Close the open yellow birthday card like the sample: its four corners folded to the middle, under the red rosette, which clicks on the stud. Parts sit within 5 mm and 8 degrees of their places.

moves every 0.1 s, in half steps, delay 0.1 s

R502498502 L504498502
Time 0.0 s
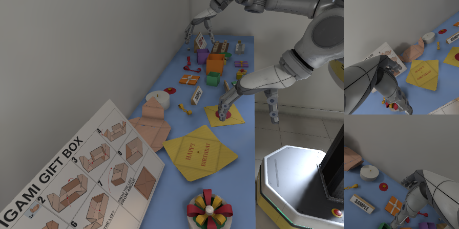C537 R529578494500600500405500530104t509490633i525612635m507613635r489613631e609550551 L544579353500600500595500470104t509510633i525388635m507387635r489387631e628565291

Lt501495501i500497499m500499500
Lt504473505i501484493m500490499r500496499
Lt511435500i503469481m499475495r498487496
Lt517408479i503465474m499463487r495468484
Lt517417465i503475479m498461478r494468482
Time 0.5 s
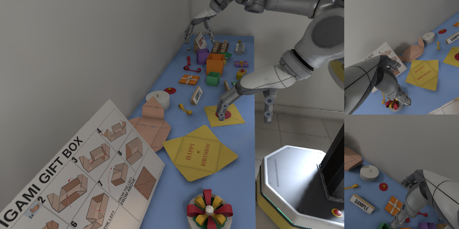C537 R529578495500600500405500530104t509490633i525612635m507613635r489613631e609550551 L544579353500600500595500470092t513481638i526371627m506375634r488381630e628565291

Lt511450470i501488488m499479486r495473480
Li501495494m499490490r497490491
Lt502493493i499499499m500498498
Lt499504498i493521517m499520513r500512510
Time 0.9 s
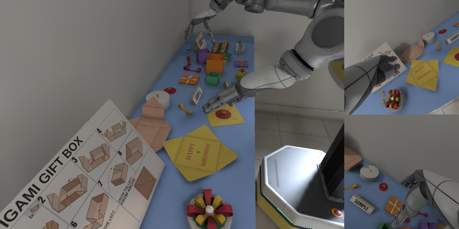C537 R529578495500600500405500530104t509490633i525612635m507613635r489613631e609550551 L544579353500600500595500470039t529400606i528350611m505339615r482345608e628565291

Lt497521497i490559528m499578519r502555522
Lt494542490i492586522m501607482r506597498
Lt494545485i498571506m503583450r507591455
Lt497527482i501538498m502534452r505549442
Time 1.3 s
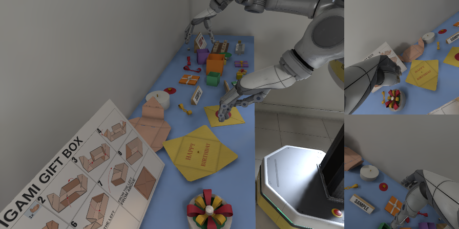C537 R529578495500600500405500530104t509490633i525612635m507613635r489613631e609550551 L544579353500600500595500470000t526422606i517404638m504419630r484408629e628565291

Lt500510488r502511464
Lt500503494i500504499m500501494
Lt500502497i500504499
Rt501505501i500504499m500501500 Li500504499
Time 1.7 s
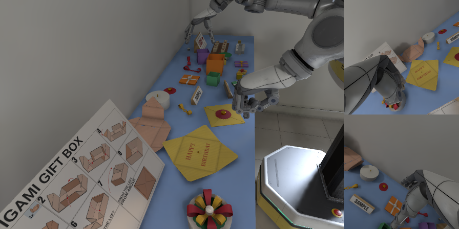C537 R529578495500600500405500530104t509490633i525612635m507613635r489613631e609550551 L544579353500600500595500470000t523451588i518445636m506453581r489457572e628565291

Rt504527505i501516493m500510499r500504499 Lt500501499
Rt511565500i503531482m499525495r498513496 Lt500501499
Rt517592479i504536474m499537487r495532484
Rt517583465i503525479m498538478r494532482
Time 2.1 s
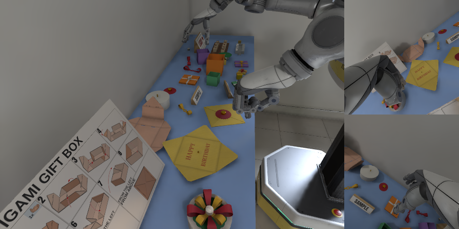C537 R529578495500600500405500530083t516535638i527636623m506632633r487623629e609550551 L544579353500600500595500470000t523452587i518448635m506453580r489457572e628565291

Rt511550470i501511489m499521486r495527480
Rt505519484i500504495m499510491r497510491
Rt502506494i498498502m500502498
Rt499496500i492473521m499479513r500488510
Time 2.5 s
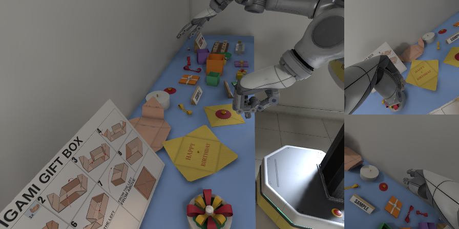C537 R529578495500600500405500530040t529601605i529653607m505661614r481654609e609550551 L544579353500600500595500470000t522452587i518448635m506453580r489457572e628565291

Rt497479498i490438531m499421518r502446522
Rt494459490i492413522m501393481r506403498
Rt494455485i498428505m503418450r507409456
Rt497469483i502460497m502467452r506451442
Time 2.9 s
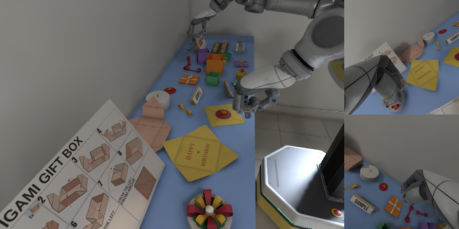C537 R529578495500600500405500530000t524570604i516583639m505562616r485570622e609550551 L544579353500600500595500470000t522452587i518448635m506453580r489457572e628565291

Ri501485497
Rt500495495i500497499m500499494
Rt500497498i500496499
R501508482500496502500i500497500 L494506498500496502500
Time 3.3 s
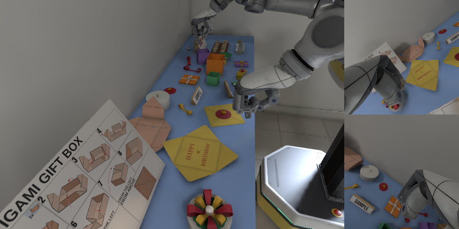C537 R529578495500600500405500530000t523549587i518556635m506547581r490544572e609550551 L544579353500600500595500470000t522452587i518448635m506453580r489457572e628565291

R500524452500488504500i501495499 L484520497500492504500
R496538426498482506500i500498499 L474536493500488506500
R494544412498480506500i500499500 L468544492500488508500
R493548406498480506500 L466544492500488508500
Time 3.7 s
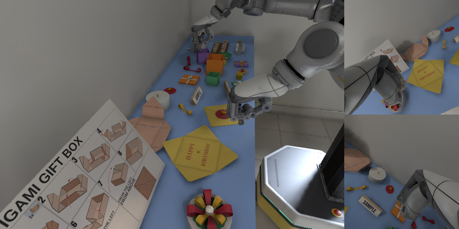C537 R528584483497600500402497521000t523548587i519551634m506547580r490544572e606552547 L540584352497600500597503476000t522452587i518448635m506453580r489457572e628566291

R493546406498482508500e474538449 L464544494500488506500
R495546406498482508500e475540447 L464544494498488506500
R495546406498480506500e475534441 L464544494498486508500
R495546404498480506500e477532439 L464544492500486508500
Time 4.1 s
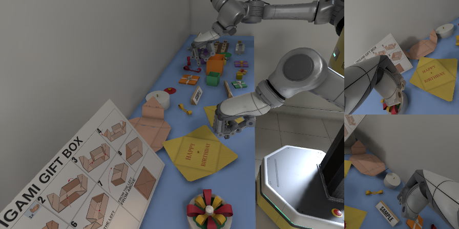C537 R526594462493600499400493507000t522548587i519552635m506547580r490544572e601559537 L531594350493600499599506485000t522452587i518448635m506453580r489457572e627568292

R493548404498482508500 L464546492500488508500
R493544404498482508500 L464542492500488508500
R493544406498480508500 L464544494500488508500
R493544406498480508500e487532431 L464542494500488508500
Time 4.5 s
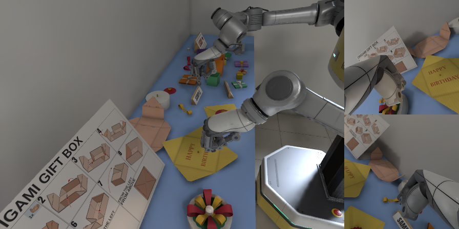C537 R524605441489599497401489493000t522548587i519552635m506547580r490544572e596565523 L522605348489599499599511495000t522452587i518448635m506453580r489457572e623574294

R493544406498482506500e491534428 L464544494500488508500
R493546404498482506500e495532428 L464544492500486508500
R493546404498480508500 L464544492500486508500
R493546406498480508500e496512424 L464544494500488508500
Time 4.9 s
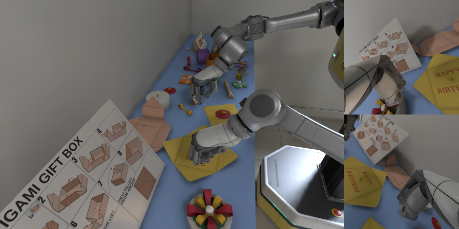C537 R522615420485599495404485479000t522548587i519552635m506547580r490544572e594571508 L513615346484599498599516505000t522452587i518448635m506453580r489457572e619584297

R494546408496482508500e498504422 L464544494498488508500
R494548408496482508500e502498420 L466544492498488506500
R494554410498482508500e506490412 L468546494500488506500
R494552426498482508500e506492416 L476544495500486508500
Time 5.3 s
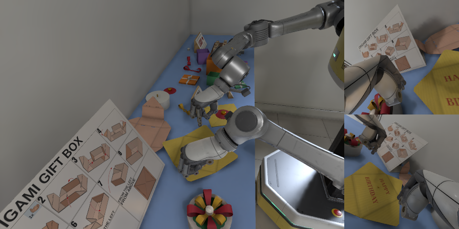C537 R520626399482598492408480465000t522548587i519552635m506547580r490544572e593572491 L505625344480598496597520513000t522452587i518448635m506453580r489457572e615594303

R495548448498482508500e509502437 L484538497500486508500
R499532474496486506500e506510466 L492524500500492506500
R500512494
L504498502498498502500
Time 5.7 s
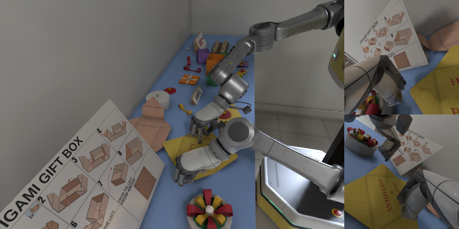C537 R518635389479597489414476455000t522548587i519552635m506547580r490544572e595572479 L501632344477597495595524521000t522452587i518448635m506453580r489457572e614602308

hold
L502498500500500500500
hold
hold
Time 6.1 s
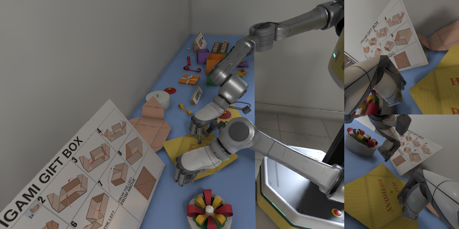C537 R518635389478597488414476455000t522548587i519552635m506547580r490544572e595572479 L501632344476597495595524521000t522452587i518448635m506453580r489457572e614603308

hold
hold
R506496504 L504494502
R506494504
hold
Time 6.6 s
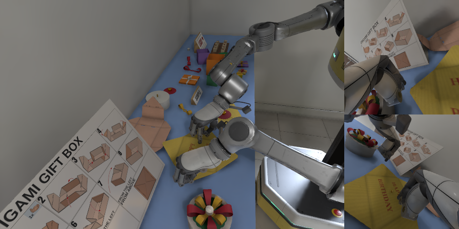C537 R518635389478597488414476455000t522548587i519552635m506547580r490544572e595572479 L501632344476597495595524521000t522452587i518448635m506453580r489457572e614603308

hold
hold
R506508502 L504498502
R508516504 L506498506
R506518504 L506500506
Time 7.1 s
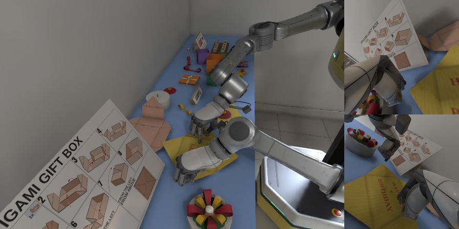C537 R519636389478597489414476456000t522548587i519552635m506547580r490544572e595572480 L501632344476597495595524521000t522452587i518448635m506453580r489457572e614603308

R504516504 L504500506
R504510502 L504498504
hold
Ri500499500
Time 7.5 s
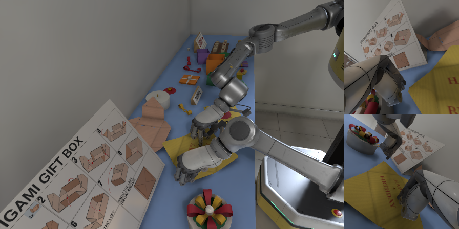C537 R519639389478597488414475456000t522548587i519552635m506547580r490544572e595574479 L502632345476597495595524521000t522452587i518448635m506453580r489457572e614603308

R502502502
hold
hold
L502518504
Ri500501500 L502534506
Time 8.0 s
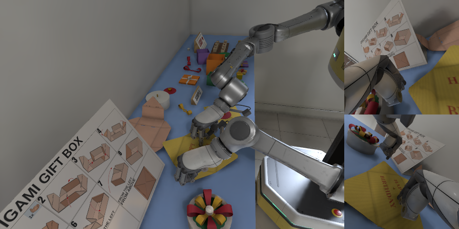C537 R519639389478597488414475456000t522548587i519551634m506547580r490544572e595574479 L502633345476597495595524521000t522452587i518448635m506453580r489457572e614603308

L504528508
L507510512
Ri500502501 L507496514
L507488514
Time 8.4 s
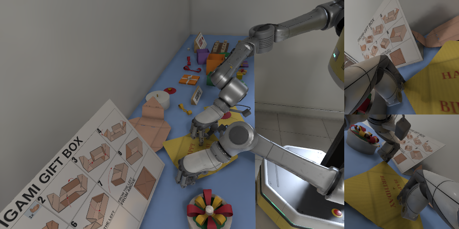C537 R519639389478597488414475456000t522547587i519550634m506547580r490544572e595574479 L503638347476597495595524521000t522452587i518448635m506453580r489457572e615607310

Ri499503501 L505484512
Ri499502500 L504480510
L507476514
Ri500501500 L509474518i500502499
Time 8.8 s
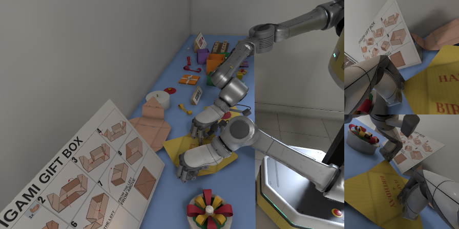C537 R519639389478597488414475456000t522547587i519552634m506547580r490544572e595574479 L503635349476597495595524521000t522452587i518447635m506453580r489457572e614606310

Ri499505502 L513474521
L519474525500502500500i501503499
Ri499503501 L525478527500514500500
Ri500499500 L527484527500528500500
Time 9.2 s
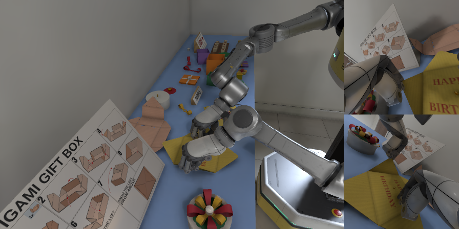C537 R519639389478597488414475456000t522547587i518554635m506547580r490544572e595574480 L506630354476597495595525519000t522452587i519448634m506453580r489457572e613605310

L526498535500534500500i500503499e517476477
Ri500498499 L520510543500536500500
R502502502i500498499 L516522541500536500500
L512530531502534500500i500499500
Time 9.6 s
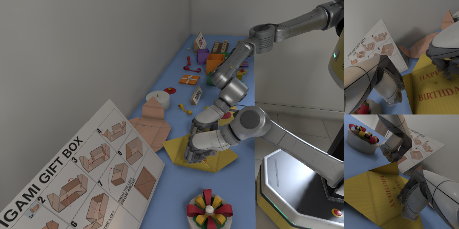C537 R519639389478597488414475456000t522547587i519552634m506547580r490544572e595574479 L511630362475597501597525495000t522452587i519451634m506453580r489457572e617601306

Ri500501500 L505530512502534500500
L500526496500532500500i499497501
L500516492500520500500i499497501
L500504496502508500500i499497501
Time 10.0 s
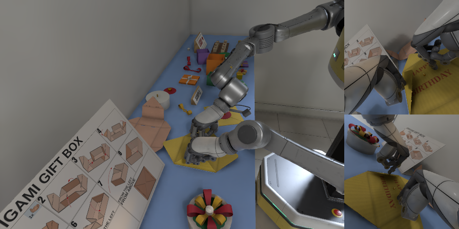C537 R519639389478597488414475456000t522547587i519550634m506547580r490544572e595574479 L512637364476597506593524472000t522452587i519449634m506453580r489457572e619598303

hold
Li499498501
hold
hold
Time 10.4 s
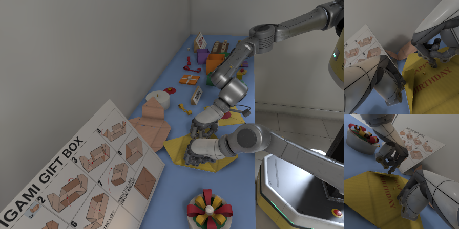C537 R519639389478597488414475456000t522547587i519550634m506547580r490544572e595574479 L511637363477597508592525471000t522452587i518447635m506453580r489457572e619596302

Ri499502501 L502500502i500502499
hold
Ri499503501
Li501504499
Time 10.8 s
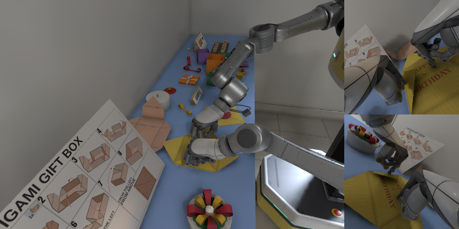C537 R519639389478597488414475456000t522547587i519551634m506547580r490544572e595574479 L511637364477597508592525471000t522452587i518447635m506453580r489457572e619597302

hold
Li501505498
Li500502499
hold
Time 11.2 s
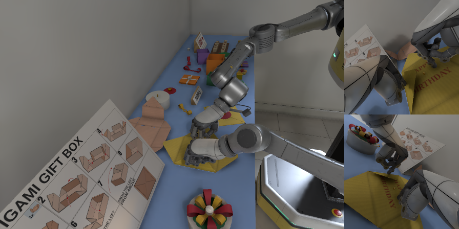C537 R519639389478597488414475456000t522547587i519552635m506547580r490544572e595574479 L511637364477597508592525471000t522452587i519452633m506453580r489457572e619597302

hold
L502500498
L502504494i500501499
L502512494
L502520500
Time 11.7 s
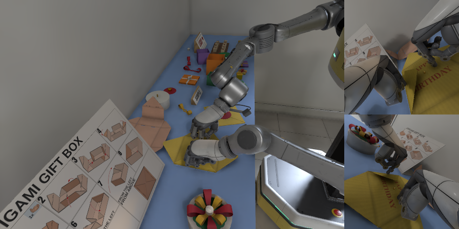C537 R519639389478597488414475456000t522547587i519552635m506547580r490544572e595574479 L511638363477597508592525471000t522452587i519452633m506453580r489457572e620597302

L502518502i500499500
L504516502i500499501
Ri500501500
Li500501500
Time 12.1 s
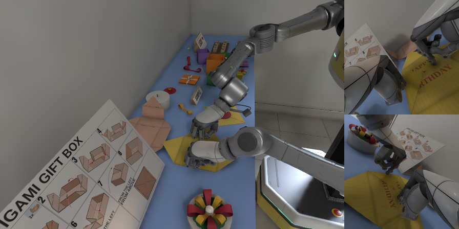C537 R519639389478597488414475456000t522547587i518552635m506547580r490544572e595574479 L511639363476597508592525471000t522452587i519453632m506453580r489457572e620598302

Li501504498
Ri499503501
Li501504498
hold
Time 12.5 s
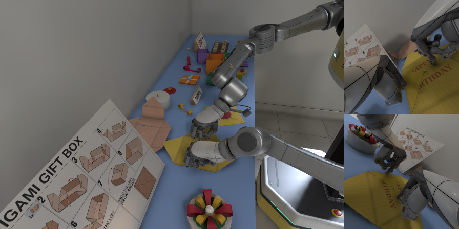C537 R519639389478597488414475456000t522547587i519552634m506547580r490544572e595574479 L511639363476597508592525471000t522452587i520453632m506453580r489457572e620598302

Ri500502500 Li500505498
hold
L504508502i501506497
Ri499503501 L504498502
Ri499504501 L504486502
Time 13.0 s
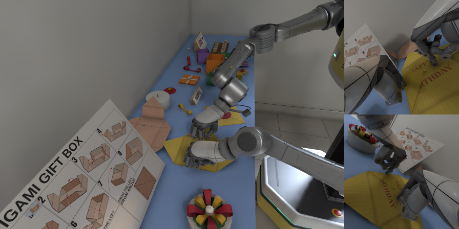C537 R519639389478597488414475456000t522547587i519551634m506547580r490544572e595574479 L511639363476597508592525471000t522452587i520454632m506453580r489457572e620598302

L504472500
Ri499503500 L518466503496508506500i499496502
Ri499504501 L544468506493520514500i498491505
Ri499505501 L564474507491530518500i498490505
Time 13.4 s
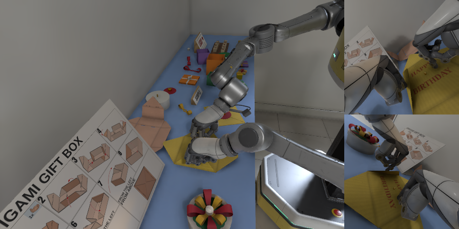C537 R519639389478597488414475456000t522547587i519551634m506547580r490544572e595574479 L513635363475597507591526469000t522452587i520458630m506453580r489457572e621594300

L574482506491532520500
Ri499506501 L576488506491532520500i500499500
L576492506491532520500i500499500
Ri499507502 L578496506491532520500i500499500
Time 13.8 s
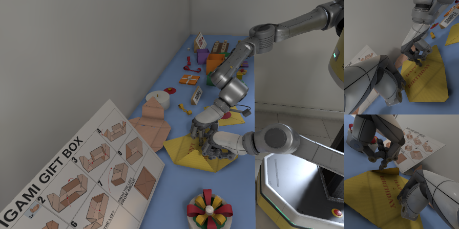C537 R519639389478597488414475456000t522547587i519551634m506547580r490544572e595574479 L527630364463593507577535447000t522452587i519450634m506453580r489457572e635588293

L578500506491532520500
Ri499508502 L576504506491532520500
Ri499507501 L576508506491532520500i500498501
L572512504491532520500
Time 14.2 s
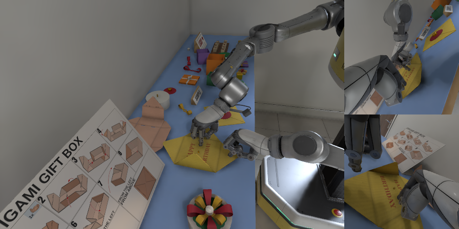C537 R519639389478597488414475456000t522547587i519552635m506547580r490544572e595574479 L543630365451586511557541429000t522453587i519451633m506453580r489457572e650584289

Ri498508502 L564520505491532520500
L540528504495524514500i499498500
L510536504498512506500
Ri499506501 L486532507
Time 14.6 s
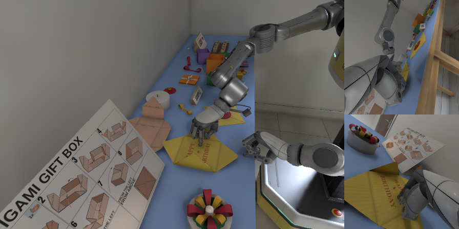C537 R519639389478597488414475456000t522547587i518554635m506547580r490544572e595574479 L555634367442580517534543416000t522453587i519449634m506453580r489457572e660581288

L478518507i500498501
Ri499505501 L478504507i500498501
Ri499506501 L482496507
L488488507
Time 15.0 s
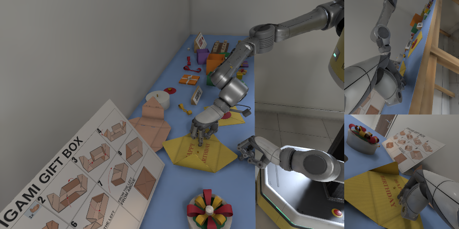C537 R519639389478597488414475456000t522547587i518554635m506547580r490544572e595574479 L551638368442579518532543416000t522453587i519450634m506453580r489457572e656585289

L490480504
L486472505
L480468507i499499500
L469466514502496492500
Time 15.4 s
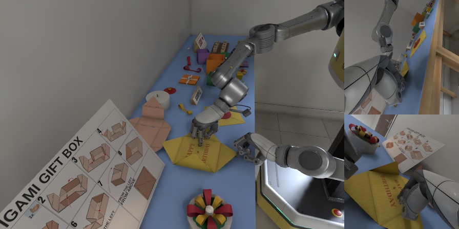C537 R519639389478597488414475456000t522547587i518554635m506547580r490544572e595574479 L548635369442579518532543416000t522453587i519449634m506453580r489457572e652583289

Ri499507501 L455466522503492478500
L447478525505488470500i500501500
L445496521504486468500i499500500
L453512514504486468500i500501500
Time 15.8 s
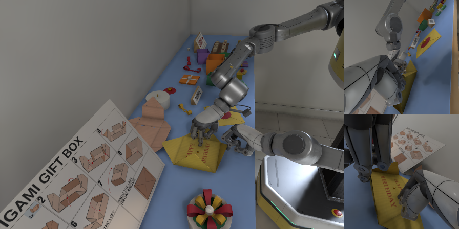C537 R519639389478597488414475456000t522547587i518554635m506547580r490544572e595574479 L539629373453586517543540419000t522453587i519449634m506453580r489457572e638573289

L460524510504486468500i499498501
L478528505506488468500
L500526498506488468500i499496501
L510518496503490476500i499496501
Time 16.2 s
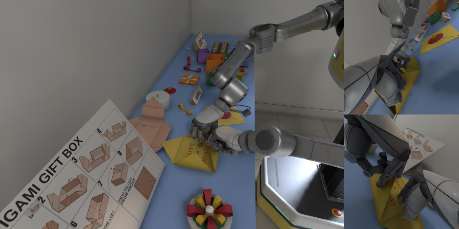C537 R519639389478597488414475456000t522547587i518554635m506547580r490544572e595574479 L531635375474595518559530425000t522453587i519450634m506453580r489457572e622564293

hold
hold
L504500502i499495502
hold
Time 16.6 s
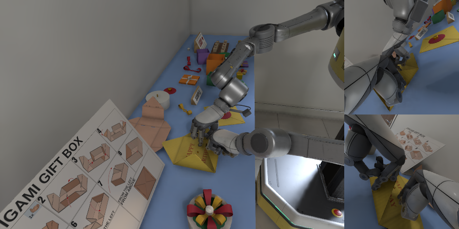C537 R519639389478597488414475456000t522547587i518554635m506547580r490544572e595574479 L533637374483597518565525428000t522453587i519450634m506453580r489457572e619560294

Ri499506501
hold
hold
hold
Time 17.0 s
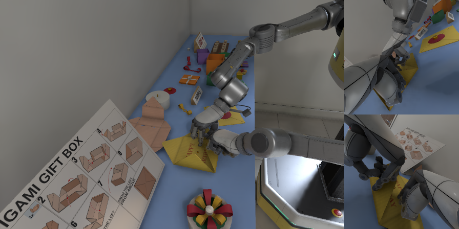C537 R519639389478597488414475456000t522547587i518554635m506547580r490544572e595574479 L533637374483597518565524428000t522453587i519448635m506453580r489457572e619561294

L504502498
L504508496
L504518498i499497501
L502526500i500499500
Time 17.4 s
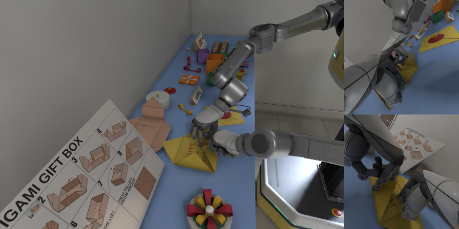C537 R519639389478597488414475456000t522547587i518554635m506547580r490544572e595574479 L533638374483597518565525428000t522453587i518446635m506453580r489457572e619561294

L502522500i500499500
Li500499500
Li500501500
L504524500498498496500
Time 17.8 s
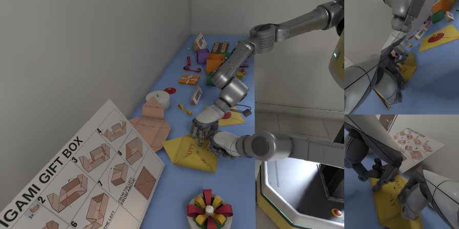C537 R519639389478597488414475456000t522547587i518555635m506547580r490544572e595574479 L533639374482597519565526428000t522453587i518445635m506453580r489457572e619563294

Li500501500
Ri499504501 Li500501499
hold
Li500502499
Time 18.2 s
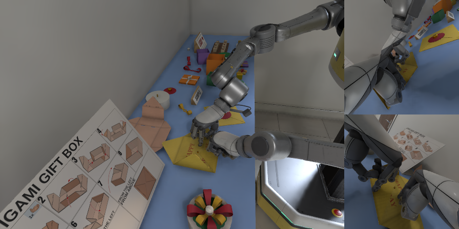C537 R519639389478597488414475456000t522547587i518555635m506547580r490544572e595574479 L533639374482597519565526429000t522453587i518447635m506453580r489457572e619563294

Ri499503500 L504524498
Ri499502500 Li500503499
L504520498
L506508498i500498500
Ri499502500 L506494498
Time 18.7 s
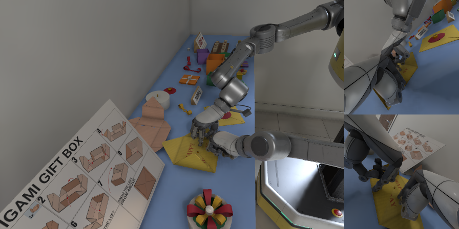C537 R519639389478597488414475456000t522547587i518554635m506547580r490544572e595574479 L533639374483597519565526429000t522453587i518446635m506453580r489457572e619563294

L504482500i501506498
L500468496500498500500i501507498
Ri499504501 L492458468500486500500i500503500
L481454437500472500500i500499501
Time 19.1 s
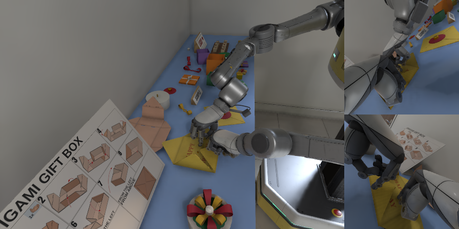C537 R519639389478597488414475456000t522547587i518553635m506547580r490544572e595574479 L533636373484597518566524429000t522453587i519450634m506453580r489457572e619558294

Ri499504501 L460462424498466500500
Ri499505501 L440474427498466500500
Ri499505501 L426486454500466502500
L421496484500464502500
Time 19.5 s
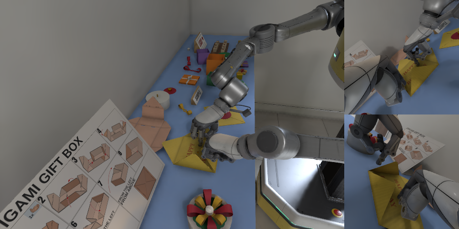C537 R519639389478597488414475456000t522547587i518554635m506547580r490544572e595574479 L524628358481597514581524446000t522453587i519448634m506453580r489457572e623554293

L441506513498464500500
L468512536498468500500
L492522548498480502500
Ri499506501 L504532548
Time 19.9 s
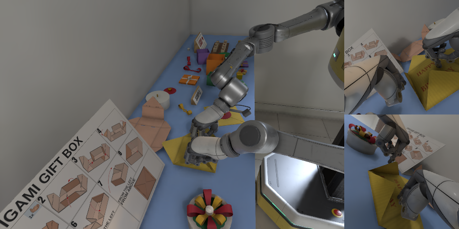C537 R519639389478597488414475456000t522547587i518554635m506547580r490544572e595574479 L511629358478597508592523468000t522453587i519448634m506453580r489457572e618573296

L503536528500498502500
L500534504
L502520496
L502506498
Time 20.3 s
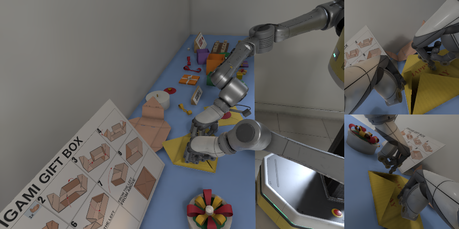C537 R519639389478597488414475456000t522547587i518554635m506547580r490544572e595574479 L511636364477597507593524471000t522453587i519449634m506453580r489457572e616585299

hold
Ri499506501 L502498502
hold
L500500496i499499500
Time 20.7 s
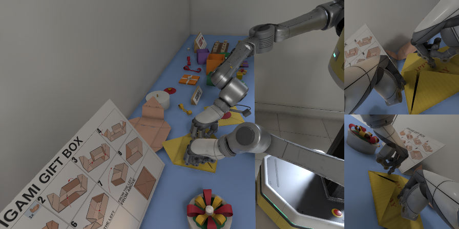C537 R519639389478597488414475456000t522547587i518554635m506547580r490544572e595574479 L511637364477597507593524471000t522453587i519449634m506453580r489457572e617586299

L498506492
L498518494
L500526498
L502522500
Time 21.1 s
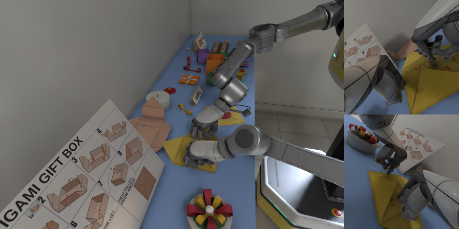C537 R519639389478597488414475456000t522547587i518554635m506547580r490544572e595574479 L510639363477597508592524471000t522453587i519451634m506453580r489457572e617586299

Li499497501
Li499497501
Li499496501
hold
Ri499504501
hold
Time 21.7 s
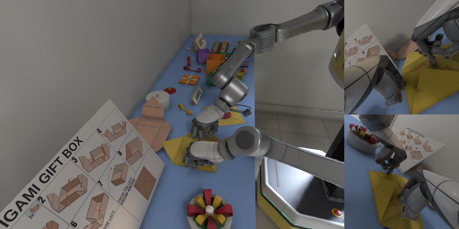C537 R519639389478597488414475456000t522547587i518555636m506547580r490544572e595574479 L510639363476597508592525471000t522453587i519451633m506453580r489457572e617587300

hold
R500496500i499502500 Li499495502
R500488500i500502500
R500478502i500500499
R504470504500498500500i500499500 L504522500i499494502
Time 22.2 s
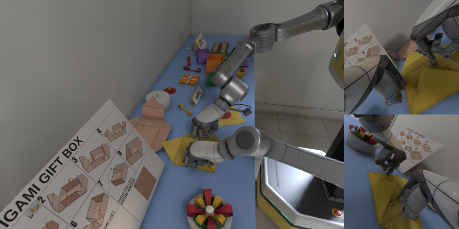C537 R519638389478597488414475456000t522547587i518553635m506547580r490544572e595573479 L510639363476597508592526471000t522453587i519451634m506453580r489457572e617587300

R525466519500492500500e488466539 Li498493502
R550468536500486500500i500501500e486456575
R567476551500482500500 L502514500i498493502
R575486554502482498500 L506506500
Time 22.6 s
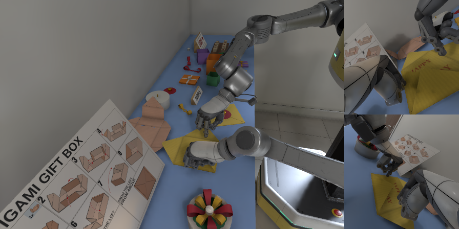C537 R526631394478597487418474450000t522547587i519552634m506547580r490544572e593567488 L511639363476597508592525471000t522453587i519450634m506453580r489457572e617587299

R577494554502482496500 L522506491i498493502
R579502554500482498500 L539506482
R573512551500482498500 L551506477
R560518541502484498500 L555504477i499500500
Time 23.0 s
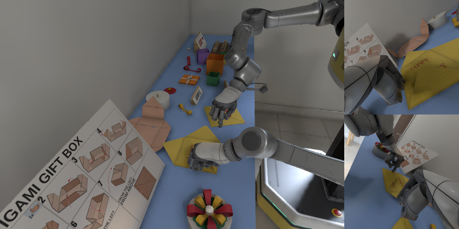C537 R542630406480597484425474439000t522547587i519552634m506547580r490544572e593563508 L516639360476597508592525471000t522453587i517441637m506453580r489457572e621585297

R537514524502490498500 L553504477i500504499
L551506477i500505498
R504502502500498498500 L551506477i501507498
L549506478e539478484
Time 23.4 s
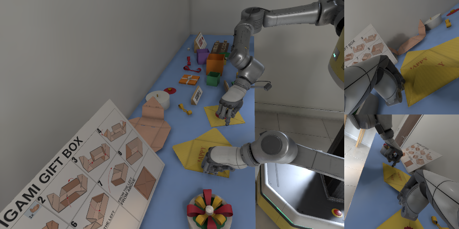C537 R548633410482597484428475435000t522547587i519552634m506547580r490544572e594564516 L526639356476597508592525471000t522453587i517441636m506453580r489457572e630582293

L533506486i501507498e522484491
Li501509497
hold
Li501510497
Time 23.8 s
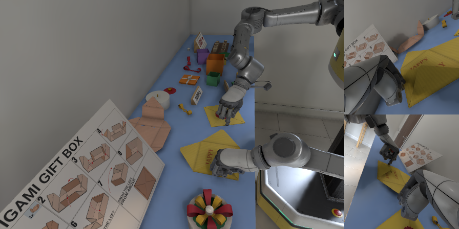C537 R548633410482597483429476434000t522547587i519552634m506547580r490544572e594564516 L531639353476597508592525471000t522453587i518443636m506453580r489457572e636578290

Li502510496
Li501509497
R502498500
R500500498 Li501506498
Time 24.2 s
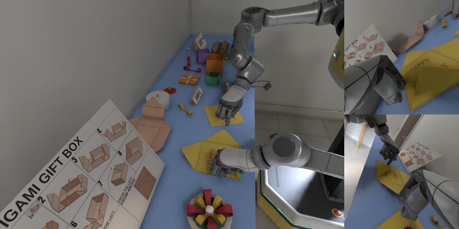C537 R548633410482597483429476434000t522547587i519552634m506547580r490544572e594564516 L531639353476597508592525471000t522453587i519448634m506453580r489457572e636578290

hold
Li501505498
hold
hold
R494516502 L502506500i501506498
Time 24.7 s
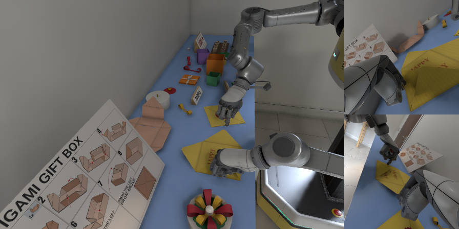C537 R548633410482597483429476434000t522547587i519552634m506547580r490544572e594564516 L531639353476597508592525471000t522453587i519449634m506453580r489457572e636578290

R488532501 L500506500
R490528494 Li501505498
R494510490 Li500503499
R498496490 Li500503499
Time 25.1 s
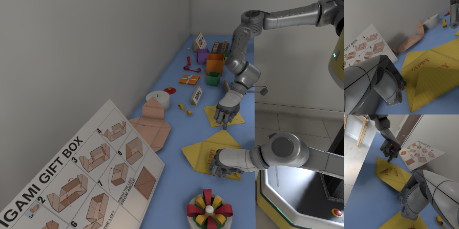C537 R546638409482597483429476434000t522547587i519552634m506547580r490544572e594567514 L531639353477597508592525471000t522453587i519451633m506453580r489457572e636578291

R500488490
R500482490 Li500502499
R500478490i499503501 Li500501499
R499474486
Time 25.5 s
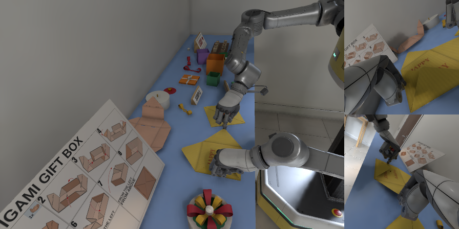C537 R545636407482597484429476434000t522547587i519551634m506547580r490544572e594565512 L531639353477597508592525471000t522453587i519451633m506453580r489457572e636578291

R497472480i499503501
R495472472 Li500499500
R492476466
R492486460i499503501 Li499498500
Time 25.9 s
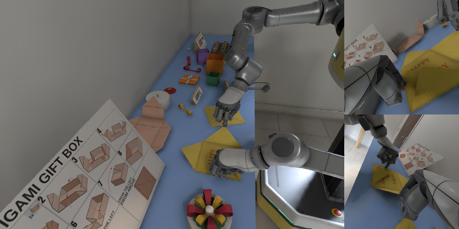C537 R544630402482597484429476434000t522547587i519551634m506547580r490544572e593562508 L531639353477597508592525471000t522453587i519451633m506453580r489457572e636578291

R488490461i499503501
R488504457i500503501 Li499498501
R488512453 Li500500499
R490522458i500501500 Li499498500
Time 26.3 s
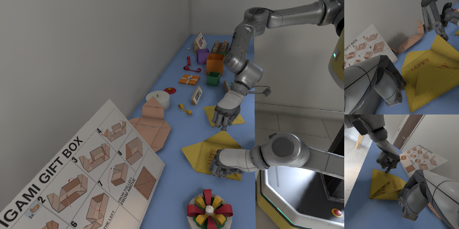C537 R541630393483597484429476434000t522547587i518554635m506547580r490544572e592561499 L531639353477597508592525471000t522453587i519451634m506453580r489457572e636578291

R493530470i499502501e504532462
R498532492e503532482 Li500499500
R504526510i501496499e502522502
R505514512i501493498e502516508
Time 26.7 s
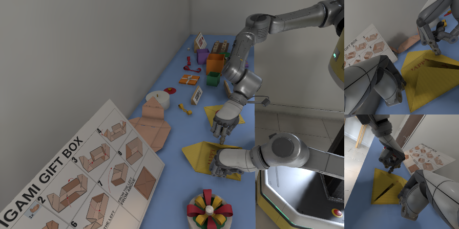C537 R539636388482597484429476434000t522547587i518556636m506547580r490544572e593566491 L531639353477597508592525471000t522453587i519451633m506453580r489457572e636578290

R504504506i501496498e502510504
Ri500497499e500504494 Li499498500
R502500502 Li499494501
Li499496501
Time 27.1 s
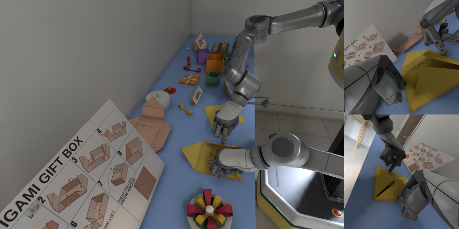C537 R540637389482597483429476434000t522547587i519549633m506547580r490544572e593568493 L531639353477597508592525471000t522453587i519451633m506453580r489457572e636578291

Ri500501500 Li499496501
Li499495501
Li499494501
R502502506
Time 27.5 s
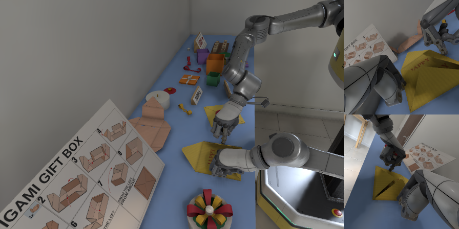C537 R540637389482597483429476434000t522547587i519548633m506547580r490544572e593568493 L531639353477597508592525471000t522453587i519451634m506453580r489457572e636578291

R502508510 L502502500i499493502
R502520506i499503501 L502498502i498492502
R502526500 L502490502i498490502
Ri499504501 L502478500i498490502
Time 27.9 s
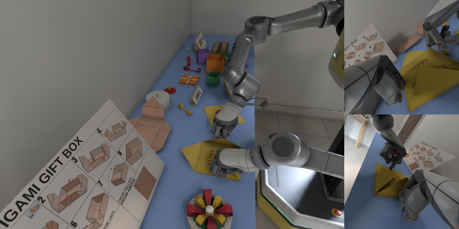C537 R539639390482597483429475435000t522547587i519547633m506547580r490544572e593569494 L531639353477597507593524471000t522453587i519448635m506453580r489457572e636578290

R504518500 L492470506498502498500i499494502
Ri499505502 L467470528496508490500i500501500
L444470543495512482500i501504499
Ri499506502 L430474551493512480500i500503499e398484537
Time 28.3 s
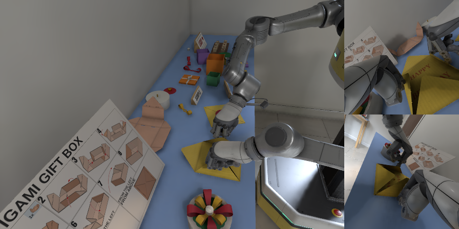C537 R540639390482597483429475435000t522547587i519548633m506547580r490544572e593569494 L527633357482598506592519467000t522453587i518444636m506453580r489457572e629571291

Ri498507502 L427480556493512480500i500503499e400524547
Ri498508502 L427486560493514478500e397534557
L425490562493514480500
Ri498511503 L425496564493514480500
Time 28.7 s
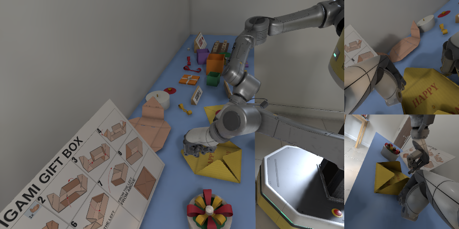C537 R540639390482597483429475435000t522547587i519548633m506547580r490544572e593569494 L511630369498600502591502458000t522453587i519449634m506453580r489457572e608571301

Ri498512504 L429502562493514480500
Ri497513504 L435510555493514480500
Ri498510503 L450520542493512484500
Ri498512503 L479530521496508492500
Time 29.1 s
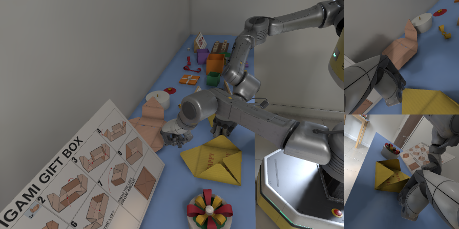C537 R540639390482597483429475435000t522547587i519549633m506547580r490544572e593569494 L497632381514599496584486448000t522453587i519449634m506453580r489457572e587578318

Ri498511503 L506534504
Ri497513504 L522522493
R504516498i497516505 L526508491
R502508500i497515504 L520500493
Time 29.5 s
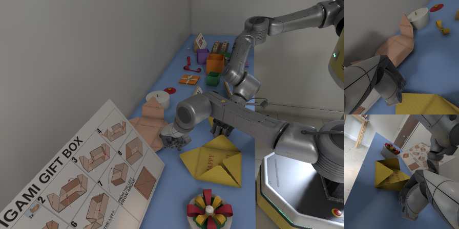C537 R540639390482597483429475435000t522547587i519549633m506547580r490544572e593569494 L499638382516599495583484446000t522453587i519449634m506453580r489457572e584581322

R500504500i498511503 L516496495
R500502500i499506501 L514484497
Ri499504501 L516474497
L522468495
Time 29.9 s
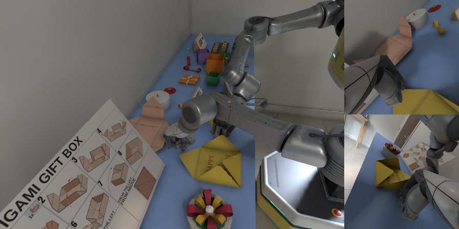C537 R540639390482597483429476434000t522547587i518558636m506547580r490544572e593569494 L502636380516599495583484447000t522453587i519449634m506453580r489457572e587580319

Ri499503500 L532466492502500502500
Ri499503500 L545466488507500512500
Ri500501500 L555474485511498519500
Ri500498500 L559492485513498523500
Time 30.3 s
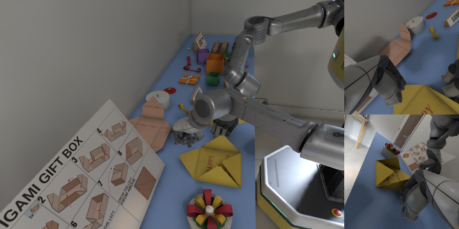C537 R540639390482597483429475434000t522547587i517560636m506547580r490544572e593569494 L509629378509600498584491447000t522453587i519449634m506453580r489457572e593575312

Ri500497500 L557512485513500523500
R502502502 L549528486513500523500
L536534490513500523500
Ri500497499 L520534495513500525500
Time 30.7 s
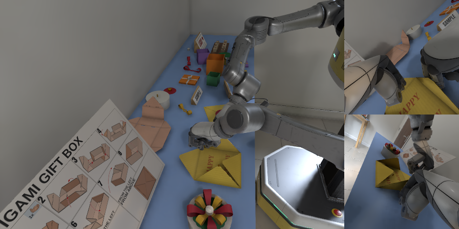C537 R540639390482597483429475434000t522547587i517559636m506547580r490544572e593569494 L519632376492599507584511447000t522453587i519449634m506453580r489457572e608573301

L508530500511500521500
Ri501496498 L504518500505500512500
Ri501494498
Ri501493498
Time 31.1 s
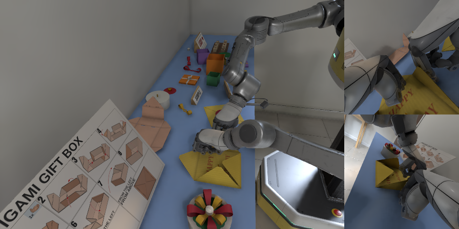C537 R539639390482597483429475434000t522547587i518558636m506547580r490544572e593569494 L520637375480597513582524448000t522453587i519449634m506453580r489457572e617583298

Ri501492498
Ri501491497
Ri501491497
Ri502491496 L502494502
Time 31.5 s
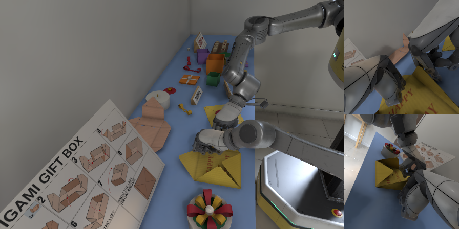C537 R539639390482597483429475435000t522547587i519552635m506547580r490544572e593569494 L520637375480597513582524448000t522453587i519449634m506453580r489457572e617583298

Ri502491496 L502484502
L486474501498500494500
Ri501495498 L450464498491500482500
Ri500497499 L420466496487500471500
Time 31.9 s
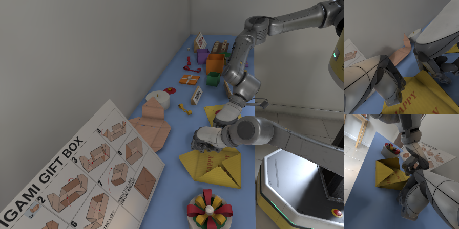C537 R540639390482597483429476434000t522547587i520543631m506547580r490544572e593569494 L518634375483598511583520448000t522453587i519449634m506453580r489457572e615580298

L404474495484500467500
L404490497484500467500
Ri500498499 L412508498484502467500
L440524501487502475500
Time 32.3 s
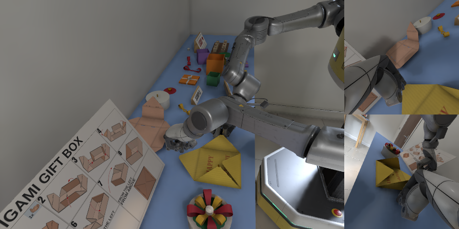C537 R540639390482597483428476434000t522547587i520542631m506547580r490544572e593569494 L498631373508600501584494447000t522453587i519449634m506453580r489457572e593573311

Ri500499499 L480534501491500488500
L510530496
Ri499501501 L526518493
Ri499503502 L528506495
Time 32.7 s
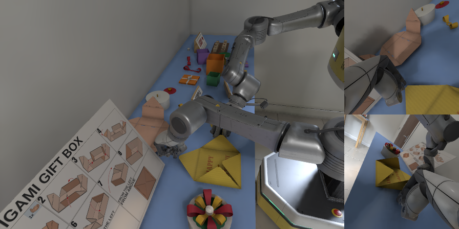C537 R540639390482597483428476434000t522547587i520542630m506547580r490544572e593569494 L494638372517598496583483447000t522453587i519449634m506453580r489457572e584576320

L524500497500500500500
Ri499504501 L518492497
Ri499505501 L514482497
Ri499504501 L516474497
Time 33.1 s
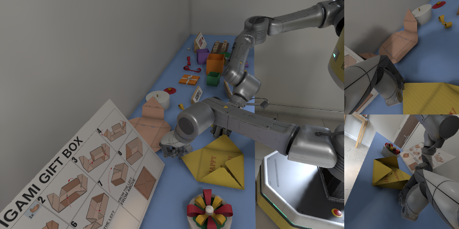C537 R540639390482597483428476434000t522547587i519546633m506547580r490544572e593569494 L499637371517599496583484447000t522453587i519449634m506453580r489457572e587576317

Ri498506501 L522468495
L534466492502500504500
Ri498506502 L548468492507500514500
Ri498507502 L558476489511500521500
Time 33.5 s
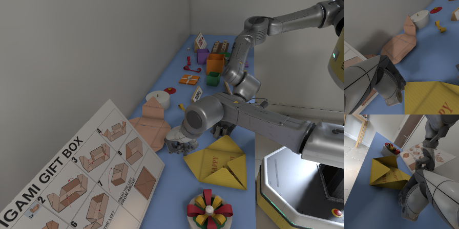C537 R540639390482597483429476434000t522547587i519548633m506547580r490544572e593569494 L504631370514599497583487447000t522453587i519449634m506453580r489457572e591572312

Ri499504501 L561494485513500525500
Ri499504501 L555514485513498525500
Ri499505501 L545530488511498523500
L534534494511500523500
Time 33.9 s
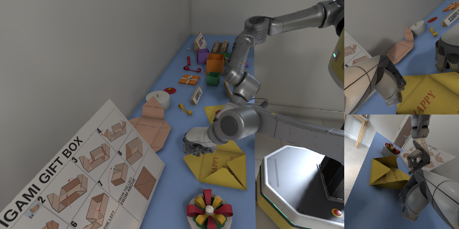C537 R540639390482597483429476434000t522547587i519549634m506547580r490544572e593569494 L515631367495600505585507447000t522453587i519449634m506453580r489457572e607566300

Ri498505501 L518534499513502523500
Ri498506501 L508528500511500519500
L502516498507500512500
L502504500502500504500
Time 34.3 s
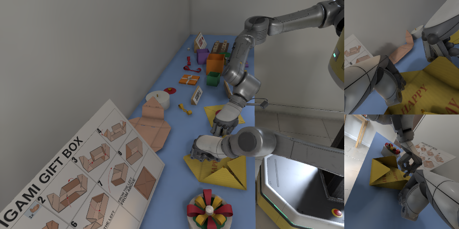C537 R540639390482597483429476434000t522547587i519550634m506547580r490544572e593569494 L518637367480597513582523448000t522453587i519449634m506453580r489457572e617573296

Ri498507502
hold
Ri498507502 L502494500
Ri498507502 L502486500
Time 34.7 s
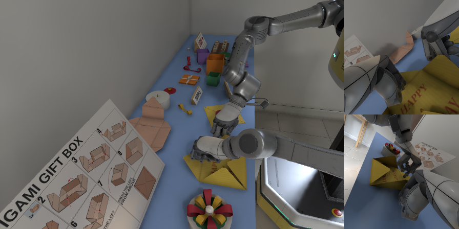C537 R540639390482597483429476434000t522547587i519551634m506547580r490544572e593569494 L518637367480597513582524448000t522453587i519449634m506453580r489457572e618575296

L488476505498500494500
Ri498505501 L462466510491500480500
L439464515485500471500
Ri499503501 L425474520482500467500
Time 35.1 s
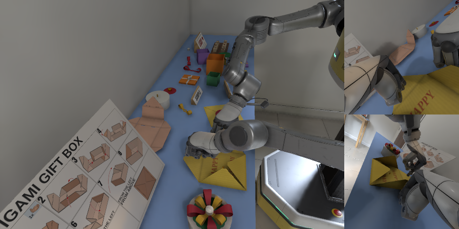C537 R540639390482597483429476434000t522547587i518556636m506547580r490544572e593569494 L512632368489599509584514447000t522453587i519449634m506453580r489457572e612569298

Ri499500500 L425490522484500467500
L433508521484502467500
Ri499500500 L455522516487502475500
Ri499499500 L486532509491500488500
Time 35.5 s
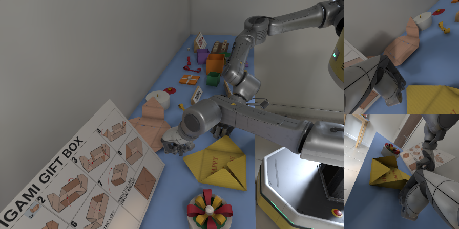C537 R540639390482597483429475434000t522547587i518555635m506547580r490544572e593569494 L498633371514599498583487446000t522453587i519449634m506453580r489457572e590570313

L512532499
L524518495
Ri500499499 L526504493
L522498495
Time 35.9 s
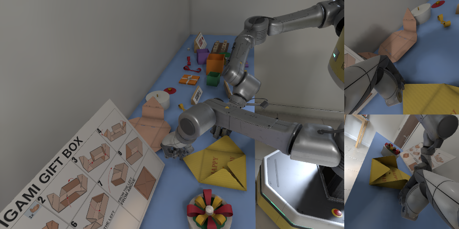C537 R540639390482597483429475434000t522547587i518554635m506547580r490544572e593569494 L500638371517598495583483447000t522453587i519449634m506453580r489457572e588573316

L518490497
Ri499501500 L514482497
L516474497
L524468497e509474488
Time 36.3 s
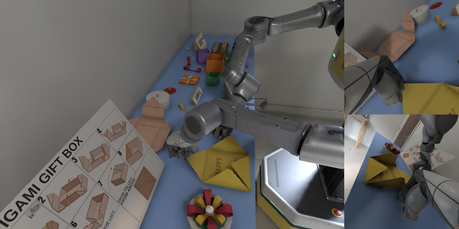C537 R539639390482597483429476434000t522547587i519551634m506547580r490544572e593569494 L503636370516599495583484447000t522453587i519449634m506453580r489457572e591571313

L534466492502500504500
L548466490507500514500
L557476487511500521500
L561494485513500525500
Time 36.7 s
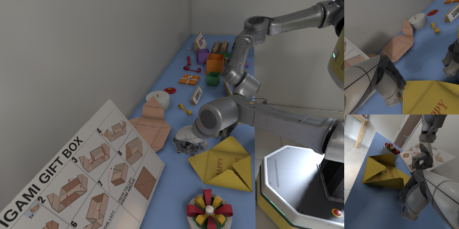C537 R539639390482597483429476434000t522547587i519551634m506547580r490544572e593569494 L511629368509600498584491447000t522453587i519449634m506453580r489457572e597564307

L555514485513498525500
L546528490513500523500
L534536494513500523500
Ri499503501 L520536499513500523500
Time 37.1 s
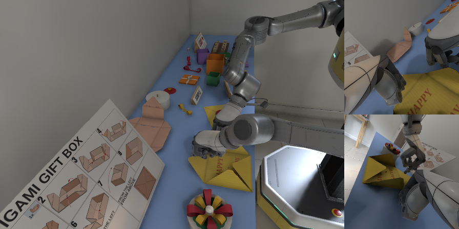C537 R540639390482597483429476434000t522547587i519551634m506547580r490544572e593569494 L521633366491599507584512447000t522453587i519449634m506453580r489457572e612559297

L510528500511500519500
Ri499504501 L502514498505500512500
hold
hold
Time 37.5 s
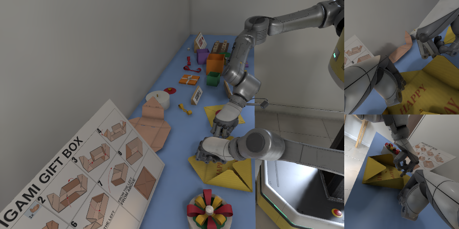C537 R540639390482597483429476434000t522547587i519551634m506547580r490544572e593569494 L522637366479597513582524448000t522453587i519449634m506453580r489457572e619569295

Ri498505502
R504494504 L508498496
R508482508 L521500487
R511466513i499500500 L525504485
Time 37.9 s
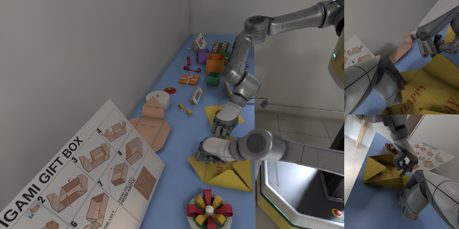C537 R540639390482597483428476434000t522547587i518555635m506547580r490544572e593569494 L522638365479597513582524448000t522453587i519449634m506453580r489457572e620569294

R511456525i500497499 L516510491
R512458533i501496499 L504512506
R510468538 L493506526
R510480532 L488506539i500498501
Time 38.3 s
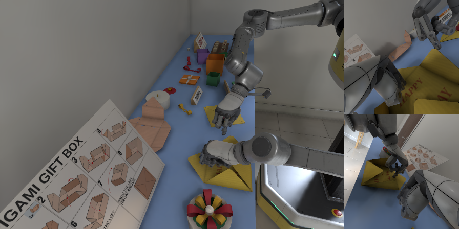C537 R542630396482597483429475434000t522547587i519553635m506547580r490544572e592563500 L525639364479597513582525448000t522453587i519451634m506453580r489457572e623569293

R505490520 L486506545
R500494508 L486506545i499496501
R498496496 L486506547i499494502
R495500484 L490506537i499495502
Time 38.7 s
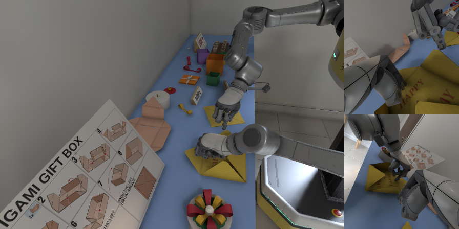C537 R542628399482597483429476434000t522547587i519552635m506547580r490544572e592561505 L521639373479597513582524448000t522453587i519453632m506453580r489457572e618575296

R492508466 Li499494502
R490516458 L504506502
R492528462 Li499492502
R495528474 Li499493502
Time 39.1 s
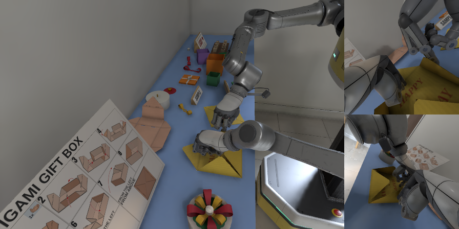C537 R540631392483597484429476434000t522547587i519552635m506547580r490544572e592562498 L520639376479597513582524448000t522453587i519451633m506453580r489457572e615578298

R499516488 Li499493502
hold
R502498502 Li498492502
Ri499501500
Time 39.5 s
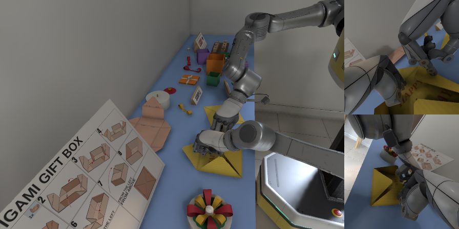C537 R539635390482597484429476434000t522547587i519551634m506547580r490544572e592565494 L520639376479597513582525448000t522453587i519451634m506453580r489457572e615578298

Li498492503
Li498491503
hold
Li499493502
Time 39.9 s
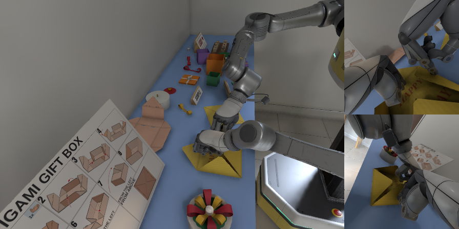C537 R539634390482597483429476434000t522547587i519550634m506547580r490544572e592565494 L520639376479597513582525448000t522453587i518447635m506453580r489457572e615578298

Ri499503501 Li499495501
Li499496501
R502506506i499504501
R503516514 L506504500i499496501
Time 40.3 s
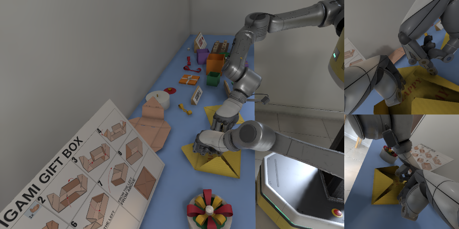C537 R539635390482597483429476434000t522547587i519551634m506547580r490544572e592565494 L520639376479597513582525448000t522453587i518446635m506453580r489457572e615578298

R503518516 Li499497501
R503514512i499504501 Li500499500
R502518506
R502526502 Li500498500
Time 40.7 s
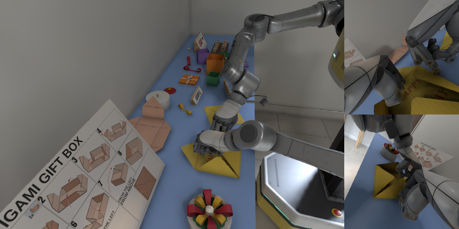C537 R539638392482597483429476434000t522547587i519550634m506547580r490544572e593567496 L521639376479597513582525448000t522453587i518444636m506453580r489457572e616578298

R502524500 Li500502500
R502522500 Li500503499
Li501504499
L500506500i501504499
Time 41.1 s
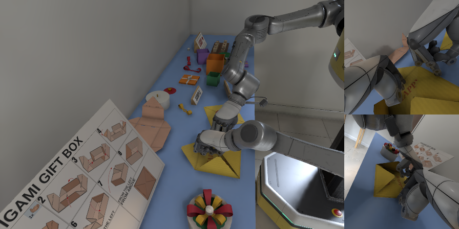C537 R540639392482597482429475435000t522547587i519550634m506547580r490544572e593568495 L521639376479597513582525448000t522453587i518444636m506453580r489457572e616578298

Li501505499
hold
Li500503499
Li500505498
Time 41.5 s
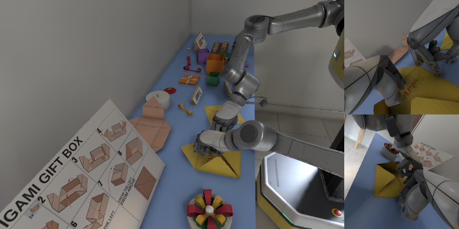C537 R539639392482597482429475435000t522547587i519550634m506547580r490544572e593569495 L521639376479597513582525448000t522453587i518445635m506453580r489457572e615579298

hold
hold
R502508500i499506501 Li500502499
R500494498
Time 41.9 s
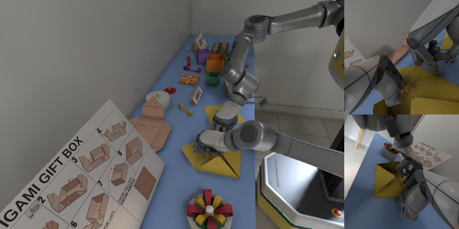C537 R539639392482597482429475435000t522547587i519550634m506547580r490544572e593569495 L521639376479597513582525448000t522453587i519450634m506453580r489457572e615579298

R498484492i499506501 Li500502499
R500478490i499506502
R502484494i499503501 Li500502500
R502492498i500501500
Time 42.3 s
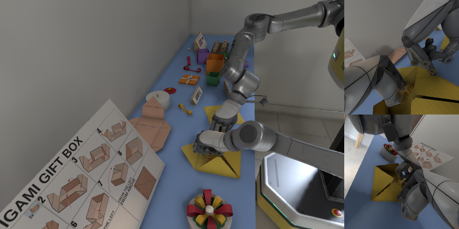C537 R539636390482597483429476434000t522547587i518553635m506547580r490544572e592566494 L520639376479597513582525448000t522453587i519451633m506453580r489457572e616578298

Ri500498499 Li500499500
hold
Ri500498500 Li500502500
Ri500497499 Li500501500
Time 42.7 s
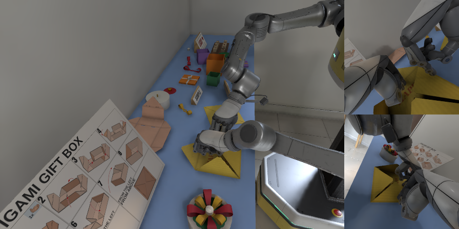C537 R539636390482597483429476434000t522547587i519552634m506547580r490544572e592566494 L521639376479597513582525448000t522453587i519449634m506453580r489457572e616578298

R502502500i500498500
R502510496i500501500 L502500500i500498501
R504516496 L502490500i499498501
R504516498 L500476500
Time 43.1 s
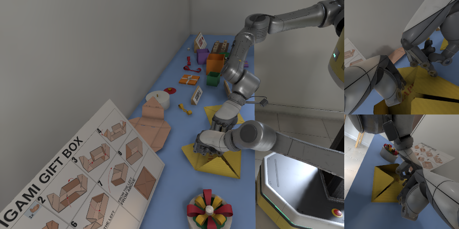C537 R539638390482597484429476434000t522547587i519549634m506547580r490544572e593566493 L521639376479597513582524448000t522453587i519450634m506453580r489457572e616578298

R502510502i500502501 L498458494500502500500i500499500
L493446478500508500500
R504506502 L490448466500514500500
Ri499503501 L494468462500516500500i500501500
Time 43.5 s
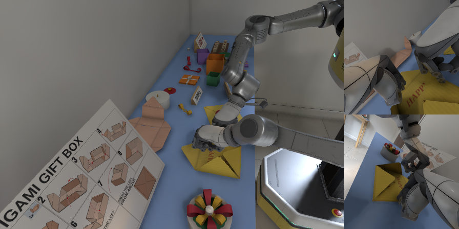C537 R539639389482597483429475434000t522547587i519550634m506547580r490544572e593568492 L519630373480597514580524445000t522453587i519448634m506453580r489457572e615569297

L498484462500514500500i500502500
Ri499503501 L498490462500514498500i500501500
L496490460500514498500i500499500
Ri499504501 L498490460500514500500
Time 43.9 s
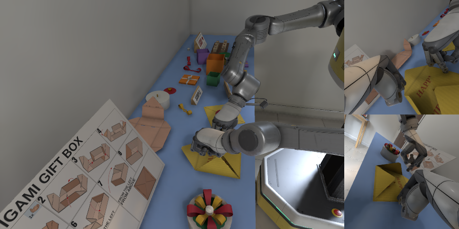C537 R539639389482597483429475434000t522547587i519550634m506547580r490544572e593568493 L518627364482597516573524436000t522453587i519449634m506453580r489457572e614552297

L514496461500516500500i500499500
L526504463498518500500i500498501
Ri499505502 L532506462498520498500i500498501e516510491
L535508472500522498500
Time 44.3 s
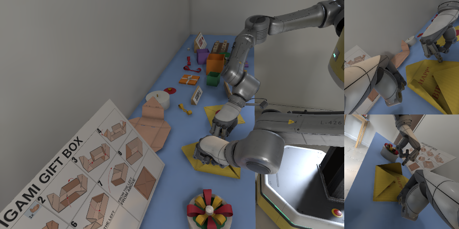C537 R539639389482597483429475434000t522547587i519550634m506547580r490544572e593568492 L521626355483597517565524428000t522453587i519450634m506453580r489457572e616543297

Ri499506502 L542516490502520498500
Ri499505501 L541524510500516498500
Ri499504501 L527534525500508498500
Ri499503501 L515534527
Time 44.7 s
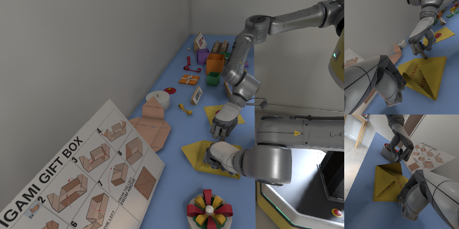C537 R539639389482597483429475434000t522547587i519552634m506547580r490544572e593568493 L528631354486597520555524420000t522453587i519449634m506453580r489457572e618545296

Ri499503501 L507520516
L502504506
Ri499502501
Ri499504501
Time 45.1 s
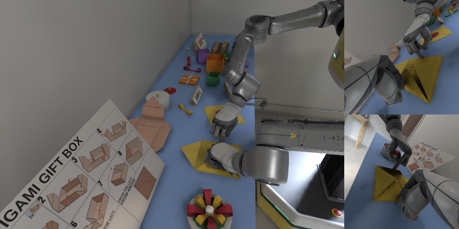C537 R539639389482597483429475434000t522547587i519551634m506547580r490544572e593568493 L529634357486597520555524420000t522453587i519449634m506453580r489457572e618548296

hold
Ri499503501 L500502498
Ri499504502 L498512490
L495518486
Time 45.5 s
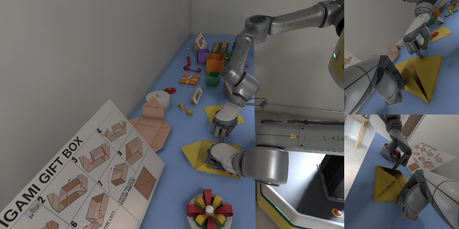C537 R539639389482597483429475434000t522547587i519551634m506547580r490544572e593568493 L529635356486597520555524420000t522453587i519449634m506453580r489457572e617548296

Ri499503501 L497516488i499499500
Ri499505501 L500516494
L502522500
L502524502i500501500
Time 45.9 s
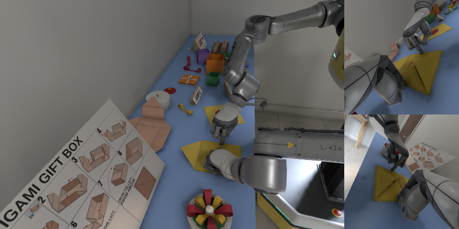C537 R539639389482597483429475434000t522547587i519551634m506547580r490544572e593568493 L528639355486597520555525420000t522453587i519449634m506453580r489457572e617551296

Ri499507502 L504524500
Li500501500
Li499497501
Li499496501
hold
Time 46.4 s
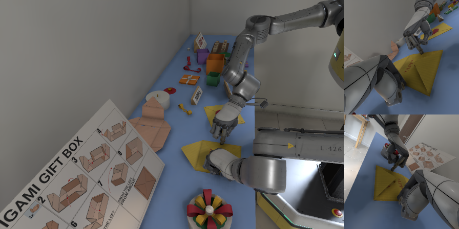C537 R539639390482597483429475434000t522547587i519552635m506547580r490544572e593568492 L528639355485597520555525420000t522453587i519451634m506453580r489457572e617553296

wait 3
Li499495502
hold
hold
Li499494502
L504518500
L504504500i499493502
L502490500
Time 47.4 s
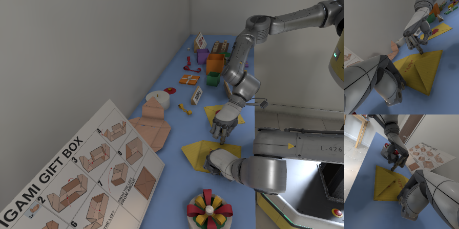C537 R539639389482597483429475434000t522547587i519552634m506547580r490544572e593568492 L528639354486597520555525420000t522453587i519449634m506453580r489457572e617553296

Ri498507502 L502478502
R502506502 L492468510498498498500i499498501
L471466529492490490500i500501500
L450470548487482485500
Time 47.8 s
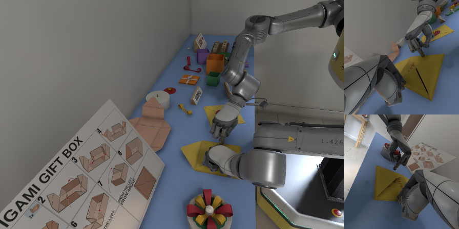C537 R539639389482597483429475434000t522547587i518553635m506547580r490544572e593568493 L527635356488598519557522421000t522453587i518446635m506453580r489457572e617550296

L435474561487478485500
Ri499505501 L431482563487478485500
L429488564485478485500
Ri499503501 L429494564485478485500
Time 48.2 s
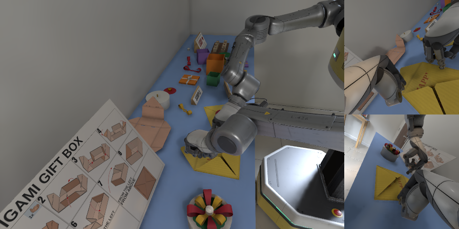C537 R539639389482597483429475434000t522547587i518553635m506547580r490544572e593568492 L514630367499600508570507429000t522453587i519449634m506453580r489457572e605554301

Ri499505501 L429500564485478485500e415548566
Re502512496 L433506561485478485500e415540574
Ri499504501 L439514555485478485500e424536578
Ri499505501 L456524542487482487500
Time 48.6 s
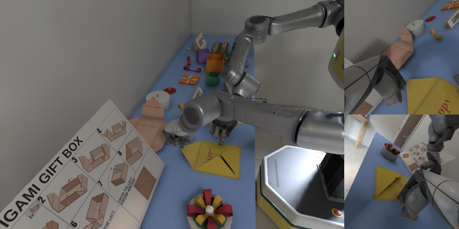C537 R539639389482597483429475434000t522547587i518553635m506547580r490544572e593568493 L499631380511599499580490441000t522453587i519449634m506453580r489457572e588564315

L485532521
Ri499504501 L510534502
Ri499505501 L524522493
L526506495
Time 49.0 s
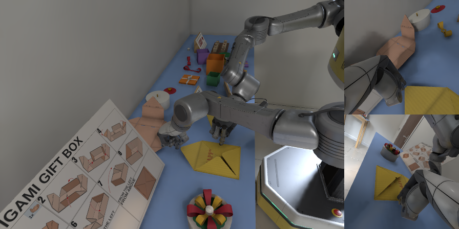C537 R539639389482597483429475434000t522547587i518553635m506547580r490544572e593569493 L497638383516599495583484447000t522453587i519449634m506453580r489457572e581569323

L522500497
Ri499503501 L518492497
L516484495
L516476495
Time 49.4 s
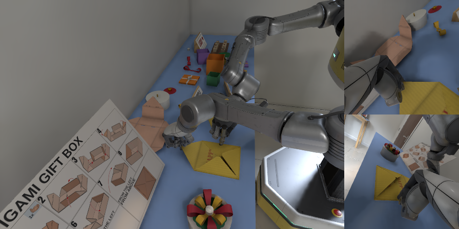C537 R539639389482597483429475434000t522547587i518553635m506547580r490544572e593569493 L501637382515599495583484446000t522453587i519449634m506453580r489457572e584568319

L522470495
Ri499501500 L532468492502500504500
Ri500501500 L545468488507500512500
L555476485509498520500
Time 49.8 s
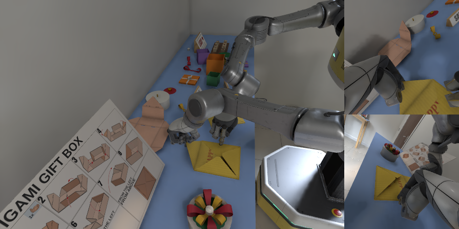C537 R539639389482597483429475434000t522547587i518554635m506547580r490544572e593568493 L506631381513599496583487446000t522453587i519449634m506453580r489457572e587564315

Ri499504501 L559494483511498523500
Ri499505501 L555512483513500525500
L547528486513500523500
Ri500498500 L536532492511500519500i500499500
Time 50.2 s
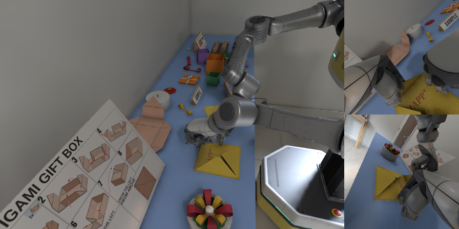C537 R539639389482597483429475434000t522547587i518555635m506547580r490544572e593569493 L517631377495600504585507447000t522453587i519449634m506453580r489457572e601560304

Ri500497500 L520520497506502510500
Ri500496499
hold
hold
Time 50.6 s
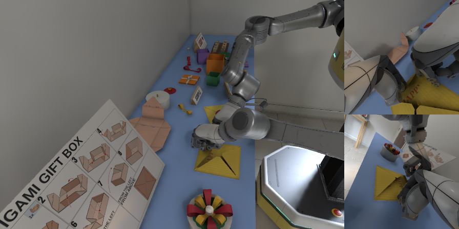C537 R539639389482597483429475434000t522547587i518553635m506547580r490544572e593569493 L520634377489599508583514447000t522453587i519451634m506453580r489457572e608562300

Ri500497499 L494510500507500512500
L486522499509500520500i499496501
L488524499507500514500
L492516500
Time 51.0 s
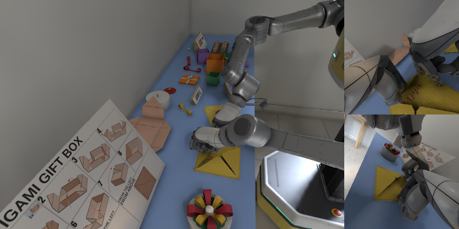C537 R539639389482597483429475434000t522547587i518553635m506547580r490544572e593569493 L518637377481597512582523447000t522453587i519451634m506453580r489457572e609568299

Ri500497499 L498520502i499495502
Ri500496499 L502526502
L502522500
L502522500i499494502
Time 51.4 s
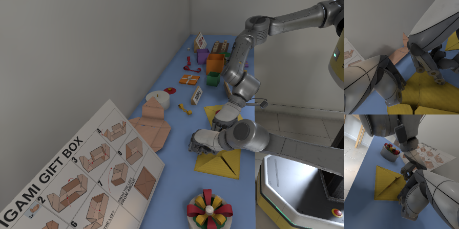C537 R539639389482597483429475434000t522547587i518554635m506547580r490544572e593569493 L517639377479597513581525448000t522453587i519450634m506453580r489457572e610572300

Ri501495498
Ri501494498 Li499493502
hold
hold
Ri501494498 L502522500
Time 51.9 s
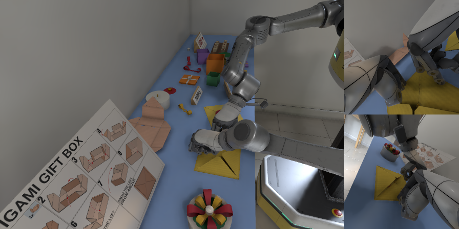C537 R539639389482597483429475435000t522547587i518553635m506547580r490544572e593569492 L517639377479597514581525448000t522453587i519450634m506453580r489457572e610573300

Ri501493498 Li499492502
hold
Li498491502
hold
Ri501493497
Ri501492497 L502520500i498490503
L502508500
R502506502i501493498 L502494500i498490502
R502500502i501492497 L500482500i498491502
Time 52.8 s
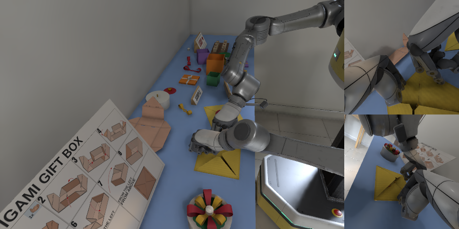C537 R539639389482597483429475435000t522547587i518552635m506547580r490544572e593569492 L517639377480597513582524448000t522453587i518447635m506453580r489457572e610572299

R504492504 L500470502i499497500e498474498
R506480504i501495498 L504476502i500502499e496480500
R506464504500502500500i500501501 Li500503499e498492500
R507438516502516496500i499504502 Li500501500
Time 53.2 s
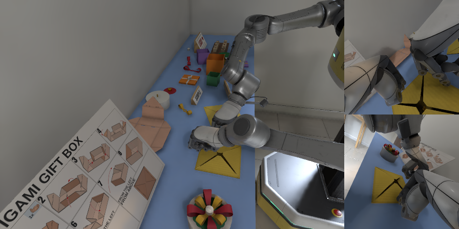C537 R539636390482597483428476435000t522547587i519546633m506547580r490544572e593567493 L517635377480597513582524448000t522453587i519448634m506453580r489457572e610568299

R512416531502530492500i499503501 L502498502
R521426561502536492500i499503501
R528452579504534492500
R521476557502522494500
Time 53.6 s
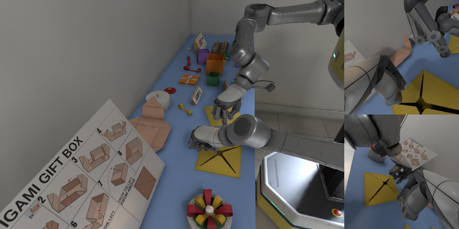C537 R542622399484598488415480451000t522547587i519550634m506547580r490544572e592557499 L517635377480597513582524448000t522453587i518448635m506453580r489457572e610567299

R509492522502510498500i500502501
hold
hold
hold
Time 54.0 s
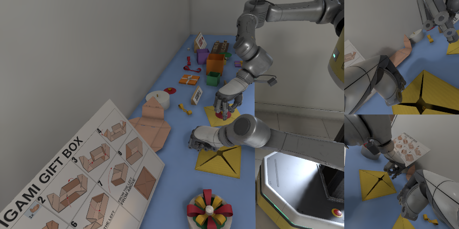C537 R543620403485598490412482457000t522547587i519552635m506547580r490544572e592553503 L517635377480597513582524448000t522453587i518448635m506453580r489457572e610567299

Rt499501508i499509502m500500504
Rt496492531i500529505m499505524
Rt490467545i503546503m499530547
Rt488448536i504546498m500557547
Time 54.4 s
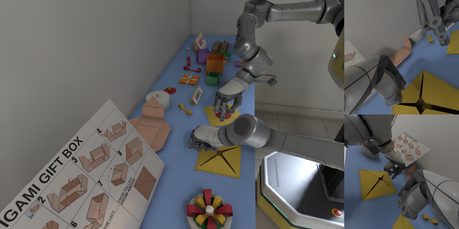C537 R543620404485598490412482457000t520545608i518572639m505548597r490544572e592553503 L517635377480597513582524448000t522453587i518448635m506453580r489457572e610567299

Rt491454515i504527496m501553527
Rt496473500i505516497m501536507
Rt498489497m501516500
hold
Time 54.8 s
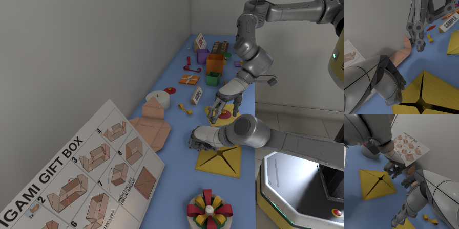C537 R543620404485598490412482457100t509493634i524610635m506608636r490544572e592553503 L517635377480597513582524448000t522453587i518448635m506453580r489457572e610567299

R500498506t500502500i500496501m500497500 L502496500
R485492529500508498500t501507501i500492501m500492500 L502486500
R471486555500514496500t502510501i500489501m500489500 L502474500
R458480574500518496500t502511501i500490500m500489500 L502458494498500498500
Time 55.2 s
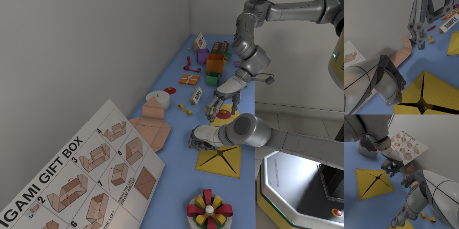C537 R541619408485598491410483460094t510495634i525605636m507606635r490544572e592553504 L517633377480597513582524448000t522453587i518448635m506453580r489457572e610567299

R452480582502518496500t502510500i500490500m500489500 L503444484496500496500
R450482587502518496500t502510500i500490500m500490500e506496540 L505434470496500494500
R450484587502518496500t502510500i500490500m500490500 L504432458498500494500
R450486589502518496500t502510500i500490500m500489500 L504430452498500494500
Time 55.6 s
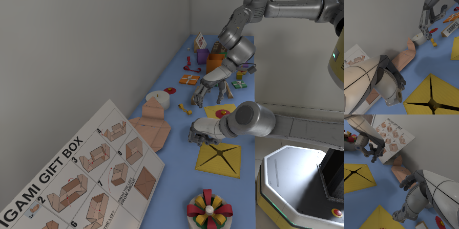C537 R530616425488599493405486473067t512509634i526592636m507592635r490544572e594550514 L517622372483598511582520447000t522453587i518448635m506453580r489457572e611554298

R450486589502518496500t502510500i500489500m500489500 L504432452496500494500
R448488589500520496500t501509500i500495500m500495500 L502440460496500494500
R448490589500520496500t500503500i500496500m500496500 L503454472496500494500
R448494589502518496500t500503500 L503474486
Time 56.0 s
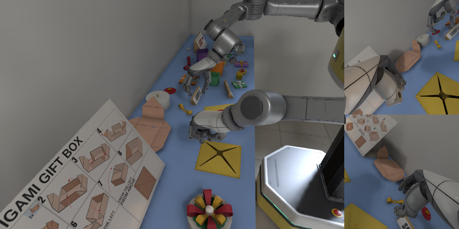C537 R519614444490599495401490486045t514520634i526581636m507581635r490544572e595549522 L517608362487599509583516447000t522453587i518448635m506453580r489457572e616539298

R448498587502518496500i500496499
R450500587502518496500t500509499i500494499m500495499r500500497
R450504587502518498500t500500499i500499500m500499500r499500500
R450508589502518498500t500499500i500502500m500501500r500500501
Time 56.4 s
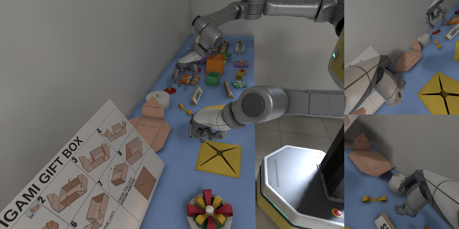C537 R507614463494600497400494500035t514525634i526576635m506577635r490544570e597550526 L517607361488599508583514447000t522453587i518448635m506453580r489457572e617536298

R450514587500518496500
R452522584500520498500
R454532580502520498500
R458548574502518498500
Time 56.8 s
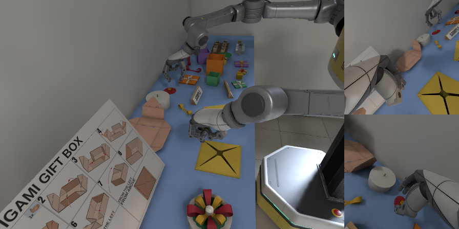C537 R496618482497600498401497514040t514522634i526579635m507579635r490544572e597554526 L517607361488599508583514447000t522453587i518448635m506453580r489457572e617536298

R465560562502518498500
R478564541502518498500
R491556518502518498500
R500534506
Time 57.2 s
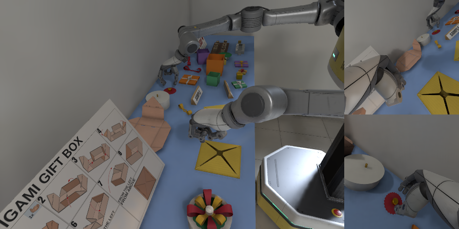C537 R489631494500600499404500527040t514522634i526579635m507579635r490544572e595563519 L517607361488599508583514447000t522453587i518448635m506453580r489457572e617536298

hold
R504498500
hold
Rt500502500i500499500m500498500
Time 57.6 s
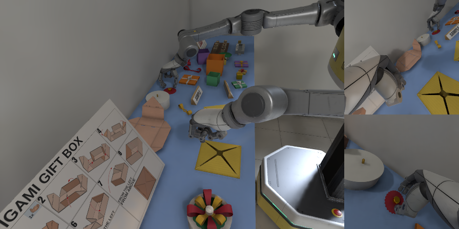C537 R489634494500600500405500530040t514522634i526579635m507579635r490544572e594565515 L517607361488599508583514447000t522453587i518448635m506453580r489457572e617536298

R506506500t500501500m500499500
R506514500t500505500m500498500r500500499
R506518500t500501500
R506516502t501503500i500497500m500496500
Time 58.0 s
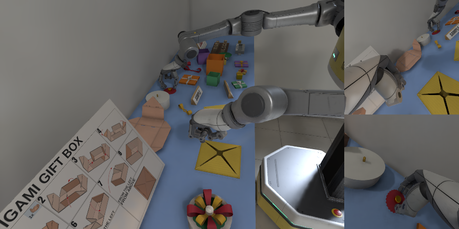C537 R489636494500600500404500530036t514525634i525578635m506577635r490544571e594566515 L517607361488599508583514447000t522453587i518448635m506453580r489457572e617536298

R504510502t501504500i500496500m500495500
R504502502r500500501
Ri500496500
Rt500503499i500499500m500498499r499500500
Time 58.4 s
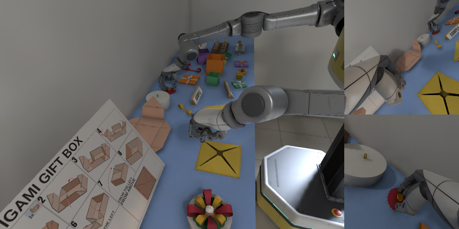C537 R489638494500600500404500529029t515529634i525574635m506573635r490544571e594568514 L517607361488599508583514447000t522453587i518448635m506453580r489457572e617536298

Rt500507499i500497500m500496499r500500497
R504498502t501512497i499495499m500494498
Rt500510498r500500497
Rt500508498i500495499m500496499r500500497
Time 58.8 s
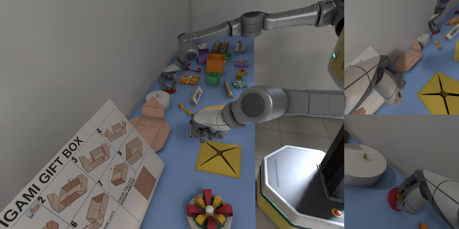C537 R489638494500600500404500530016t516536633i525570635m506568634r489544569e594568514 L517607361488599508583514447000t522453587i518448635m506453580r489457572e617536298

Rt500506498i500496499r500500497
R504496502t500506498i500496499m500496499r500500497
R504488500t500506498i499496499r500501497
R506474498t500506498r500501497
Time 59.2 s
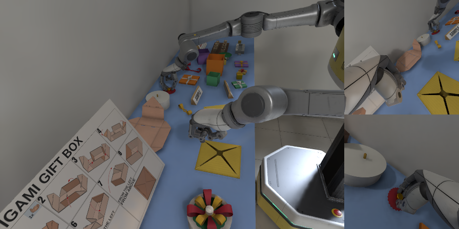C537 R489638494500600500404500530014t517537632i526569635m506567634r489544565e594568515 L517607361488599508583514447000t522453587i518448635m506453580r489457572e617536298

R508456496t500506498r500501497
R508446494t500506498r500501497
R506460494t499506498i500496499
Rt499506499r500501499
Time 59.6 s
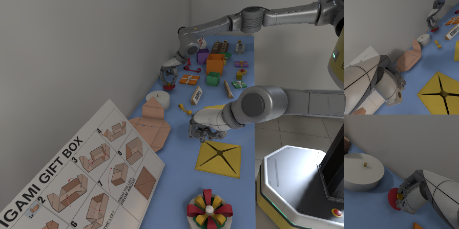C537 R489629493499600500404500530014t517538632i525569635m506566634r489546561e594563517 L517607361488599508583514447000t522453587i518448635m506453580r489457572e617536298

R504498500t499506499
R504498502t499506498
R506492500t500507498i499495499m500496499
R510466490500496500500t500507498
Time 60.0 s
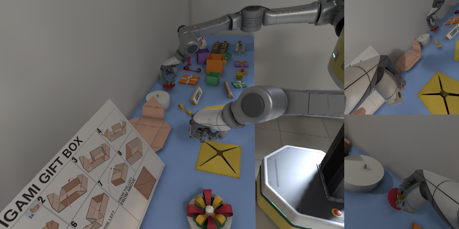C537 R489629492500600500404500530013t517538632i526569634m507566634r489546560e594562517 L517607361488599508583514447000t522453587i518448635m506453580r489457572e617536298

R515438475500490500500t499507498
R528432451500486500500t500507498
R539442428500486500500t500508498
R542456412500488500500t500508498
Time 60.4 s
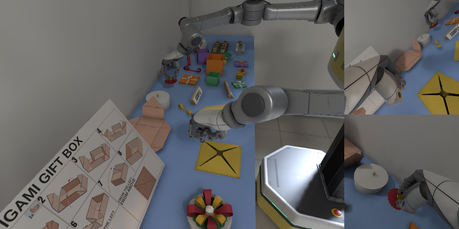C537 R493617484500600500402500522012t517538633i525568635m507565634r489546560e595555520 L517607361488599508583514447000t522453587i518448635m506453580r489457572e617536298

R543470406500488498500t500507498e495484476
R547480402500486498500t499507498m500496499e493494472
R547486402500486500500t499507498
R547492404498488500500t499508498i499495499
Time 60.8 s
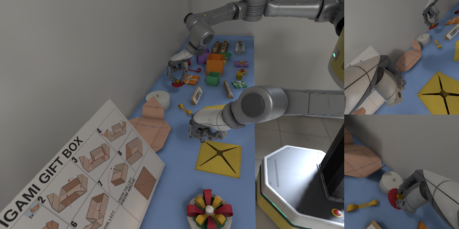C537 R502612464500600500401500513012t517538633i525568635m507565634r489546560e594550518 L517607361488599508583514447000t522453587i518448635m506453580r489457572e617536298

R547498404498488498500t499508498
R547504404500486498500t500508498
R547510402500486500500t500508498m500496499
R545520404500488500500t499508498
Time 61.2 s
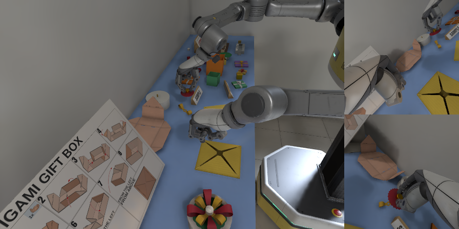C537 R512612442500600500400500503011t517538633i525567635m507565634r489546560e593548510 L517607361488599508583514447000t522453587i518448635m506453580r489457572e617536298

R542530412500488500500t499507498
R533540434498486500500t499505498i500496499m500497499
R520542463498488500500t499504499i500497500
R511528485498492500500t499503499i500498500m500498500
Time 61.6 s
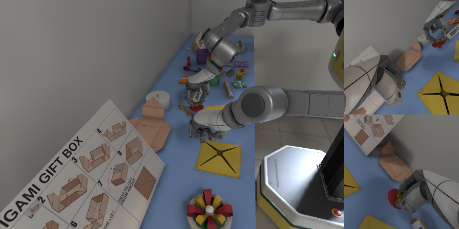C537 R519620425500600500400500493012t517538633i525567635m507564634r489546560e592551500 L517607360488599508583514447000t522453587i518448635m506453580r489457572e617536298

Rt499502500i500499500m500499500r500500501
Rt499501500r500499502
Rt499501500i500500499r500499503
Rt499500500m499500500r500499503 B500501500
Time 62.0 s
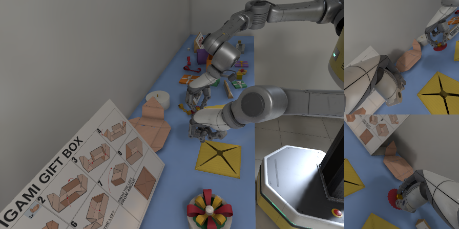C537 R520622424500600500400500491013t516537634i526567635m507565635r489546562e592553499 L517607361488599508583514447000t522453587i518448635m506453580r489457572e617536298

Rt499500500i500501500r500499504 B496508500
Rt499499500m500501500r500499504 B489521500
Rt500501500i500499501m501500500 B482534500
Rt500501500m501501500 B478543500
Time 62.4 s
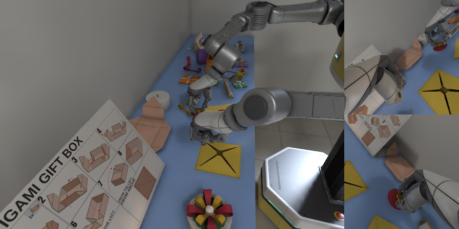C537 R521622419500600499400500491015t516536634i526568635m506565635r489544567e593553495 L518606355488599507583514446000t522453587i518448635m506453580r489457572e618536294

Rm500499500r500500501 B477544500
Rm500498500 B480538500
R500500510500500500500 L500496510 B486527500
Rm500499500r500500501 B494512500
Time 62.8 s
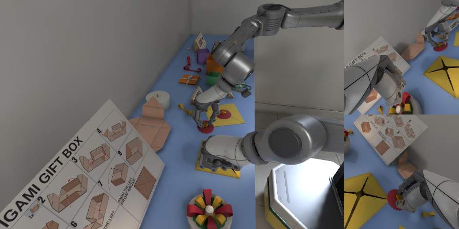C537 R525622397500600500400500491014t516536634i526567636m507565635r489544568e596553475 L522607333488599508583515447000t522453587i518448635m506453580r489457572e621536274

hold
hold
hold
Rt500501500r500499501
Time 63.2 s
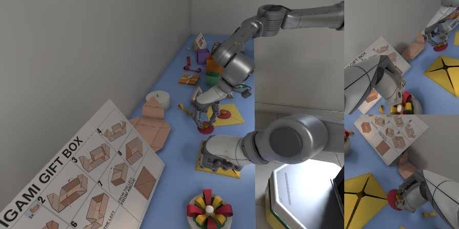C537 R525622398500600500400500491014t516535634i526567636m507565636r489544569e597553472 L522606334488599507583514446000t522453587i518448635m506453580r489457572e621536271

hold
hold
hold
hold
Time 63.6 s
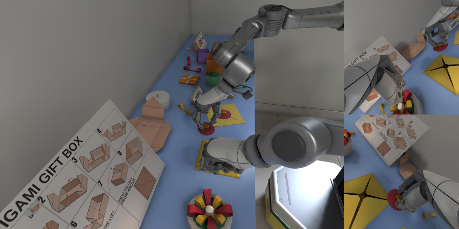C537 R525622396500600500400500491015t516535635i526567636m507565636r489543570e597553472 L522607333488599508583514447000t522453587i518448635m506453580r489457572e622536271

hold
R516504465500496500500
R531510430500490500500
R538514416500488502500
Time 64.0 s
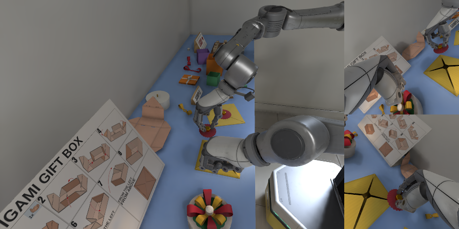C537 R527623392500600500401500489015t516535635i526567636m507565636r489543570e597554470 L522607333488599508583514447000t522453587i518448635m506453580r489457572e622536271

R536516420500488502500
R529520437500488500500
R520522457500490500500
R511514479
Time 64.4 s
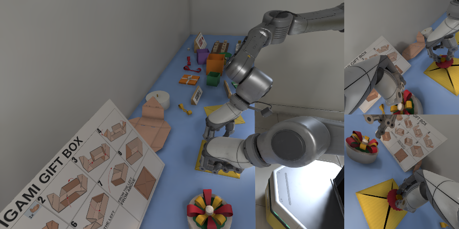C537 R533627376500600501402500480015t516535635i526567636m507565636r489543570e597556458 L522607333488599508583514447000t522453587i518448635m506453580r489457572e622536271

hold
hold
hold
hold
R504508502
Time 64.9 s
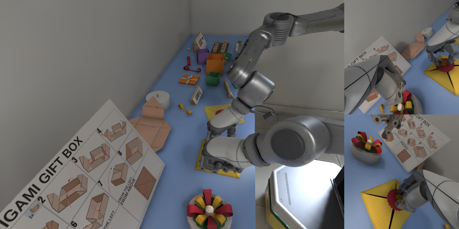C537 R534629374500600500402500479015t516535635i526567636m507565636r489543570e598557456 L522607333488599508583514447000t522453587i518448635m506453580r489457572e622536271

R502518504
R502520502
R502516502
R504508502
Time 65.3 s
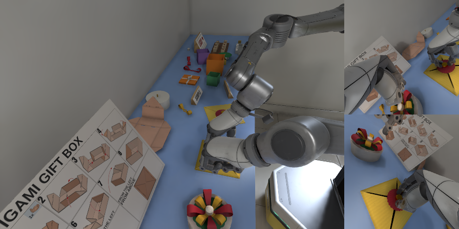C537 R534632374500600500402500479015t516535635i526567636m507565636r489543570e598559456 L522607333488599508583514447000t522453587i518448635m506453580r489457572e622536271

R504502502
hold
hold
R504500498
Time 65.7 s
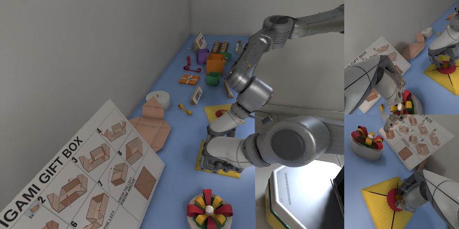C537 R534634374500600500402500479015t516535635i526568636m507565636r489543570e598560455 L522607333488599508583514447000t522453587i518448635m506453580r489457572e622536271

R504502496
R504508498
R504514500
R504520502
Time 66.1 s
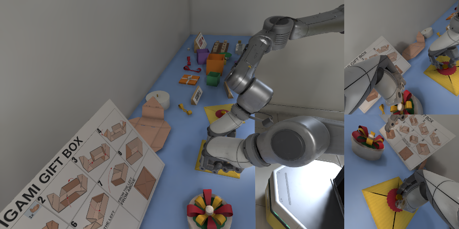C537 R534635374500600500402500479016t516534635i526568636m507565636r489543570e598561455 L522607333488599508583514447000t522453587i518448635m506453580r489457572e622536271

R502520502
R502520502
R502528502
R502530502
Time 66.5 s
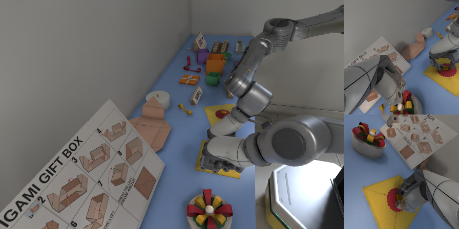C537 R534637374500600500402500479016t516534635i526568636m507565636r489543570e598563454 L522606333488599508583514447000t522453587i518448635m506453580r489457572e622536271

R502526502
R502514502
R502502502
R504492502
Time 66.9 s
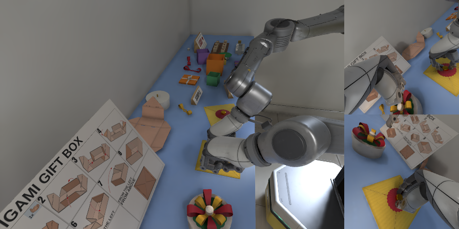C537 R534637374500600500402500479016t516534635i526568636m507565635r489543570e598563454 L522607333488599508583514447000t522453587i518448635m506453580r489457572e621537271

R504484502
hold
R504490504
hold
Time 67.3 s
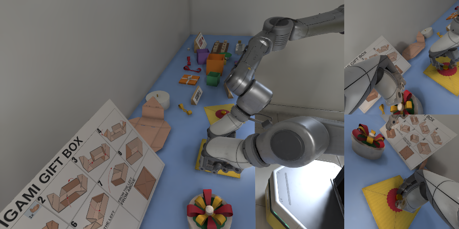C537 R534636374500600500402500479016t516534635i526568636m507565636r489543570e598561454 L522607333488599508583514447000t522453587i518448635m506453580r489457572e622536271

hold
hold
hold
R504504500
R502510500t500502500
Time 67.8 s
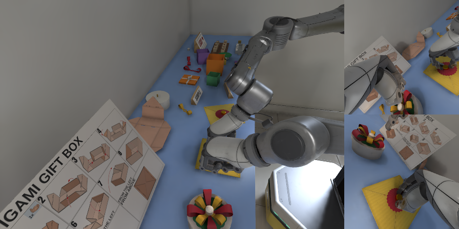C537 R534635374500600500402500479016t516534635i526568636m507565636r489543570e598561455 L522607333488599508583514447000t522453587i518448635m506453580r489457572e622536271

R502508502t500501500
Rt500499500i500501500m500501500
hold
Rt500499500i500501500m500501500
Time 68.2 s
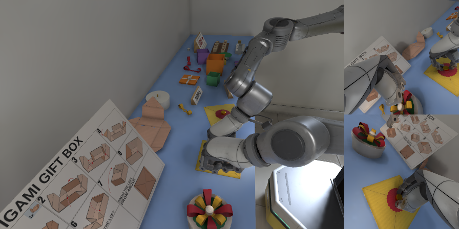C537 R534637374500600500402500479017t516533635i526568636m507566636r489543570e598562454 L522607333488599508583514447000t522453587i518448635m506453580r489457572e622536271

Rt500499500i500502500m500502500
Rt499496500i500503500m500504500
Rt499495500
hold
Rt500499500
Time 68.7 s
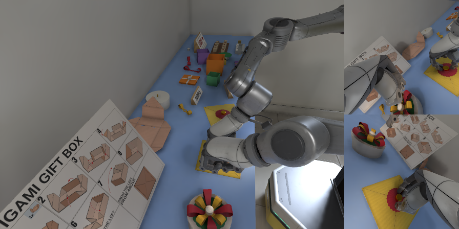C537 R534637374500600500402500479025t515529635i526572636m507570636r489543570e598562454 L522607333488599508583514447000t522453587i518448635m506453580r489457572e622536271

Ri500501500m500501500
R502496502t500499500i500502500m500503500r500500501
R502492502t500501500i500500499m500501500
R502484502t500498500i500502500m500504500
R504474502t500500499i500499500m500501500r500500501
R510450506t500497499i500503500m500503500
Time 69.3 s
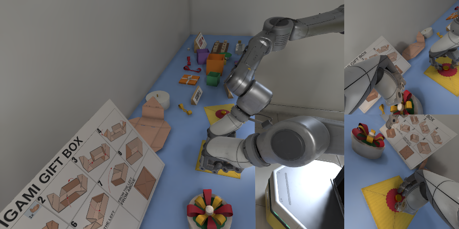C537 R534636374500600500402500479028t515529635i526573635m507572636r489543571e598561455 L522607333488599508583514447000t522453587i518448635m506453580r489457572e622536271

R517430513t500500499i499500500m500499500
R527426529t500497500i500503500m500503500e494462542
R538434540t500499500i500501500m500501500e497462556
R540450546t500497501i500503500m500503500
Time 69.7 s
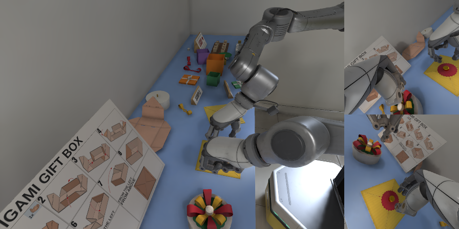C537 R537623377499600500402499479031t515527634i525574636m507574636r489543571e597553461 L522607333488599508583514447000t522453587i518448635m506453580r489457572e622536271

R540466544t500498500
R527482527i500501500
hold
R502498502
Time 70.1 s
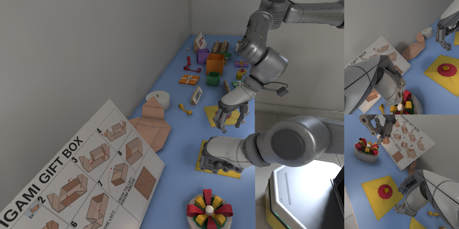C537 R544616385499600500402499479036t514524634i526577636m507577636r489543571e597546472 L522607333488599508583514447000t522453587i518448635m506453580r489457572e622536271

hold
hold
R504498502
hold
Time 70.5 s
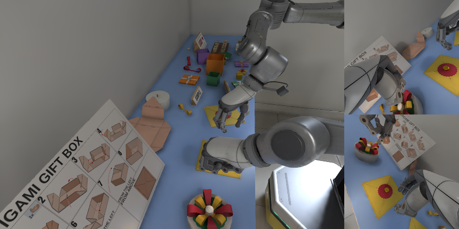C537 R544616385500600500402500479037t514524634i526577636m507577636r489543571e597546472 L522607333488599508583514447000t522453587i518448635m506453580r489457572e622536271

R504498502
hold
hold
hold
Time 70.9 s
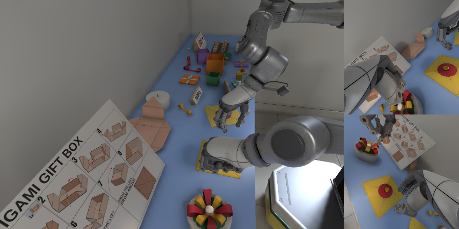C537 R544616385500600500402500479037t514524634i526577636m507577636r489543571e597546472 L522607333488599508583514447000t522453587i518448635m506453580r489457572e622536271

hold
hold
hold
hold
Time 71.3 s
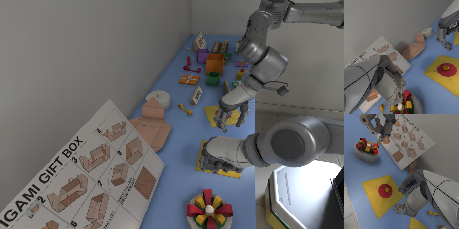C537 R544616385500600500402500479037t514524634i526577636m507577636r489543571e597546472 L522607333488599508583514447000t522453587i518448635m506453580r489457572e622536271

done
